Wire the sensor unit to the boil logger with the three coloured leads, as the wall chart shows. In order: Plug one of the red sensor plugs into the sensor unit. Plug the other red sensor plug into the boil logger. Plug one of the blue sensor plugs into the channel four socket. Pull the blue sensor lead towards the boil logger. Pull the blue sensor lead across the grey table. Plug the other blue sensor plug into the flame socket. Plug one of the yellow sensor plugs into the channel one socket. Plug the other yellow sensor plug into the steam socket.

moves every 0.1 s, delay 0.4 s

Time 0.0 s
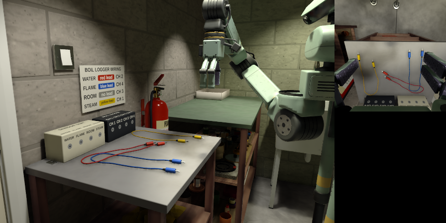C511 R537518449500600500458500409120e583501514

hold
B504502500
B515508499
B530516499
B542522499
B547525498
B545524498
B537520498
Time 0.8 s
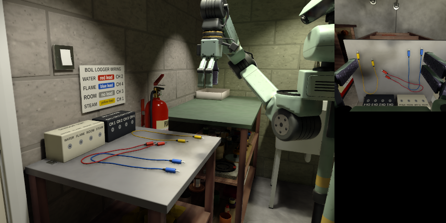C511 R531518449499600500458500409120e576501514

B523512499
hold
hold
hold
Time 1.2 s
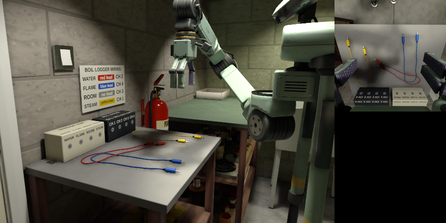C511 R509519449500600500458500409120e556501513

hold
hold
hold
hold
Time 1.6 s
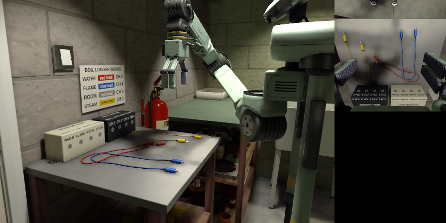C511 R508518449500600500458500409120e553501513

R499503502500505500460
R497508505500511500460
R495515509500520500460
R492520512500528500460
R490526516500537500460e527494503
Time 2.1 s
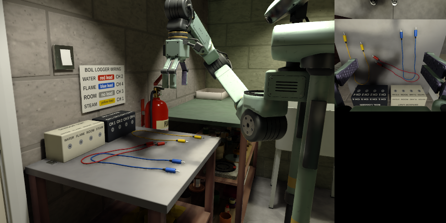C511 R508518449500600500457500410120e554501513

R489530519500543500460e523500505
R488532521500546500460e516506507
R488533520500546501460e507515510
R488533521500547501460e509511508
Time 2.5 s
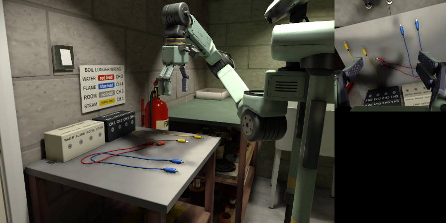C511 R505525453500600500430500429096e562500515

R488533521500547501468e506514509
R488532520500546500500e503515509
R488533519500546500500e501517509
R489531519500544500500e505509505
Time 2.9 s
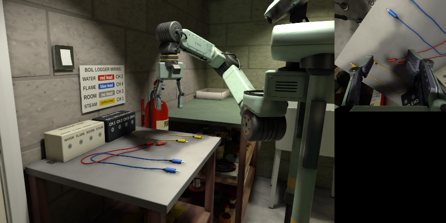C511 R500539461500600500401500487059e567504518

R489528518500541501500e502513506
R491522515501534501500e500513506
R493519512501527500500
R495513508500519500500
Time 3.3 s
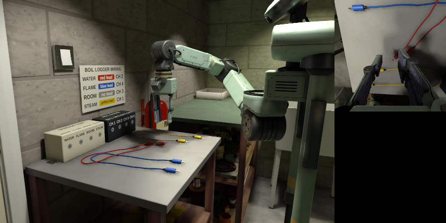C511 R496551469501600500410501544032e567509520

R497507504500512501500
R499503502
hold
R500500500500500500500
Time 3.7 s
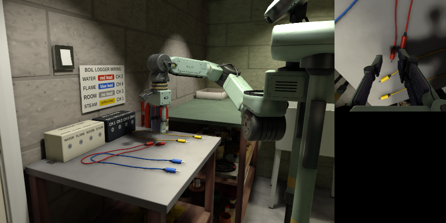C511 R492561475501600500443500582032e568513522

hold
R499500500
R494500501
R488500501
R480501501500499500500
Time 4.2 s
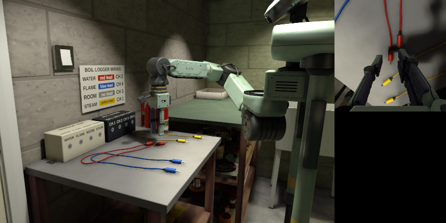C511 R491563477500600500453500588032e568512522

R476501500500498500500
R479501500
R486500500
hold
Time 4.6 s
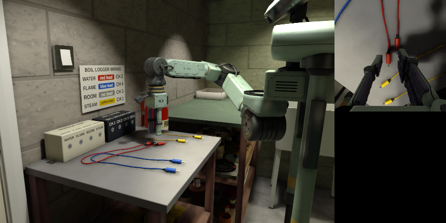C511 R486564477500600500452500588032e564512522

R498500500
hold
hold
R499506501500500500487
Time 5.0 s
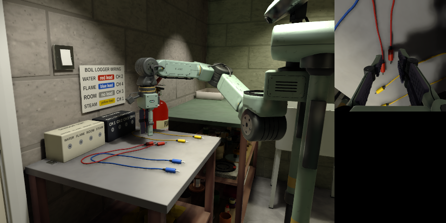C511 R480564477500600500451500587032e559512521

R499513501500501500500
R499521501
R499525500500501500500
R499522500500501500500
R500515500
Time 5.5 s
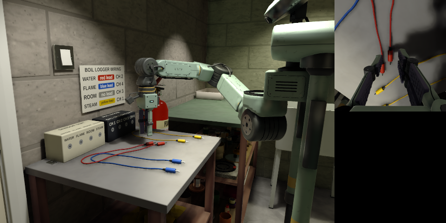C511 R480565477500600500451500587030e558513521

R500507500
hold
hold
R500500500500500500481
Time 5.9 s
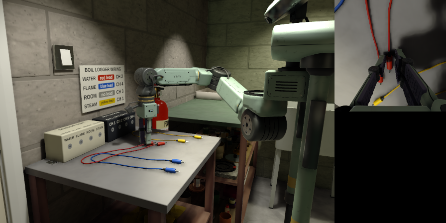C511 R479574477500600500452500588019e557517522

hold
hold
hold
hold
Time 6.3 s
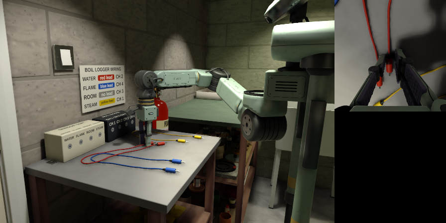C511 R479576477500600500452500588019e557517522

hold
hold
hold
hold
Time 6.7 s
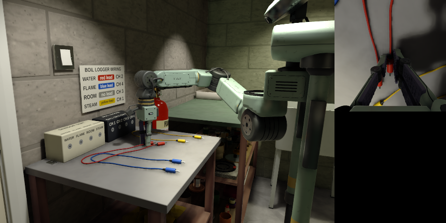C511 R479576477500600500453500588013e557517522

hold
R500493500
R500484500
R499472498500497500500
R496466495500493500500
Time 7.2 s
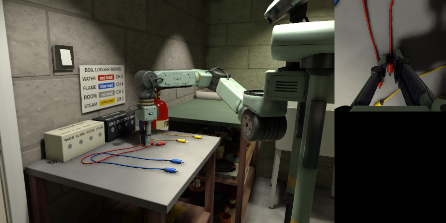C511 R479576477500600500453500588012e557517522

R489468488500483500500
R482476480500473500500
R476485473500463500500
R473494469500458500500
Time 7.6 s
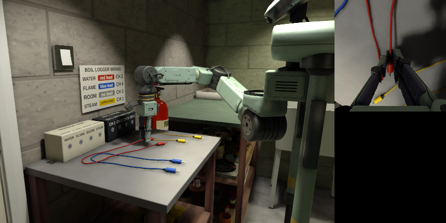C511 R479567477500600500450500587012e557513521

R472499467500456500500
R472500468500456501500
R472499467500455501500
R472499468500456501500
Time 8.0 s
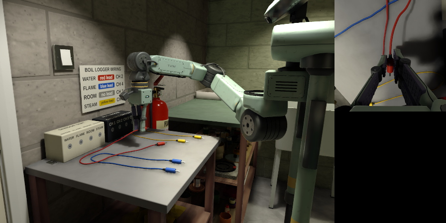C511 R471558468500600500418500558012e543514516

R472499467500456501500
R472500468500456500500
R471500467500455500500
R471500468500456501500
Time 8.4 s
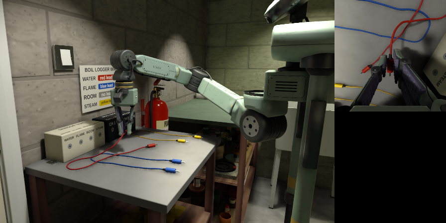C511 R459558454500600500400500497012e526519507

R471503473500460501500
R471507479500465501500e482496473
R470512489500475501500e487496478
R473514498500486501500e490502485
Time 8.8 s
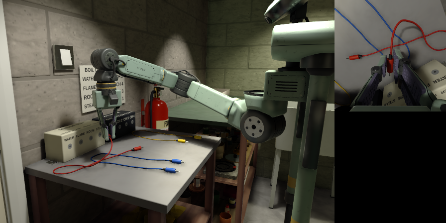C511 R449558442501600500417501444012e514521498

R479514504499494501500
R487511505
R494505504
hold
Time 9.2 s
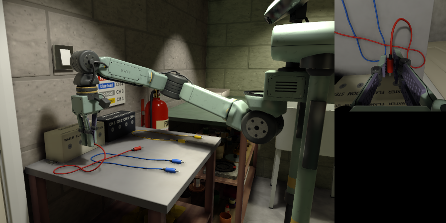C511 R435561433501600501456501410012e504522485

R500500500
hold
R500500500
R497499501
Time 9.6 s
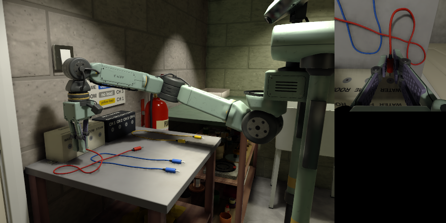C511 R430565435500600500459500409012e503524484

R494499502
R493500503
R493501503
R493500503
R493500503501500501500
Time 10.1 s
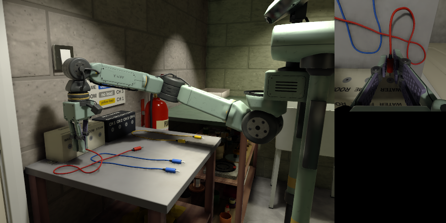C511 R430565435500600500458500409012e503524484

R493500504
R492501504501500501500
R492501504
R491501505501500502500
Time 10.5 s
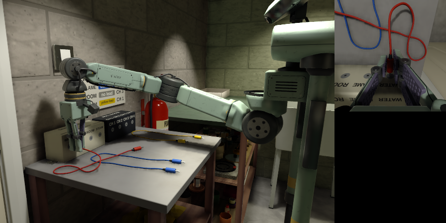C511 R427565436500600500458500409012e502524482

R492501504
R493501504
hold
hold
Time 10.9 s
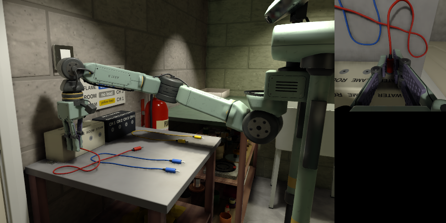C511 R424565437500600500459500409012e501524480

R495501503
R497500502500501501500
R500500500
R502500500
R502500500500500500500
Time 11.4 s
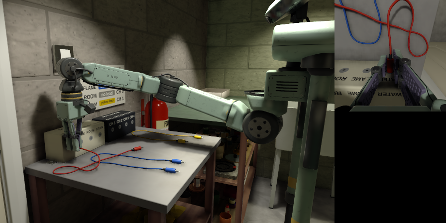C511 R424565437500600501459501409012e501524480

hold
hold
R501500500500500500520
hold
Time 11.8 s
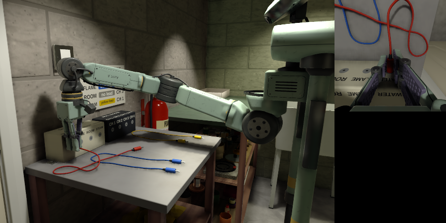C511 R424565437499600501459500409012e501524481

hold
R501499499
R503494499
R505487498500501499500
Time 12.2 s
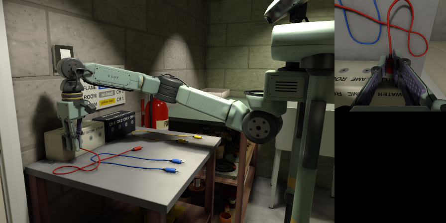C511 R424565437499600500459500409013e501524481

R509478498500503500500
R514474499500508500500
R521477505500519500500
R527484512500530500500
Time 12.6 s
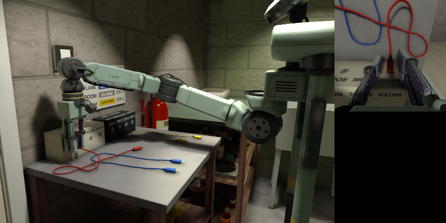C511 R425564437500600500459500409032e501523481

R530493518499538500500
R531499521499543499500
R531502522500545499500
R532502522500546499500
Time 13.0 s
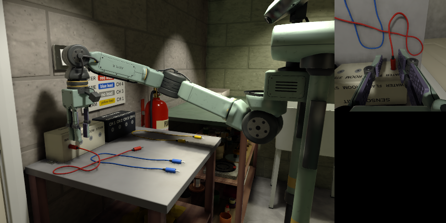C511 R431555437500600500447500415032e504518483

R533501522500546499500
R532501522499547500500
R532502522499546500500e534491523
R532503522499546499500e531500523
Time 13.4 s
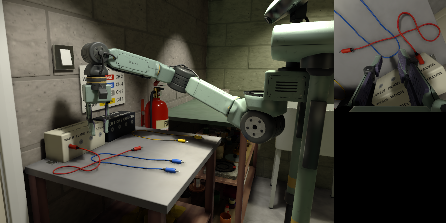C511 R445553446499600501406500466032e518513498

R530505520500543499500e528501519
R526508518500538499500e527499515
R520515514500528499500e520506514
R512521509500518499500e509517513
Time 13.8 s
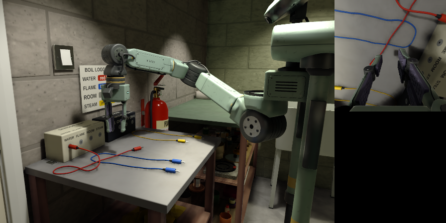C511 R459554455499600500405499532032e533510508

R506521504500510500500e502517509
R502514501
R500507500
hold
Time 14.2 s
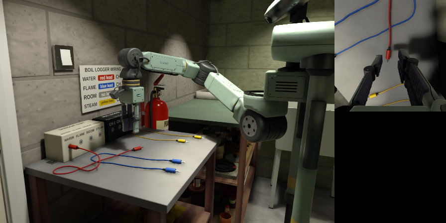C511 R468557462500600500429500570032e541511513

hold
hold
R500505500500500499492
R500513499500501499500
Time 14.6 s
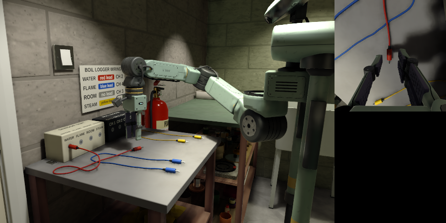C511 R470564463499600500436499577032e542516516

R500520499
R500523499500501501500
R500520499500502501500
R500514499
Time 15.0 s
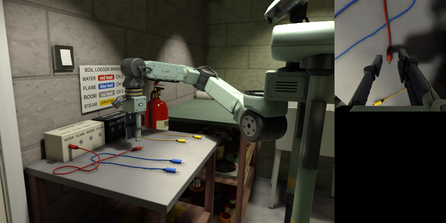C511 R469567462501600500436500577028e541517516

R500507499
hold
hold
R500500500500500500476
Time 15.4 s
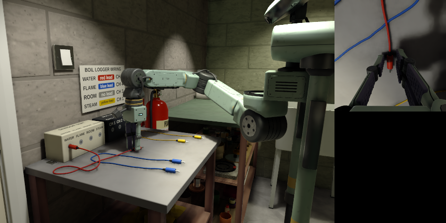C511 R469574462500600500437500578024e541520517

hold
hold
hold
hold
hold
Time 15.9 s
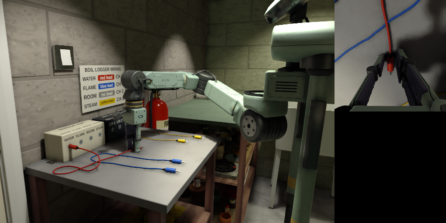C511 R469575462500600500438500578022e541520517

hold
hold
hold
hold
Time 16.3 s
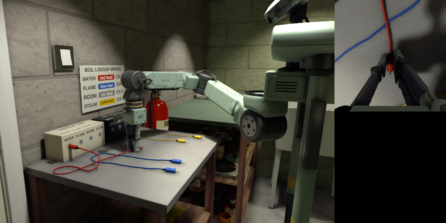C511 R469575462500600500438500578013e541520517

R500493500
R500485501
R500474502500498500500
R500468504500494499500
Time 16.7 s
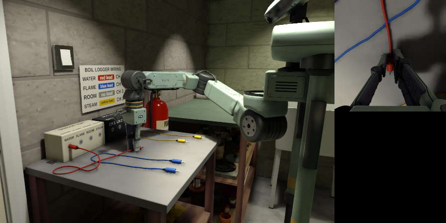C511 R469575462500600500438500578012e541520517

R499468509500483499500
R498473515500471500500
R498484522500461500500
R499492526500454500500
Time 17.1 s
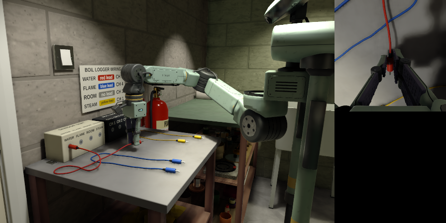C511 R469566463500600500435500576012e541517516

R498497527500450500500e509507507
R498499527501450500500e509502505
R498499528501449500500e511495503
R498500528500449500500e509501504
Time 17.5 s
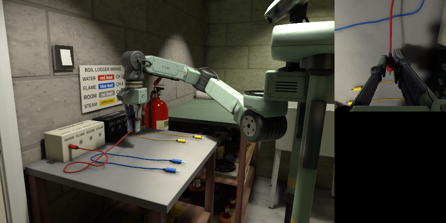C511 R469558469500600500409500542012e542518517

R498500527500451500500e509499503
R496500527500451500500e507501503
R493503525501457500500e502504502
R489508524501464500500e499504501
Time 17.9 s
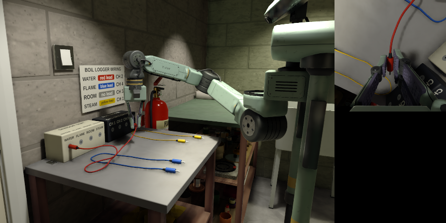C511 R468557482500600500407500462012e547520520

R484513521501474500500e496499498
R482515516500485500500e492500497
R485513509500494501500
R489510505
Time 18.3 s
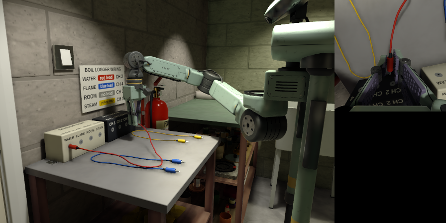C511 R465559493500600500447500415012e548521521

R494504502
R498501501
hold
hold
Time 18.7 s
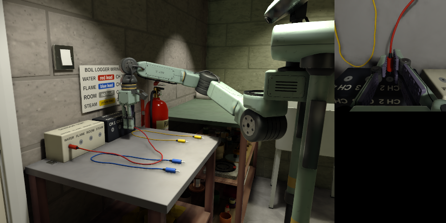C511 R459564498500600500459500409012e545522520

R498499501500499500500
R496499502
R495500503
R494500503
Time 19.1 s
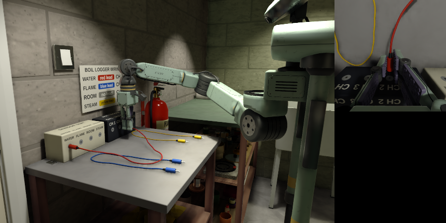C511 R458565498500600500459500409012e544522520

R493500503
R493500503
R492500504501500501500
R491501505501500502500
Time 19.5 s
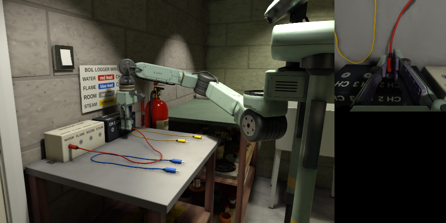C511 R456564499500600500460500408012e543522519

R490501505
R489501505501500503500
R490501505
hold
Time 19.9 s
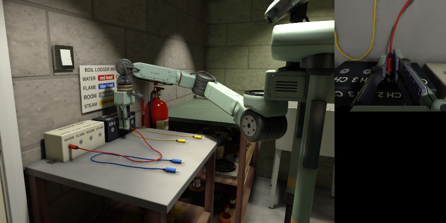C511 R454564500500600500460500408012e541523518

R494500503501500502500
R497500502500500501500
R500500500
R502500499500500500500
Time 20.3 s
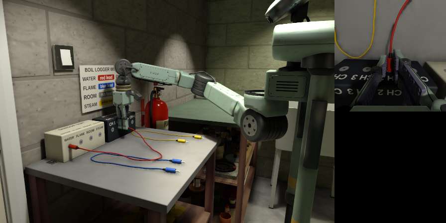C511 R453564501500600500460500408012e540523518

hold
R502499499
hold
hold
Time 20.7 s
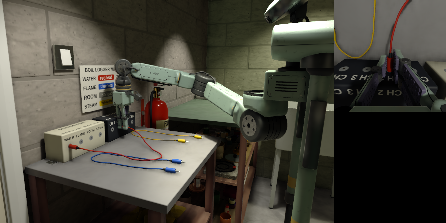C511 R453565501500600500460500408012e540523518

R501499499500500499519
hold
R501500500
R501500500
R503494499
R505486497
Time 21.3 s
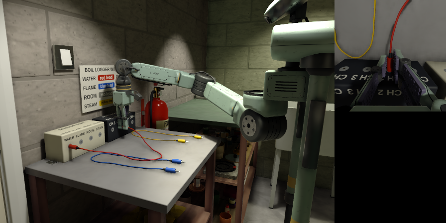C511 R453564501500600500460500408014e540523518

R509479495500503500500
R513475491500507500500
R517479483500518500500
R521487476500529500500
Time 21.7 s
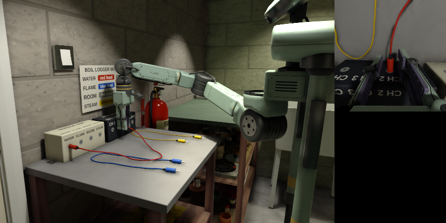C511 R454563500500600500460501408031e541521518

R523496471500538500500
R523503469499541500500
R524506468499543500500
R524507468499544500500e513492501
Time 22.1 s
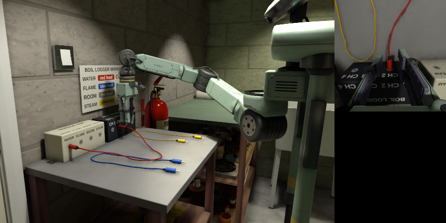C511 R460554495500600501444501417031e546515518

R525506467499545499500e508499502
R524506467499545499500e505504503
R524506468500545500500e502507504
R524506468500545500500e501505503
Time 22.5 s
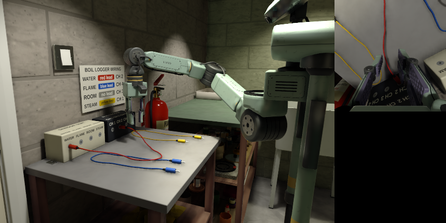C511 R470555482500600501407500463031e552510518

R523506469499544500500e500503501
R524507467499545499500e498503501
R523506468499544499500e497500499
R524506467499546500500e495501499
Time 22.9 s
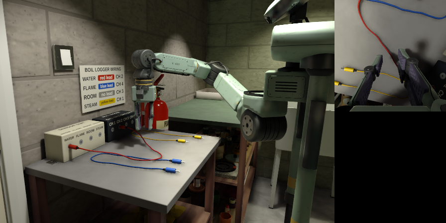C511 R480557469500600501403499526031e554511519

R524506468500545500500e490505499
R524506468500544500500e490500497
R522506470499542499500e489498495
R520505473499539499500e488500495
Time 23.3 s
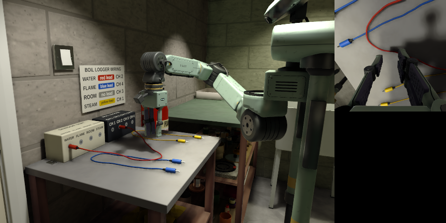C511 R490560455500600500438500578031e553512518

R516504477499533500500e488502496
R512503483500525500500e488503496
R509502488500517500500e489505498
R506502492500511499500e492504499
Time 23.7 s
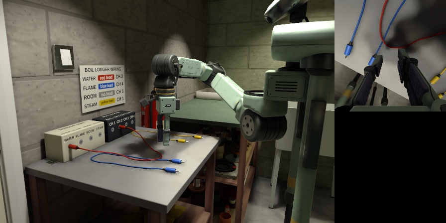C511 R500562442500600500495500600031e548511517

Re496503500
R501500499500502500500
hold
hold
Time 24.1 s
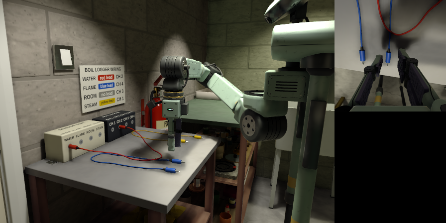C511 R505564435500600500527500596031e544513516

R500506500499500500492
R500513500
R500520500
R500523500500501500500
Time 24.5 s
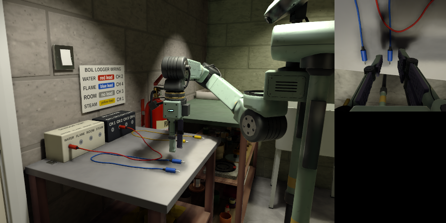C511 R505564435500600500530500595031e544513516

R500521500
R500514500
R500507500
hold
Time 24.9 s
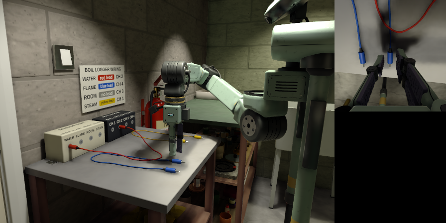C511 R505570435500600500531500595023e543516517

hold
R500499500500500500476
hold
hold
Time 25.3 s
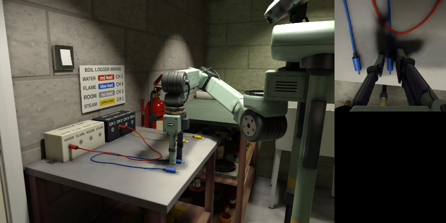C511 R505575435500600500531500595023e543517517

hold
hold
hold
hold
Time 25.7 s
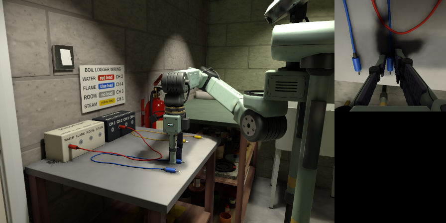C511 R505575435500600500531500595013e543517517

hold
hold
hold
R500493500
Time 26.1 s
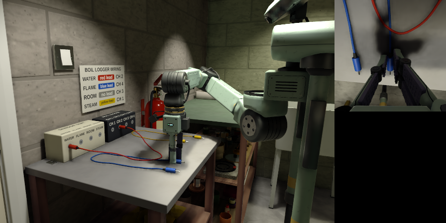C511 R505575435500600500531500595012e543517517

R500485500
R499474502500498500500
R498467506500494500500e504496500
R495468514500485500500e503506504
R492475523500475499500
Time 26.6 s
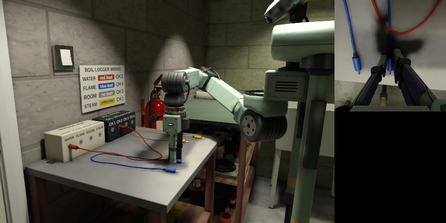C511 R505573435500600500531500595012e543516517

R489485533501466499500e512515511
R488494538501461500500e521508511
R487498541500457500500e527504511
R486499541500456500500e529496508
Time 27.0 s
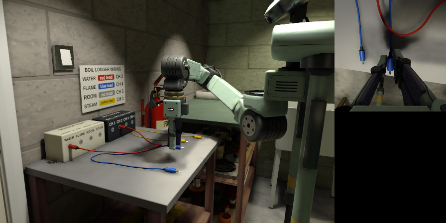C511 R504560439500600499516501599012e545518518

R485500542501456501500e525498506
R486499541501456501500e520501505
R486500541500456501500e519500504
R487500541500456500500e519494502
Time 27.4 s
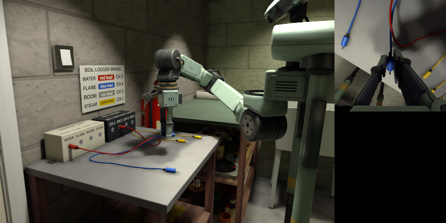C511 R499558452501600499469501595012e552520522

R487499540501456500500e514497502
R486499540501456501500e511498501
R485499541500455501500e506504502
R486499541500456500500e505500501
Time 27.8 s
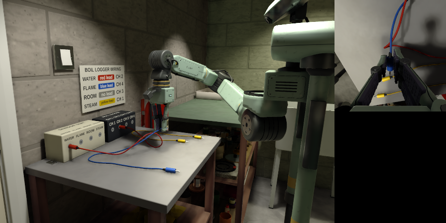C511 R493558472500600499414501552012e563519524

R486500541501456500500e502503501
R486500541501456501500e502497499
R486500539500457501500e498502500
R486500539501458500500e496501500
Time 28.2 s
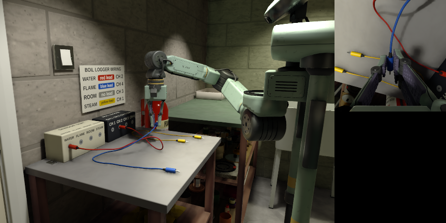C511 R487557489500600499400500491012e566520525

R484504535501463500500e493500499
R481508533501468500500e488502499
R478512526500478501500e484509500
R478515519500488501500e483511500
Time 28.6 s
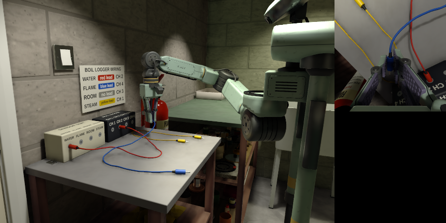C511 R482557504500600499420500440012e566520525

R482514511501494501500e486508499
R488510505
R494505501
hold
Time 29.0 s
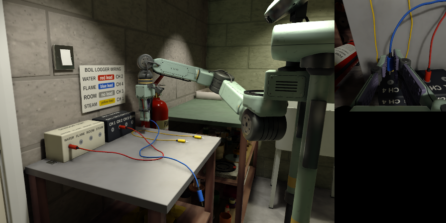C511 R473561519501600499455499411012e559523525

hold
R500500500
hold
hold
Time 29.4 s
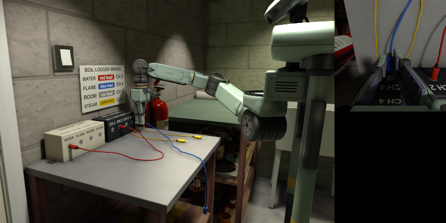C511 R469564521500600500458500409012e557524524

R498500501
R495500502
R494500503
R494500503
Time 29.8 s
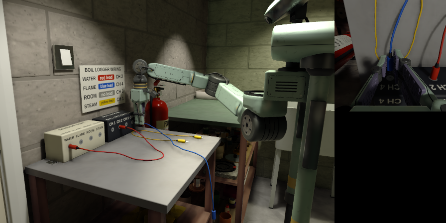C511 R469564521500600500458500409012e557524524

R494500503
R493500503
R492500504501500501500
R491501504
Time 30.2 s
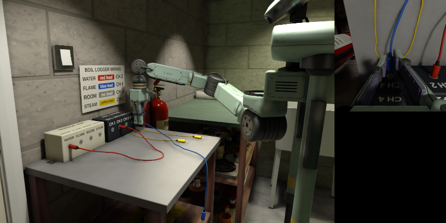C511 R467564522500600500458500409012e555524524

R491501505501500502500
R491501505
R492501504
R492501504
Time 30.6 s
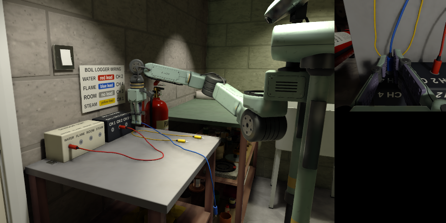C511 R465564523500600500458500409012e552524523

R494501503
R497501502501501501500
R500500500
R502500499500500500500
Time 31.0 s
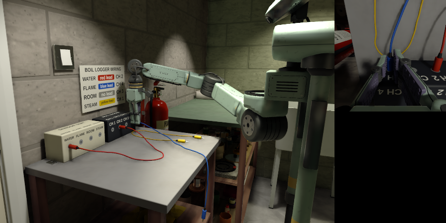C511 R464564524500600500458500409012e551524523

hold
hold
hold
hold
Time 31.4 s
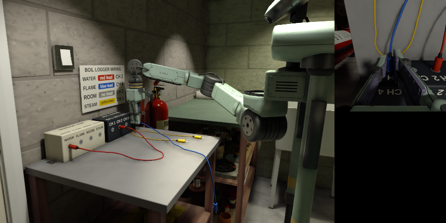C511 R464564523500600501458501409012e552524523

R502500499
hold
hold
hold
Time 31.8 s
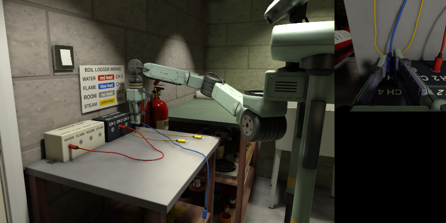C511 R464564523500600500458500409012e552524523

hold
hold
hold
hold
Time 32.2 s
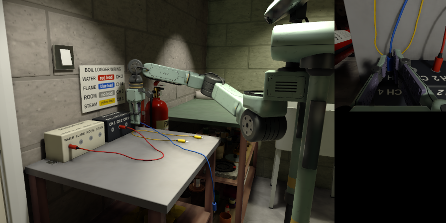C511 R464564523500600500458500409012e552524523

hold
hold
hold
hold
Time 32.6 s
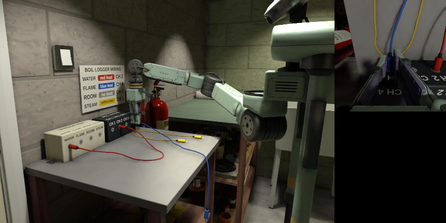C511 R464564523500600500458500409012e552524523

hold
hold
hold
hold
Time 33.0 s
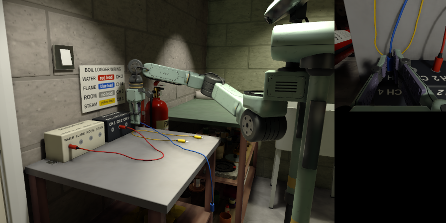C511 R464564523500600500458500409012e552524523

hold
hold
hold
hold
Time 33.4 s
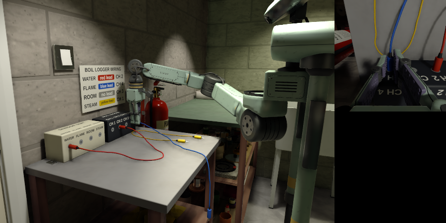C511 R464564523500600500458500409012e552524523

hold
hold
hold
hold
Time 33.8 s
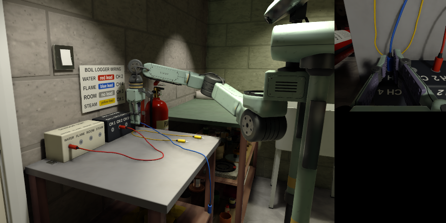C511 R464564523500600500458500409012e552524523

hold
hold
hold
hold
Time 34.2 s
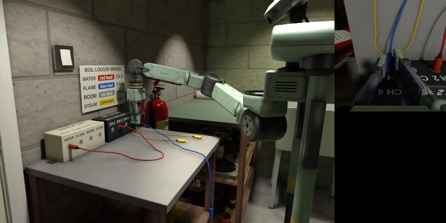C511 R464564523500600500458500409012e552524523

hold
hold
hold
hold
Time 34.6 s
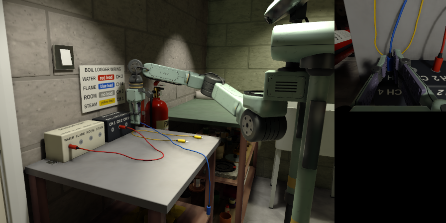C511 R464564523500600500458500409012e552524523

hold
hold
hold
hold
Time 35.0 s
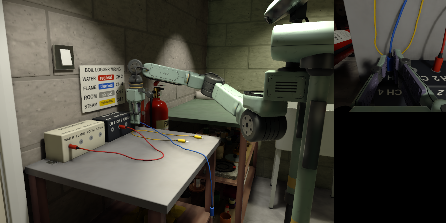C511 R464564523500600500458500409012e552524523

hold
hold
hold
hold
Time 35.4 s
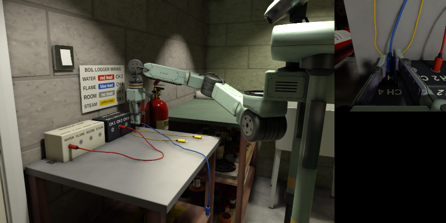C511 R464564523500600500458500409012e552524523

hold
hold
hold
hold
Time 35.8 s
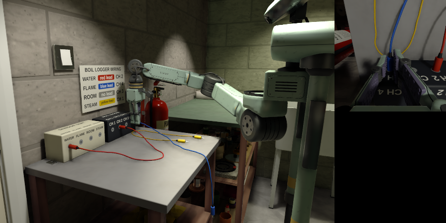C511 R464564523500600500458500409012e552524523

hold
hold
hold
hold
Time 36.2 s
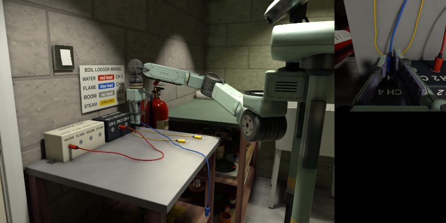C511 R464564523500600500458500409012e552524523

hold
hold
hold
hold
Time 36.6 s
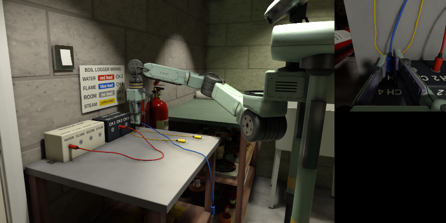C511 R464564523500600500458500409012e552524523

hold
hold
hold
hold
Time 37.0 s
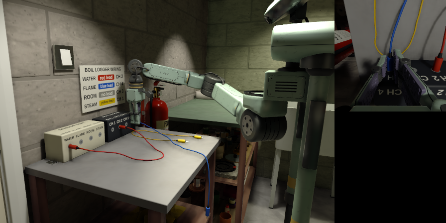C511 R464564523500600500458500409012e552524523

hold
hold
hold
hold
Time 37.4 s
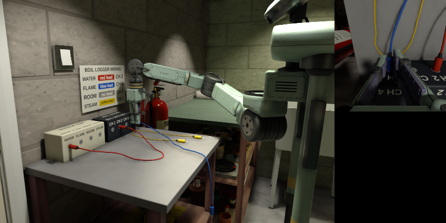C511 R464564523500600500458500409012e552524523

hold
hold
hold
hold
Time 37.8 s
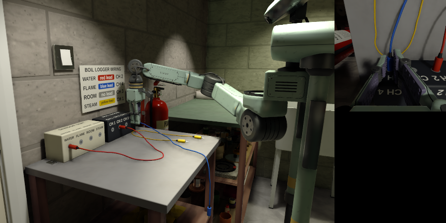C511 R464564523500600500458500409012e552524523

hold
hold
hold
hold
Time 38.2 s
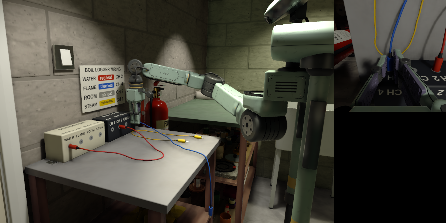C511 R464564523500600500458500409012e552524523

hold
hold
hold
hold
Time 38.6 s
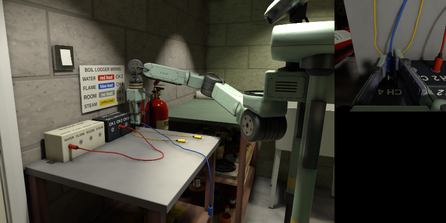C511 R464564523500600500458500409012e552524523

hold
hold
R502500499499500500513
R501500500
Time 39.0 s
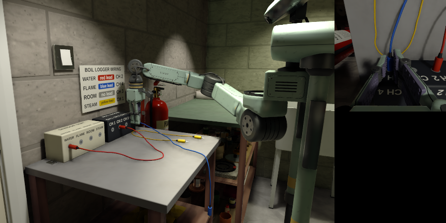C511 R464564523500600500458500409012e552524523

hold
R501499499500500499500
R503494498
R506487497
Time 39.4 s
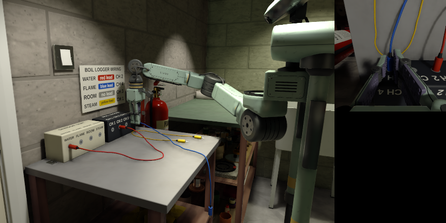C511 R464564523500600500458500409013e552524523

R511479493500501500500
R516474487500502500500
R525480475500504500500
R534489464500506500500
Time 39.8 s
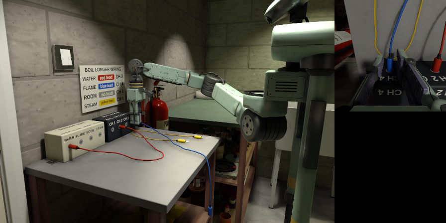C511 R465563523500600500458500409026e553523523

R539499456500508499500
R542505451499509498500
R543509449498509498500
R542509450497509497500e525494500
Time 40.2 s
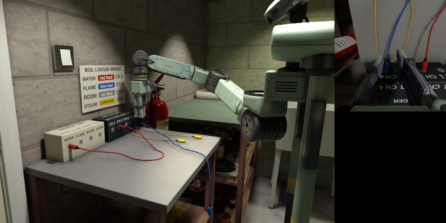C511 R473554515500600500454500411026e561518524

R543509449496509496500e523493499
R543508449496509496500e520493498
R542509449496509496500e518494498
R543509449496510496500e517492496
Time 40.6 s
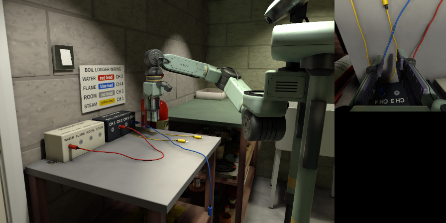C511 R488556498501600500445501416026e571517524

R540508453497509497500
R537507455497508497500
R530506463497506498500e500507503
R524505471497505498500e496512506
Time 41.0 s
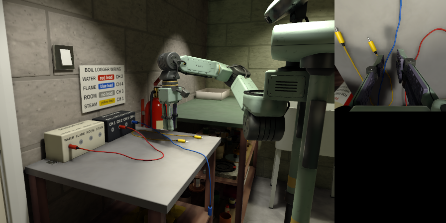C511 R508560474505600496433500425026e582513523

R517503480498504499500
R510502487499503499500
R505501493
hold
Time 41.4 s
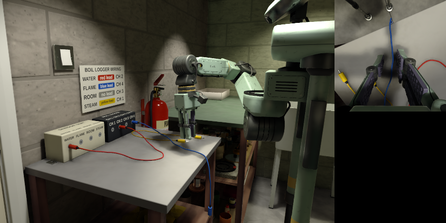C511 R521562459507599493426501432026e584512522

hold
hold
R500506500499499500492
R500513500499497500500
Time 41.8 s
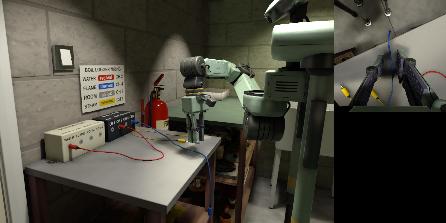C511 R526563452508599491424501436026e583513523

R500520501500496500500
R500523501500496500500
R500520500500497500500
R500514500500497500500
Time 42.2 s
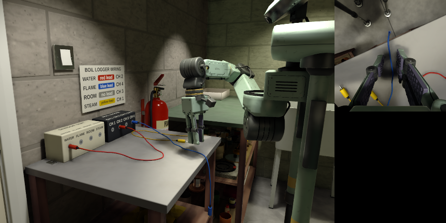C511 R526566452508599490425500434022e583515524

R500507500
hold
hold
R500500500500500501482
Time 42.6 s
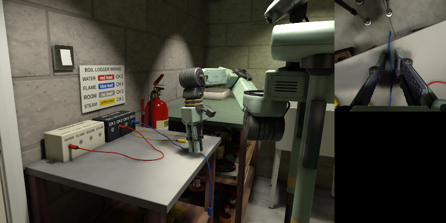C511 R526574453509599491428500430018e581518525

hold
R500500500500500500500
hold
hold
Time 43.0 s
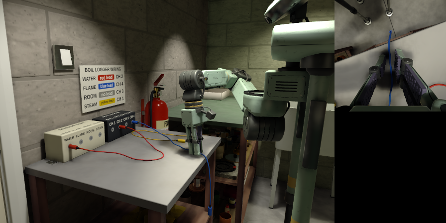C511 R526574453509599491429500430018e581519525

hold
hold
hold
hold
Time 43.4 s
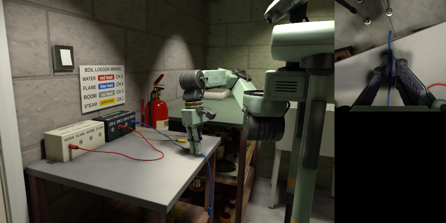C511 R526574453509599491429500430003e581519525

hold
R498494501
R496486502500501500500
R492475504e499489496
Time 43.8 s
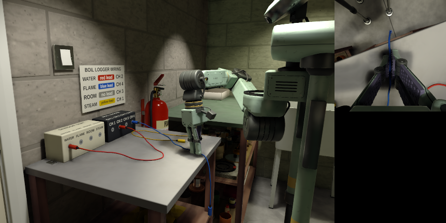C511 R526574453509599491429500430003e581519525

R490467505500501500500e498484493
R488462505501501501500
R487460505502502501500
R486459506502502502500
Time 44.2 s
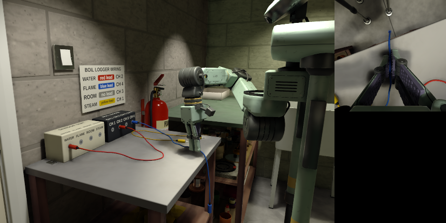C511 R525571453509599491428500431003e581518525

R486460506503502502500
R483462507503502502500e494478489
R479465509503503502500
R474471512503505503500e486487492
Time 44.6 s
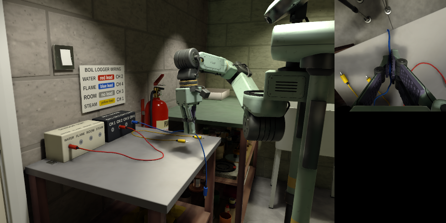C511 R519552456506600493426500432003e579510522

R470477513503506503500e475498497
R466486515503507502500e474500498
R463493516503507502500
R461498517502508502500
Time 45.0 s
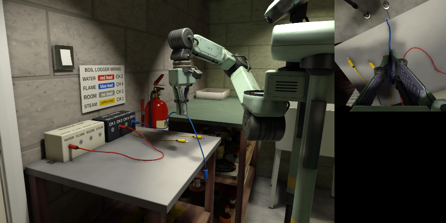C511 R511537460503600496423500436003e575502518

R462500516501508501500
R462501516501508501500
R462501516501508501500e475504496
R462504516500509501500e471511498
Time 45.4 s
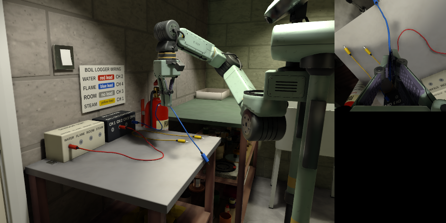C511 R498533465501600499418500443003e567502517

R465510515500510501500e474511498
R472519511501511501500
R479527507501512501500
R488533502500511501500
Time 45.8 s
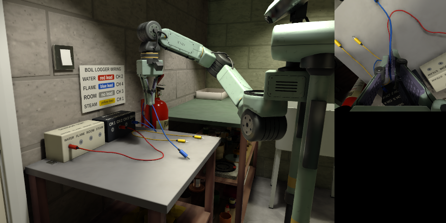C511 R480534473501600499411500455003e554503514

R495536499500510501500
R500537498500510500500
R501536498500510500500
R501533497499510500500
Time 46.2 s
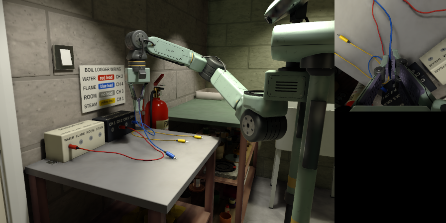C511 R471542476500600500405500468003e549506514

R501531497500509500500
R500523498500506500500
R500514499500504500500
R500506500
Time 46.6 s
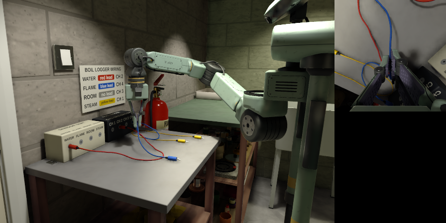C511 R470559475500600500401500484003e549512517

R500502500
hold
hold
R500502500500500500529
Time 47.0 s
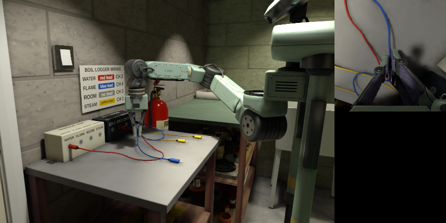C511 R471566475501600500400501491003e549514518

R500504500
R500504500
R500501500
R502492499
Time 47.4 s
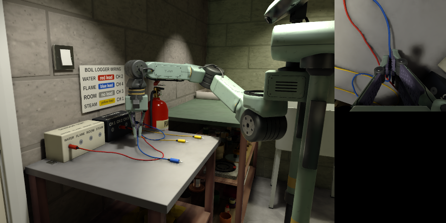C511 R471566475500600500400500491003e549514518

R505483497500502500500
R510480492500510501500e504496500
R515483486500519501500e505498501
R519491479500531500500e506496500
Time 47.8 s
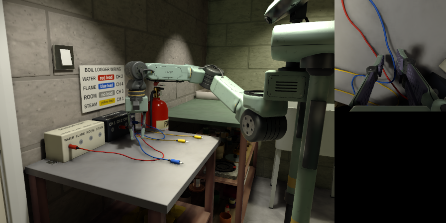C511 R471567474501600500400501491029e549514518

R522498474500541499500e505495499
R524503471500546499500e501501501
R524504472499547500500e502500501
R524505471499548500500e500501501
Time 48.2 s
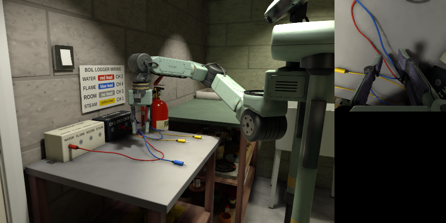C511 R476559469499600500401499517032e551512518

R525504471500549499500e495504500
R524504471499548499500e495502499
R524505471499549500500e494501498
R522504473500546500500e491502498
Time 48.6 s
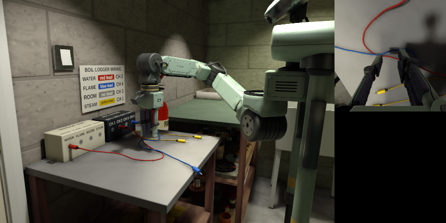C511 R485561458499600500428499569032e552511518

R520504475500542499500e489502497
R517503479499535499500e491501497
R514502483499529500500e492502498
R510502488500520500500e492504499
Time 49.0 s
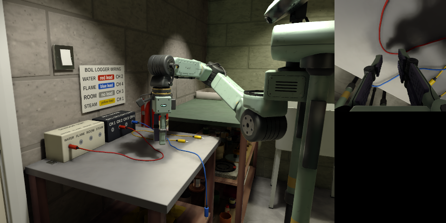C511 R496563446499600500489500599032e550512518

R506502493500513499500e493505499
R503501497e496503500
Re499501500
R500500500500500500500
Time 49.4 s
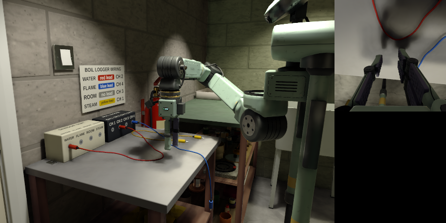C511 R503564437499600500538500593032e546513516

hold
hold
hold
hold
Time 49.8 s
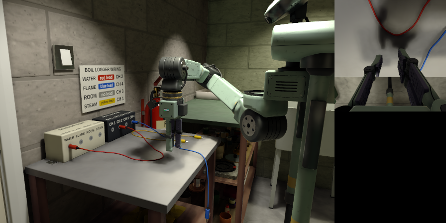C511 R503564436500600500543500590032e545513516

hold
hold
hold
hold
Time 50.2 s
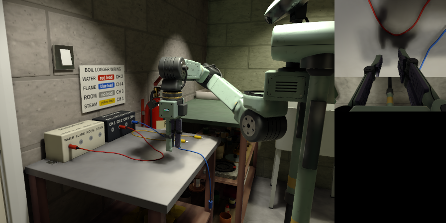C511 R503564437500600500543500590032e545513516

hold
hold
hold
hold
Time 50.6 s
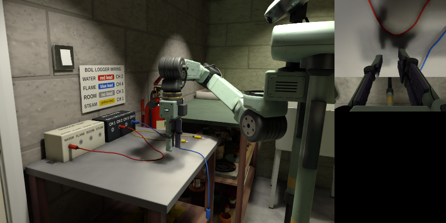C511 R503564437500600500543500590032e545513516

hold
hold
hold
hold
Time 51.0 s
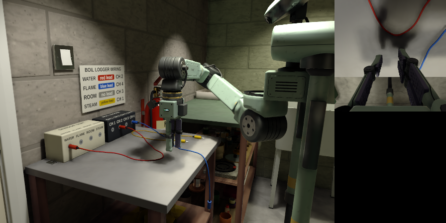C511 R503564437500600500543500590032e545513516

hold
hold
hold
hold
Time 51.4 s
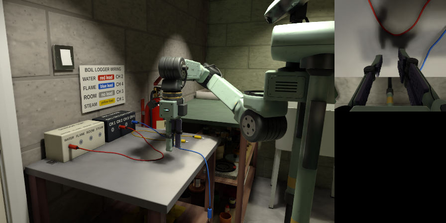C511 R503564437500600500543500590032e545513516

hold
hold
hold
hold
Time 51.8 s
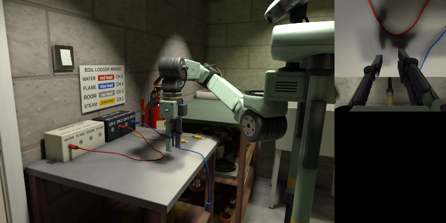C511 R503564437500600500543500590032e545513516

hold
hold
hold
hold
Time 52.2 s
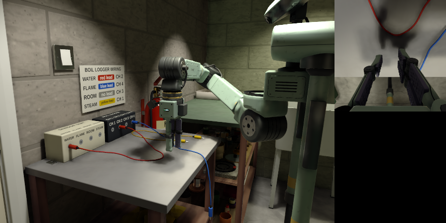C511 R503564437500600500543500590032e545513516

hold
hold
hold
hold
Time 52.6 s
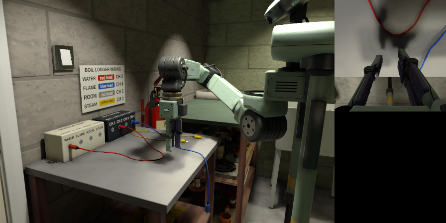C511 R503564437500600500543500590032e545513516

hold
hold
hold
hold
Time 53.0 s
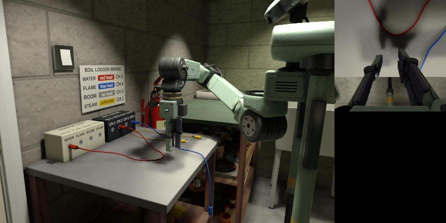C511 R503564437500600500543500590032e545513516

hold
hold
hold
hold
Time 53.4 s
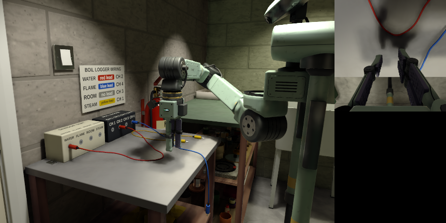C511 R503564437500600500543500590032e545513516

hold
hold
hold
hold
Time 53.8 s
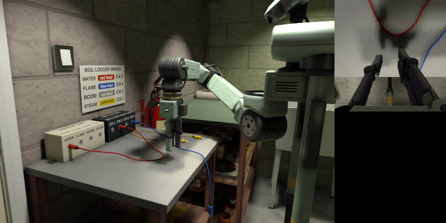C511 R503564437500600500543500590032e545513516

hold
hold
hold
hold
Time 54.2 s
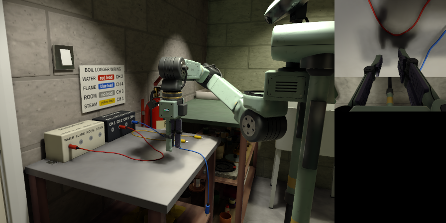C511 R503564437500600500543500590032e545513516

hold
hold
hold
hold
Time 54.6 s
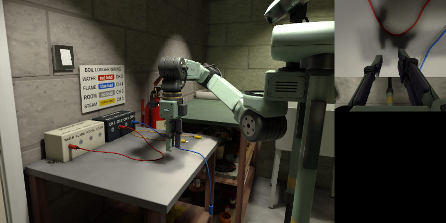C511 R503564437500600500543500590032e545513516

hold
hold
hold
hold
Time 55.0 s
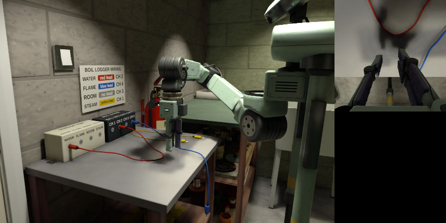C511 R503564437500600500543500590032e545513516

hold
hold
hold
hold
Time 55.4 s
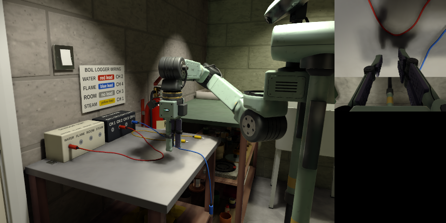C511 R503564437500600500543500590032e545513516

hold
hold
hold
hold
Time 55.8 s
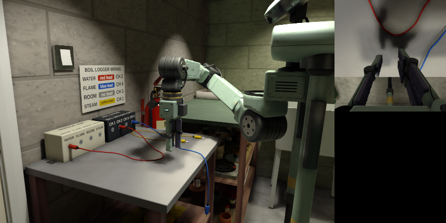C511 R503564437500600500543500590032e545513516

hold
R501499501500495500494
R503499502500489500500
R506500503500479500500
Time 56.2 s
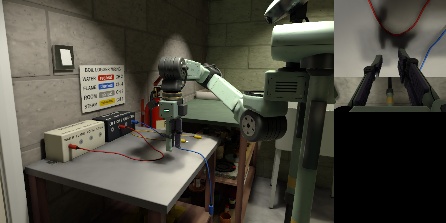C511 R503564437500600500543500590032e545513516

R509500505500469500500
R511499508500459500500e502520509
R513499510500452500500e509513509
R514500510500449500500e514507508
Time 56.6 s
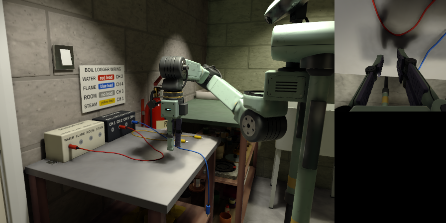C511 R504564437500600500533500594026e545514517

R514500509500447500500e518502508
R514499509500447500500e521497506
R514498510500448500500e521500507
R515499510499446500500e523503508
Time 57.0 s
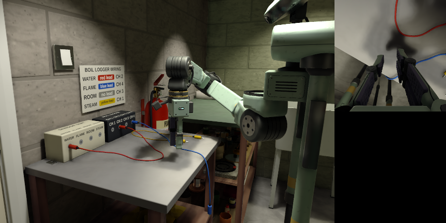C511 R509564440500600500472500596026e546522520

R514500510497446501500e526505507
R514499509496448501500e527506507
R514499509496448500500e525507507
R513499509496451499500e520507505
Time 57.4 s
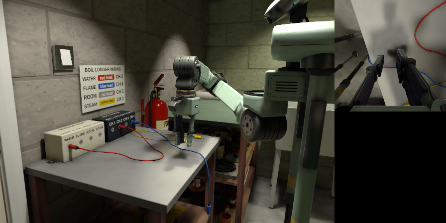C511 R515563444499600499413500550026e554522523

R512499508496456498500e515505503
R510499507496463498500e514502502
R508500505497471498500e513495500
R505500503499480498500e511489499
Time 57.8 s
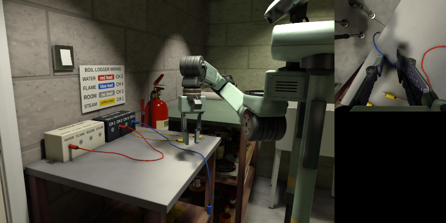C511 R522563449502600493405500470026e567526527

R503500502500486499500e504492498
hold
hold
R500500500500500500500
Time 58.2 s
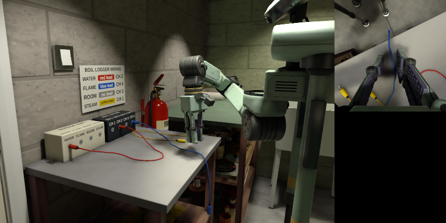C511 R525563451507599491425500434026e571526527

hold
R500501500500500500494
R500506499500499500500
R500512498500498500500
R499518497500497500500
R498522496500497500500
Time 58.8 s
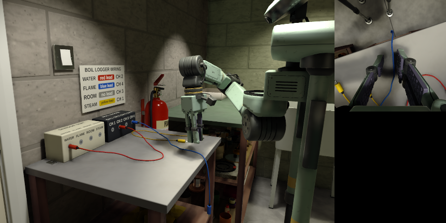C511 R525563451509599492431500428026e572524527

R498519497500498500500
R499513498500498500500
R500506499
hold
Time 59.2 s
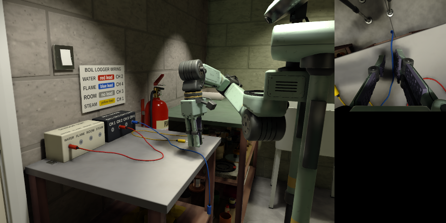C511 R525568450509599492433500426020e570527528

R500500500
R500500500500500500480
hold
hold
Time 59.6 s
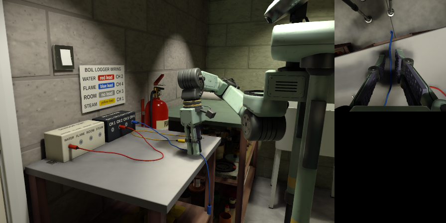C511 R525573449510599492435500424020e569529528

hold
hold
hold
hold
hold
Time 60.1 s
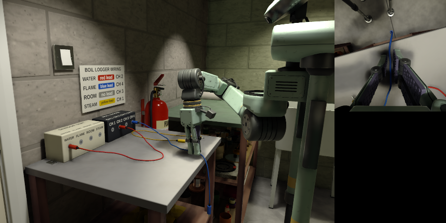C511 R525573449510599492435500424004e569529528

hold
hold
hold
hold
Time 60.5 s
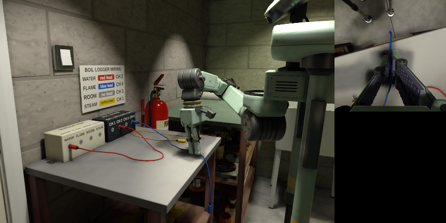C511 R525573449510599492435500424003e569529528

hold
R498494501500501500500
R496485503
R494473505500502501500e503485496
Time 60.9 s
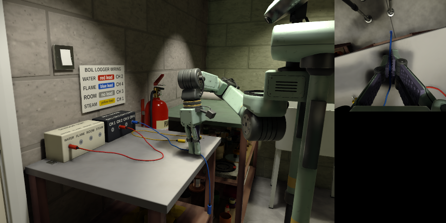C511 R525573449510599492435500424003e569529528

R492464506500502501500e503480495
R490457508501503502500
R489455508501503502500
R488452509501503503500
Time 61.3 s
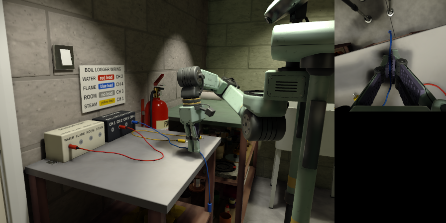C511 R524569450509599492434500425003e569526527

R488452508500503504500
R489454508500504505500e503480492
R488454509500504506500e504480492
R487454510500504505500e501481491
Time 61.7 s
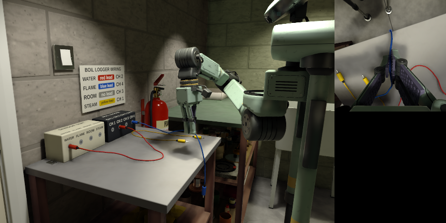C511 R520553453506600492431499427003e570520525

R483455511499504505500e497482491
R478460512499505505500e494482490
R473465513500507505500
R467473515500508503500
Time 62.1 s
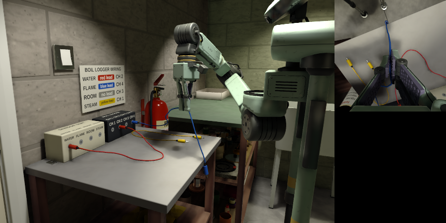C511 R515531457498600492428493431003e570510521

R462480517500509502500
R457488518500510502500
R456495517500510502500
R455499517501510501500e481491489
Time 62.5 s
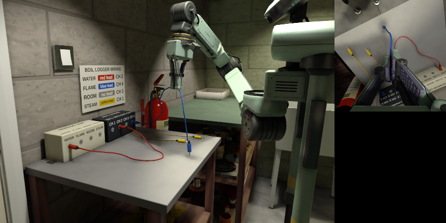C511 R507516462492599491424488437003e568504518

R455500517501510501500
R458500517501510501500
R462502515500511501500
R474508510500511501500
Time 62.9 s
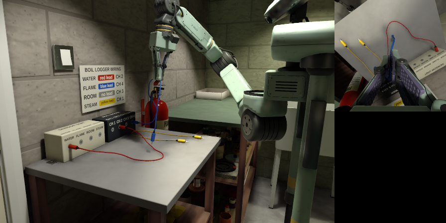C511 R490510469489599492416486448003e560500514

R487515504501512501500
R504522497501512500500
R517527492500511499500
R524528490500510499500e516515516
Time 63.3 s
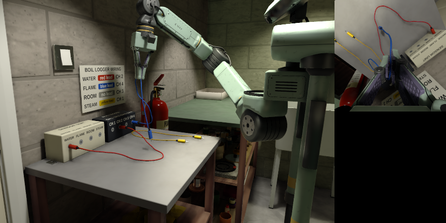C511 R473510476488599494409486460003e551497509

R526528489500510498500e513517515
R526528489500511497500e513512511
R526529488500511496500e516506508
R525528488500509496500
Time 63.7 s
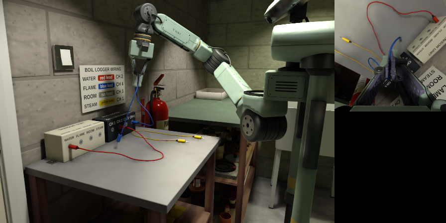C511 R474520475487599497403487478003e555500513

R525530489499509496500
R523531490499509496500
R522531491499508496500
R521533491500507496500
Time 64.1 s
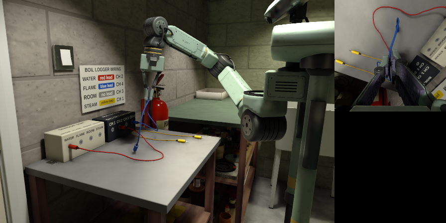C511 R485532470490600500401490493003e562504517

R521535490500507496500e505514508
R520534491499507497500e501523511
R520534491499507498500e503521510
R521534491500507498500
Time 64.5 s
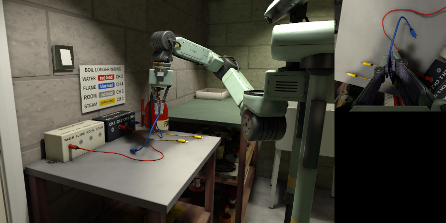C511 R494545465496600500400496505003e567506519

R521534491500506499500
R519531492499506500500
R518528493499506500500
R513521494500504500500
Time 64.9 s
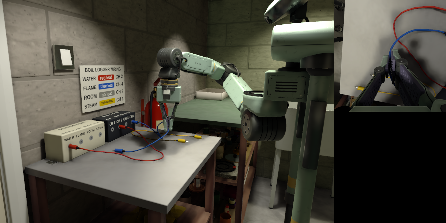C511 R503560462499600500401499515003e569513523

R508513496500503500500
R504506498
hold
R500500500
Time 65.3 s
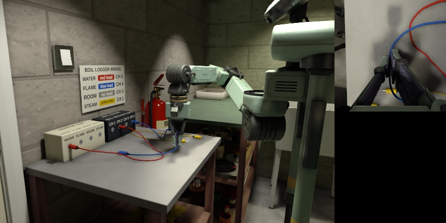C511 R511572458500600500403500524003e573517524

hold
R500500500500500500529
R500500500
hold
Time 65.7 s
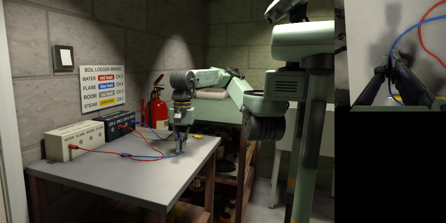C511 R512575457500600500403500526003e573517525

hold
R500498500
R500494500
R500487500
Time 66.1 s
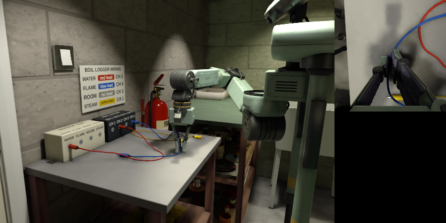C511 R512575457500600500403500526014e573517525

R500476500
R499468500500498499500
R493468499500493499500
R487476497500487500500
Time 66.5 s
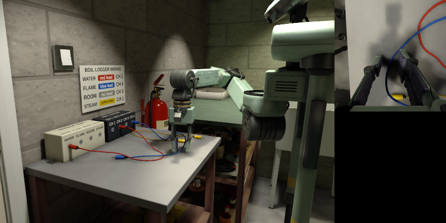C511 R512573457500600500403500526032e574516524

R477486494500477500500
R469494492500467500500
R463501491500461500500
R461504491500459500500
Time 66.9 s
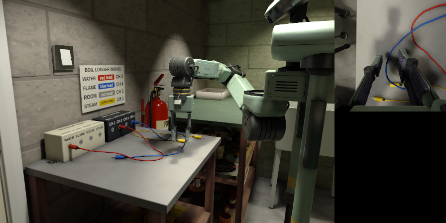C511 R510561457500600500402500519032e570513523

R460505491500458500500e455515490
R460506490501458501500e466500487
R460506490500458501500e469499486
R462505491500460501500
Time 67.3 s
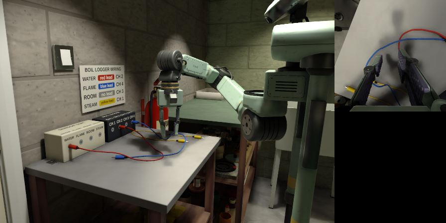C511 R497559454500600499404500472032e551519521

R464505492500462501500e472505486
R467505492500465501500e479497486
R472502493500471501500e482499488
R477502495500477501500e484504491
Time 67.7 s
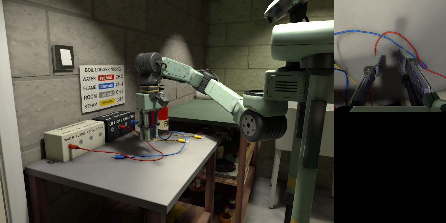C511 R481561450501600500437500422032e536521516

R485502497500484501500
R491501498500490501500
R496500499500495501500
hold
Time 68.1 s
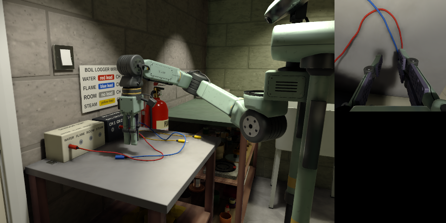C511 R469562447501600500475500403032e529521511

hold
hold
hold
R498501505500499500500
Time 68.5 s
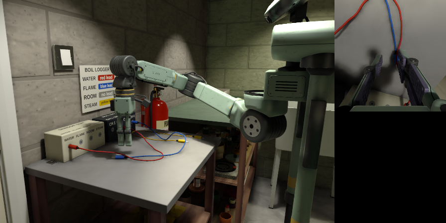C511 R464563446501600500492500400032e526523509

R496503511500497500500
R493508516500495500500
R493512517500495500500e507501505
R495517510500496500500e508493503
R498518501
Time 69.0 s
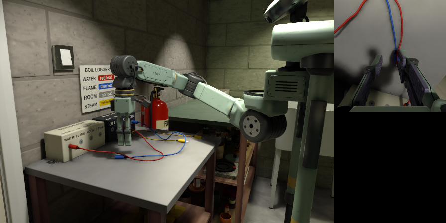C511 R464563448500600500493500400032e526523510

R500513491
R500507484
R500501481
R500500481
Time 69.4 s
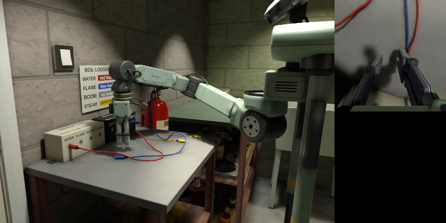C511 R461569453500600500500500400032e529523511

R500500484
R500500487
hold
R500500498
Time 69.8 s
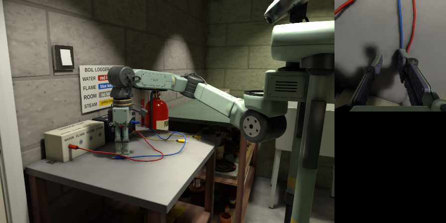C511 R461571446500600500500500400032e525523509

hold
hold
R500504500500500500492
R500508501500499500500
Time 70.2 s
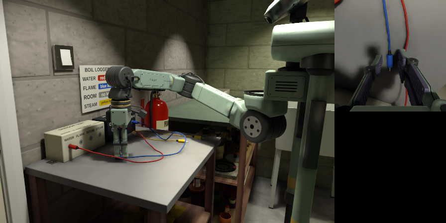C511 R461572442500600500500500400032e523523507

R500509501
R500508501500499500500
hold
hold
R500500500
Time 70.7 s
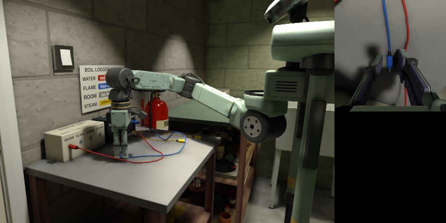C511 R461574442500600500500500400025e523524507

R500500500500500500476
hold
hold
hold
hold
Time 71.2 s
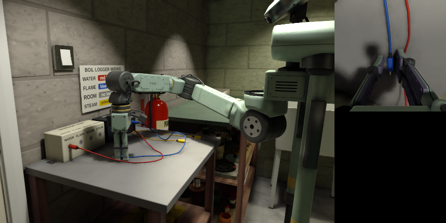C511 R461575442500600500501500400024e523525508

hold
hold
hold
hold
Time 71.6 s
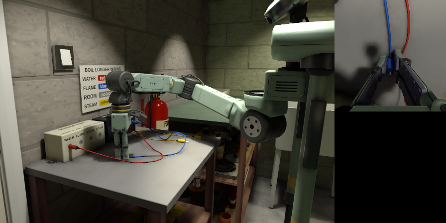C511 R461575442500600500501500400013e523525508

hold
R500495500
R500488500
R499477500
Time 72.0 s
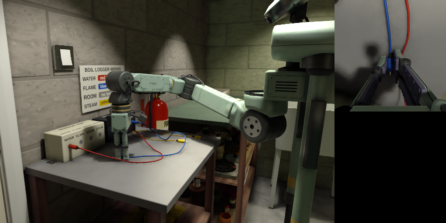C511 R461575442500600500501500400012e523525508

R497469500500502500500
R490467500500506500500
R482472500500512500500
R471480500500519500500
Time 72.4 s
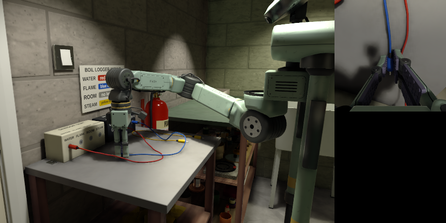C511 R461570442500600500501500400012e523522507

R464491501500523500500
R460501503500522500500
R463509505501517501500
R468513507501511501500
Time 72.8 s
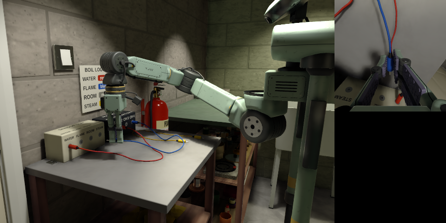C511 R454559443500600500485500401012e520516501

R476515508500505501500
R484513507500502501500
R490509505
hold
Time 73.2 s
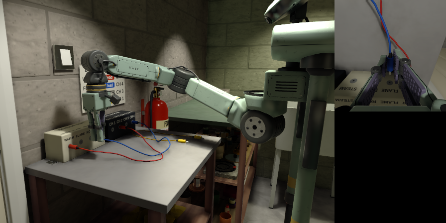C511 R440560444501600500461500408012e514516495

hold
hold
R500500500
hold
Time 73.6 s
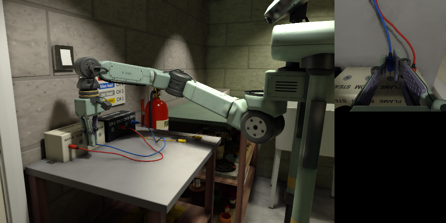C511 R434564446500600500459500409012e510519492

R497500501
R495500502
R494500502
R494500503
R493501503
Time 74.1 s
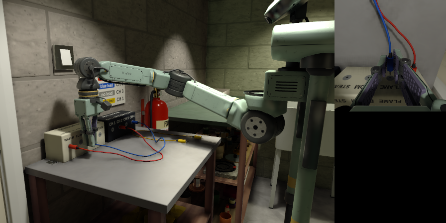C511 R434564447500600500459500409012e510519492

R493501504500500501500
R492500504
R491500504501500502500
R491501504
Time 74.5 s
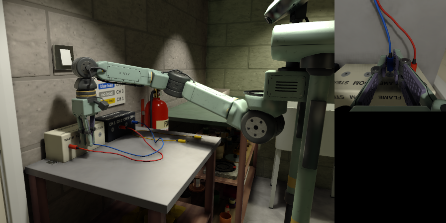C511 R432564448500600500459500409012e509520491

R490501505
R491501504
R491501504501501503500
R493501503500500503500
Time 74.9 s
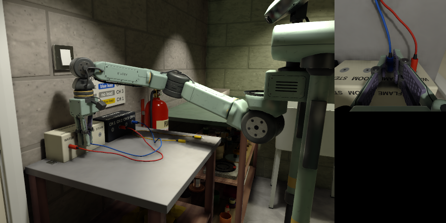C511 R429565449500600501459500409012e508520490

R496500502500500502500
R499500501500500501500
R502500500
hold
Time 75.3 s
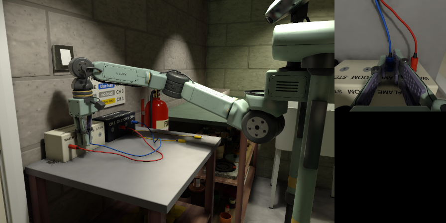C511 R429564449501600501458501409012e507520489

hold
R501500500500500499519
R500500500
R500500500
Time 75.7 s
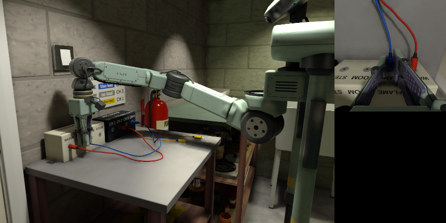C511 R429565449500600500458500409012e508520489

R501499499
R503494499
R505487498
R510479498500503500500
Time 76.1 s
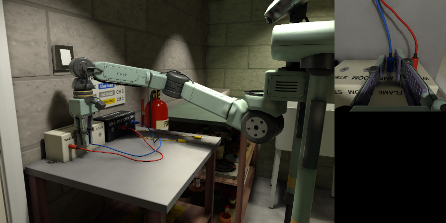C511 R429565449500600500459500409027e508520489

R515475499500506500500
R524478506500515500500
R531486512500524500500
R536496518500532500500e534485528
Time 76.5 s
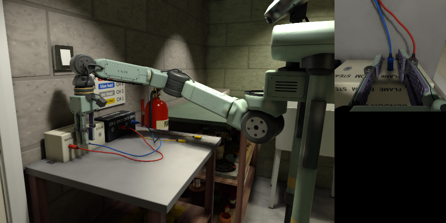C511 R431560448500600500457500410031e509518490

R539502521499536500500
R542505523499538499500e538496531
R542505524499539499500e536504530
R541505523500539499500
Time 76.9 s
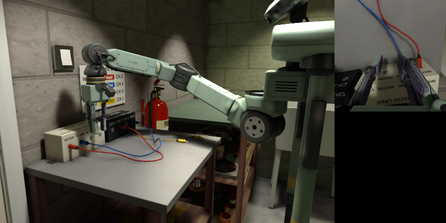C511 R441553451500600500436500423031e515513495

R541506523500539499500e538502524
R541506523500539499500e539506523
R540505524499538499500e542503520
R540505523499538499500e545498516
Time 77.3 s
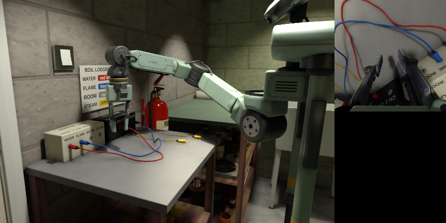C511 R460555462499600500403499474031e536510510

R541505522500538499500e543506516
R541505522500538499500e544507513
R540505524500539499500e549501509
R541505524500539499500
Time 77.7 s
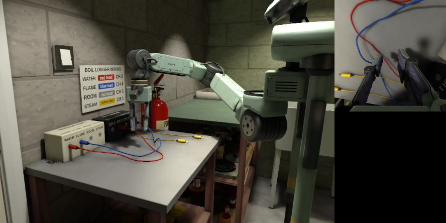C511 R478557471499600500405499530031e554511519

R540505522500538499500
R541506523500538499500e549508502
R541505523500538499500e549512501
R540505523500538500500
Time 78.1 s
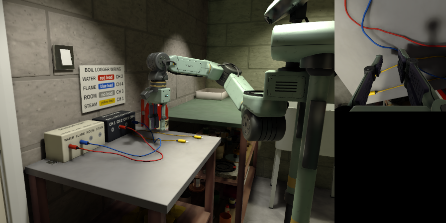C511 R495559481499600500435500576031e574512522

R539504522500538500500
R538504521500536499500
R534504519500532499500
R528504516500526499500
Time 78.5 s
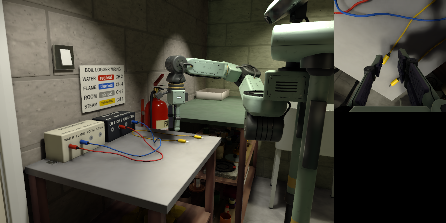C511 R510562489500600500478500598031e590514523

R522503512500521500500
R515502509500515500500
R509501505500509499500
R504500503500504499500
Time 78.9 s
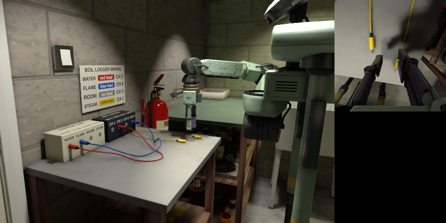C511 R525563498500600500528500596031e612513516

R502500501
hold
hold
R500506500500499500492
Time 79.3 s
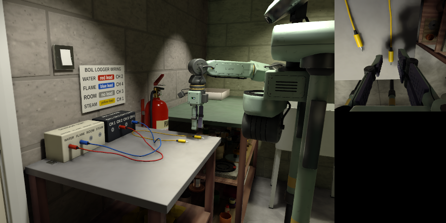C511 R531564501500600500546500589031e620512511

R500513500
R500520500
R499523500
R500520500
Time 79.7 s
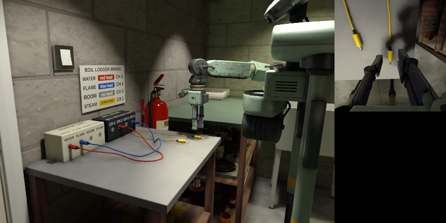C511 R531565501500600500546500589030e621513511

R500514500
R500507500
hold
hold
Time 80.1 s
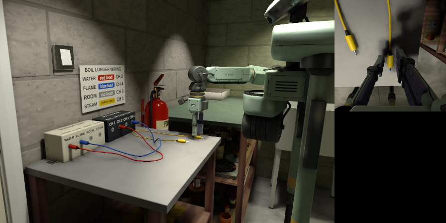C511 R531573501500600500545500589023e621515512

R500500500500499500476
hold
R500500500500500500500
hold
hold
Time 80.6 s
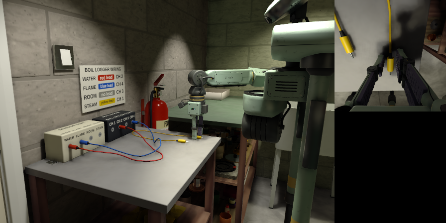C511 R531575501500600500545500589023e621517513

hold
hold
hold
hold
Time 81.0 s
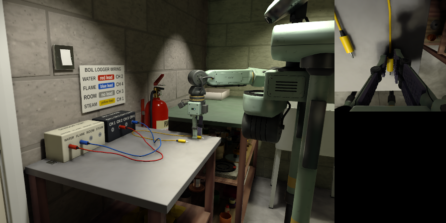C511 R531575501500600500545500589013e621517513

hold
R500493500
R500485500
R499475500500498500500
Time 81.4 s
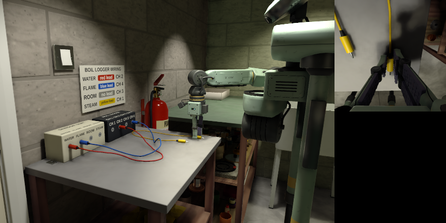C511 R531575501500600500545500589012e621517513

R496468499500494500500
R488468497500485500500
R480474495500475500500
R472485493500464500500
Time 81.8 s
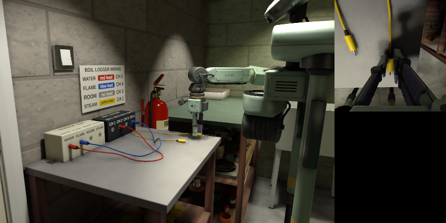C511 R531569501500600500544500590012e621515512

R468493491500458500500
R466498491500456500500
R465499491500454500500
R465500491500454500500
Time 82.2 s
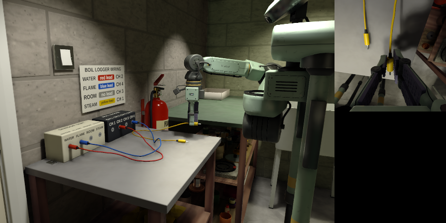C511 R523559499500600500511500599012e611514517

R465500491500453500500e458505508
R465500491500453501500e463498503
R466499491500455501500e462501502
R466499490500454501500e461503501
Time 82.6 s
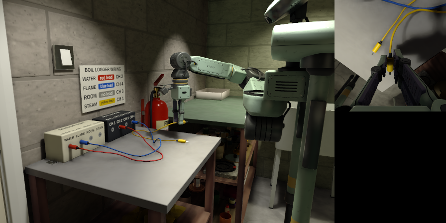C511 R511558496500600500456500590012e597518523

R465500490500454501500e464498498
R465500491500454501500e464501497
R466499491500454501500e462507497
R465500491500453500500e465499493
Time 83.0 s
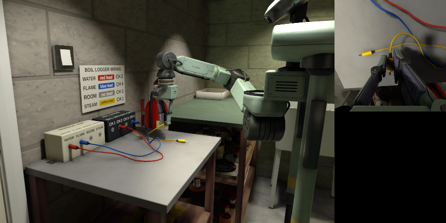C511 R496558492500600499410501543012e579519525

R466500491500454501500e468495491
R465499491500454501500
R466501492500457501500
R466505495500462501500e473498489
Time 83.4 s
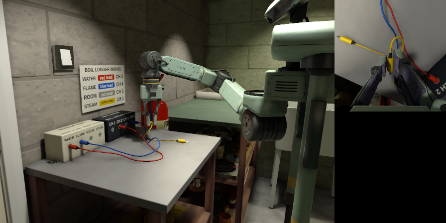C511 R480558488501600499405501470012e559520524

R467508499501468501500e476495488
R470511503501478501500e479502491
R474515505500488501500
R481514506500495501500
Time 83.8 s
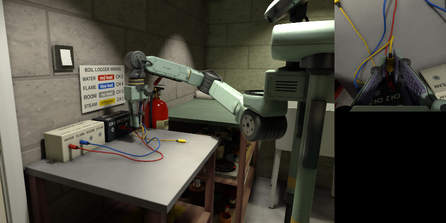C511 R465558485501600499440500420012e545520520

R489509505
R495504503
hold
hold
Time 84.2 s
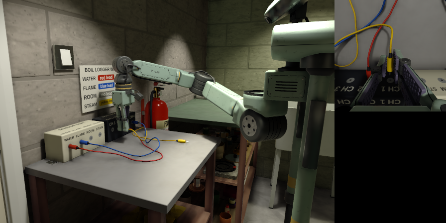C511 R455564486500600500458500409012e537522516

hold
hold
R498500501500499500500
R495500502500498500500
R494500503
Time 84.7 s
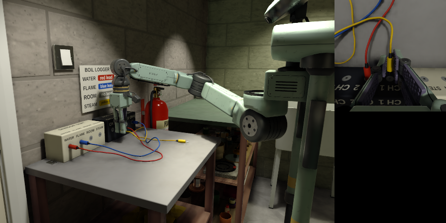C511 R453565487500600500459500409012e537523516

R494500503
R494500503
R493500503
R492500504500500501500
R491501504501500502500
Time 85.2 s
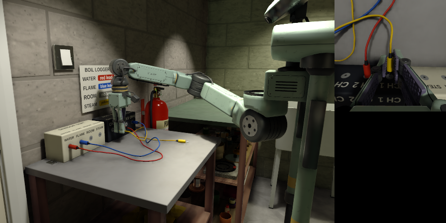C511 R452565488500600500460500408012e535523516

R491501504
R490501505
R490501504
R492501504501500503500
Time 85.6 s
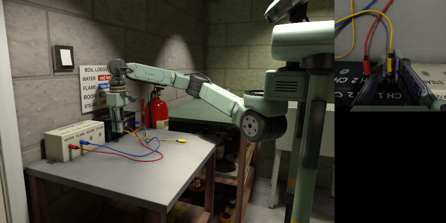C511 R449565489500600500460500408012e533523515

R494501503501500503500
R497500502500500502500
R500500500500500501500
R502500499500500500500
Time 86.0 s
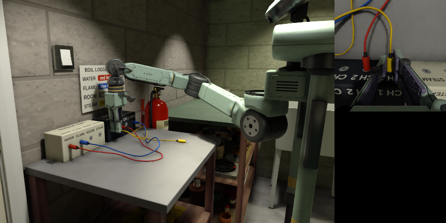C511 R448565490501600500460500408012e532524514

R502500499
hold
hold
R501500499500500500519
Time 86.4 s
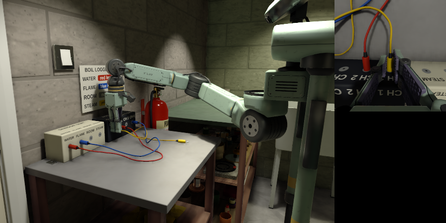C511 R448565490500600500460500408012e533523514

hold
hold
R501499500
R503494499
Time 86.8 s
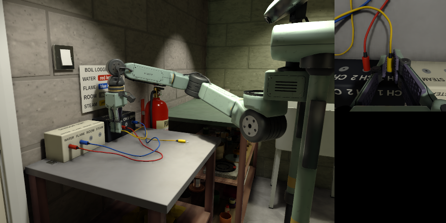C511 R448565489500600500460500408014e533523514

R505486498
R510478497500503500500
R515474496499509500500
R522479496499520499500
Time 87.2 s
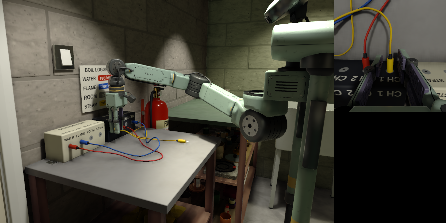C511 R449564489500600500460500408031e533523514

R528488497500532499500
R531498499500541499500
R533504500500546500500
R533507501500548500500
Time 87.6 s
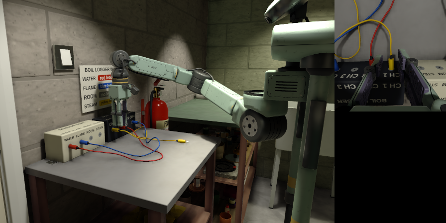C511 R453555488499600500452499412031e536519514

R534507500500550500500e537484505
R534506500499548499500e532495507
R534506500499548499500e531500507
R534507500499550500500e531504508
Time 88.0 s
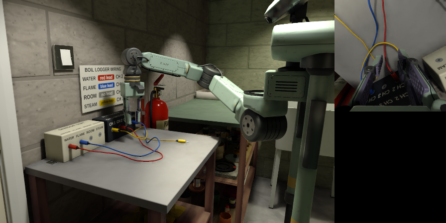C511 R468555487499600501407500463031e551513519

R533507500500550500500e531502506
R533507500499549499500e532500504
R533507500499548499500e531503503
R534506500500549499500e533503502
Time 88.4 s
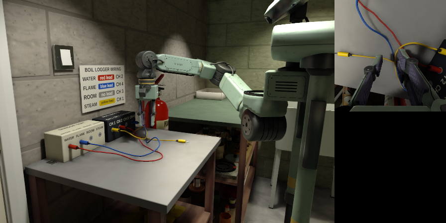C511 R483558487499600500405499533031e565511521

R533506500500548499500e531507503
R532506500500546500500e533501499
R529506500500542500500e530502498
R524504500500536499500e523505499
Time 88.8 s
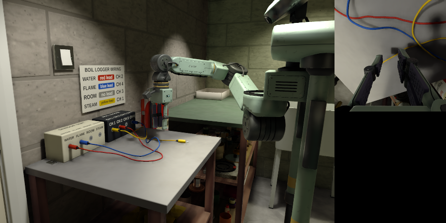C511 R495561487500600500441500581031e576512523

R518503500499527499500e518504499
R512503501499519499500
R508502500500512500500
R504501500500506500500
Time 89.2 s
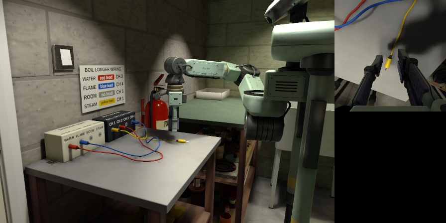C511 R509563487500600500507500600031e591514522

hold
hold
hold
R500506499500500500492
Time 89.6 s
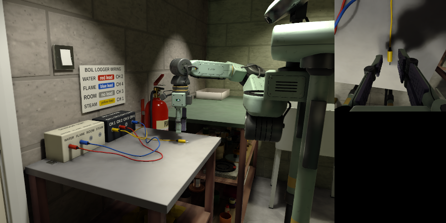C511 R513564487500600500527500596031e596513521

R500513499
R500520499
R499523500
R499520500
R500514500
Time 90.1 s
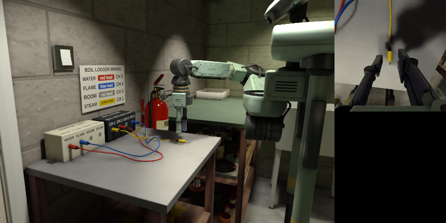C511 R513566487500600500528500596030e596514522

R500507499
R500502500
hold
R500500500500500500476
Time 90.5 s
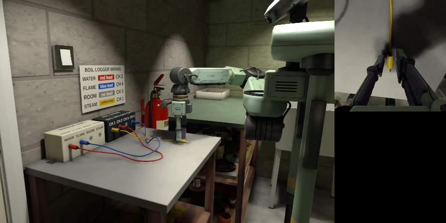C511 R513574487500600500527500596023e596517523

hold
hold
hold
hold
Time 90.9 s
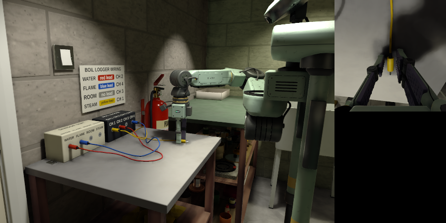C511 R513575487500600500528500596023e596517523

hold
hold
hold
hold
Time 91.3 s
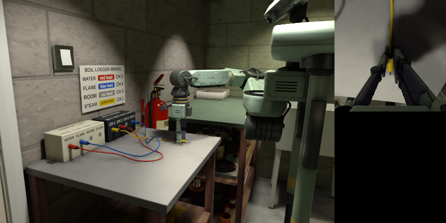C511 R513575487500600500527500596013e595517523

hold
R500493500
R500485500500499500500
R499474500500497500500
R496467499500494500500
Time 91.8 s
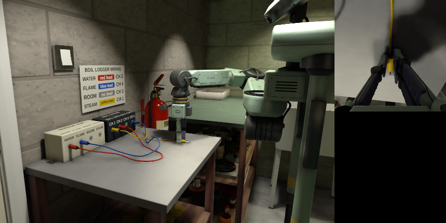C511 R513575487500600500527500596012e596517523

R488467496500484499500
R480475493500473499500
R473485490500462500500
R470493489500456500500
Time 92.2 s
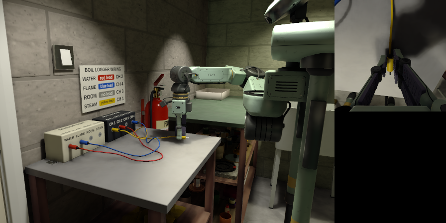C511 R513569487500600500526500597012e596515522

R468498488500454501500
R467500487500453501500
R467500487500452500500e461504498
R467500488500452500500e464498494
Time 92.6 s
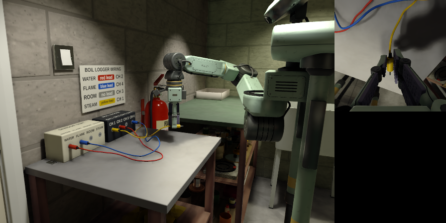C511 R503558483500600500482500598012e580516524

R467499488500451501500
R467500488500452501500e465502492
R467499487500452501500e468498490
R468499487500452501500e467502489
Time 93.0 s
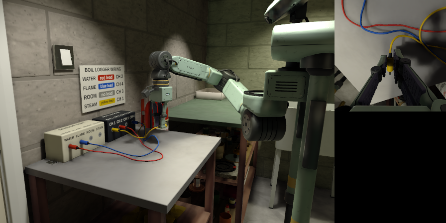C511 R492558479501600500430501571012e566519525

R468499487500451501500e467504488
R467500488500452501500e470498486
R468499489500453501500e470499485
R467500489500453501500e469505485
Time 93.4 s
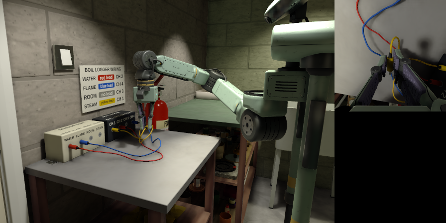C511 R478558474501600500401501510012e551519521

R467505492500459500500e473501484
R468508496500466500500e479497485
R471512501500478501500e483502489
R474515505500487501500
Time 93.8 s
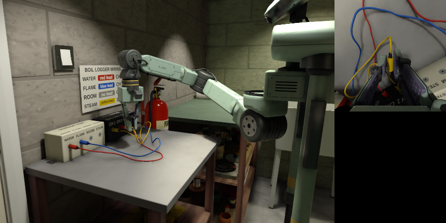C511 R464557469500600500418500443012e537520515

R481514506500494501500
R488509505
R494504502
R498501501
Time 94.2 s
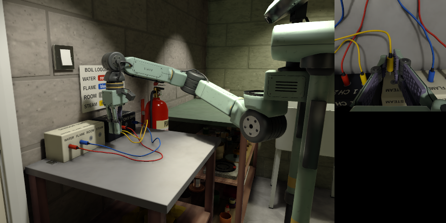C511 R451560467501600500454500411012e527520509

hold
hold
hold
R498500501500499500500
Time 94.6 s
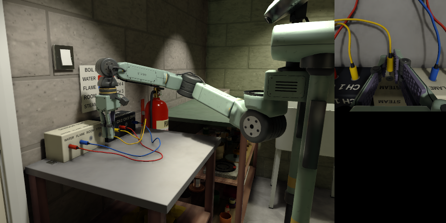C511 R445564469500600500459500409012e524523508

R496500502
R494500503
R494500503
R493500503
R493500503
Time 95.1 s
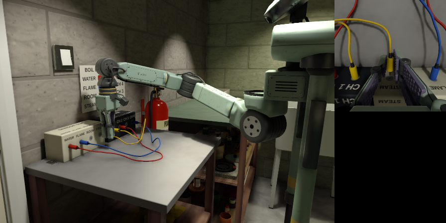C511 R444564469500600500459500409012e523523507

R492500504501500502500
R492501504
R491501504501500502500
R491501504501500502500
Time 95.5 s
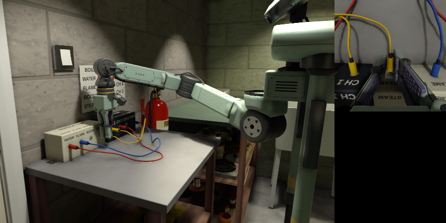C511 R442564470500600500460500409012e522523506

R491501504
hold
R494501503
R497500502500500502500
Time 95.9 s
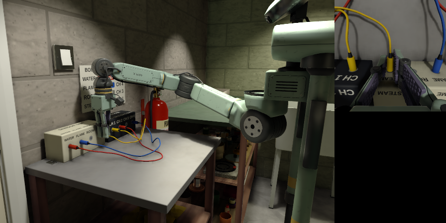C511 R440565471500600501460500409012e521523505

R499500501500500501500
R502500500500500500500
R502500499
hold
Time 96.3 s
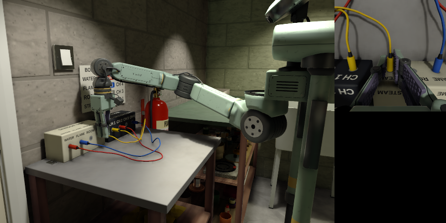C511 R439565471500600500459500409012e521523505

hold
R501500500500499499519
hold
R501500500500500500500
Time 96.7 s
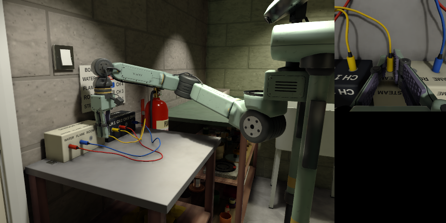C511 R440565471500600500459500409012e521523506

R501499500
R503493499
R505486497
R511475496
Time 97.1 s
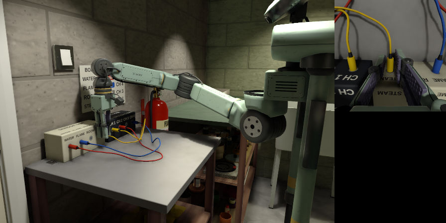C511 R440565471500600500460500408027e521523505

R518466494500500500540
R527461492500500500540
R535462489499500499540
R540466489499500499540
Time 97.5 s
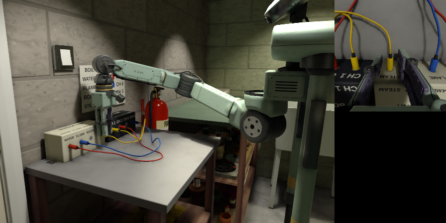C511 R442559470500600500460500408032e522520505

R541470489500500499540
R536475490500500499534
R530479492
R521486494
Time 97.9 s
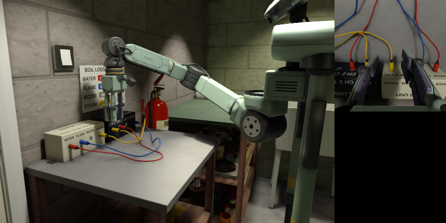C511 R454545467500600500460500408052e528514507

R514491496
R506496498
hold
R500500500
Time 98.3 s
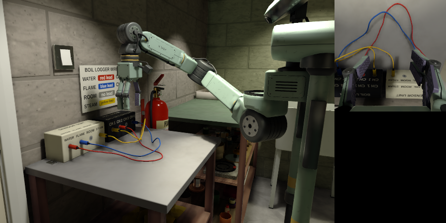C511 R469534463500600500460500408090e537508510

hold
hold
hold
hold
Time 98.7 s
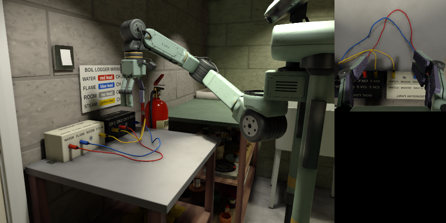C511 R470533462500600500460500408090e538507510

hold
hold
hold
hold
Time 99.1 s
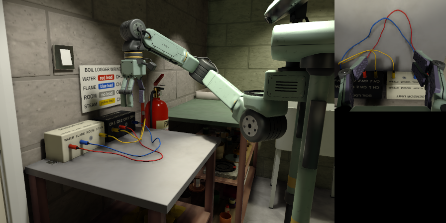C511 R470533462500600500460500408090e538507510

hold
hold
hold
hold
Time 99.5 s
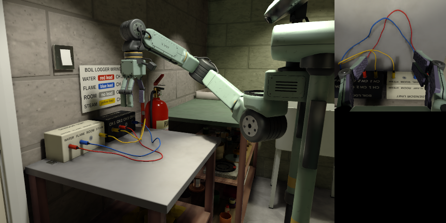C511 R470533462500600500460500408090e538507510

done
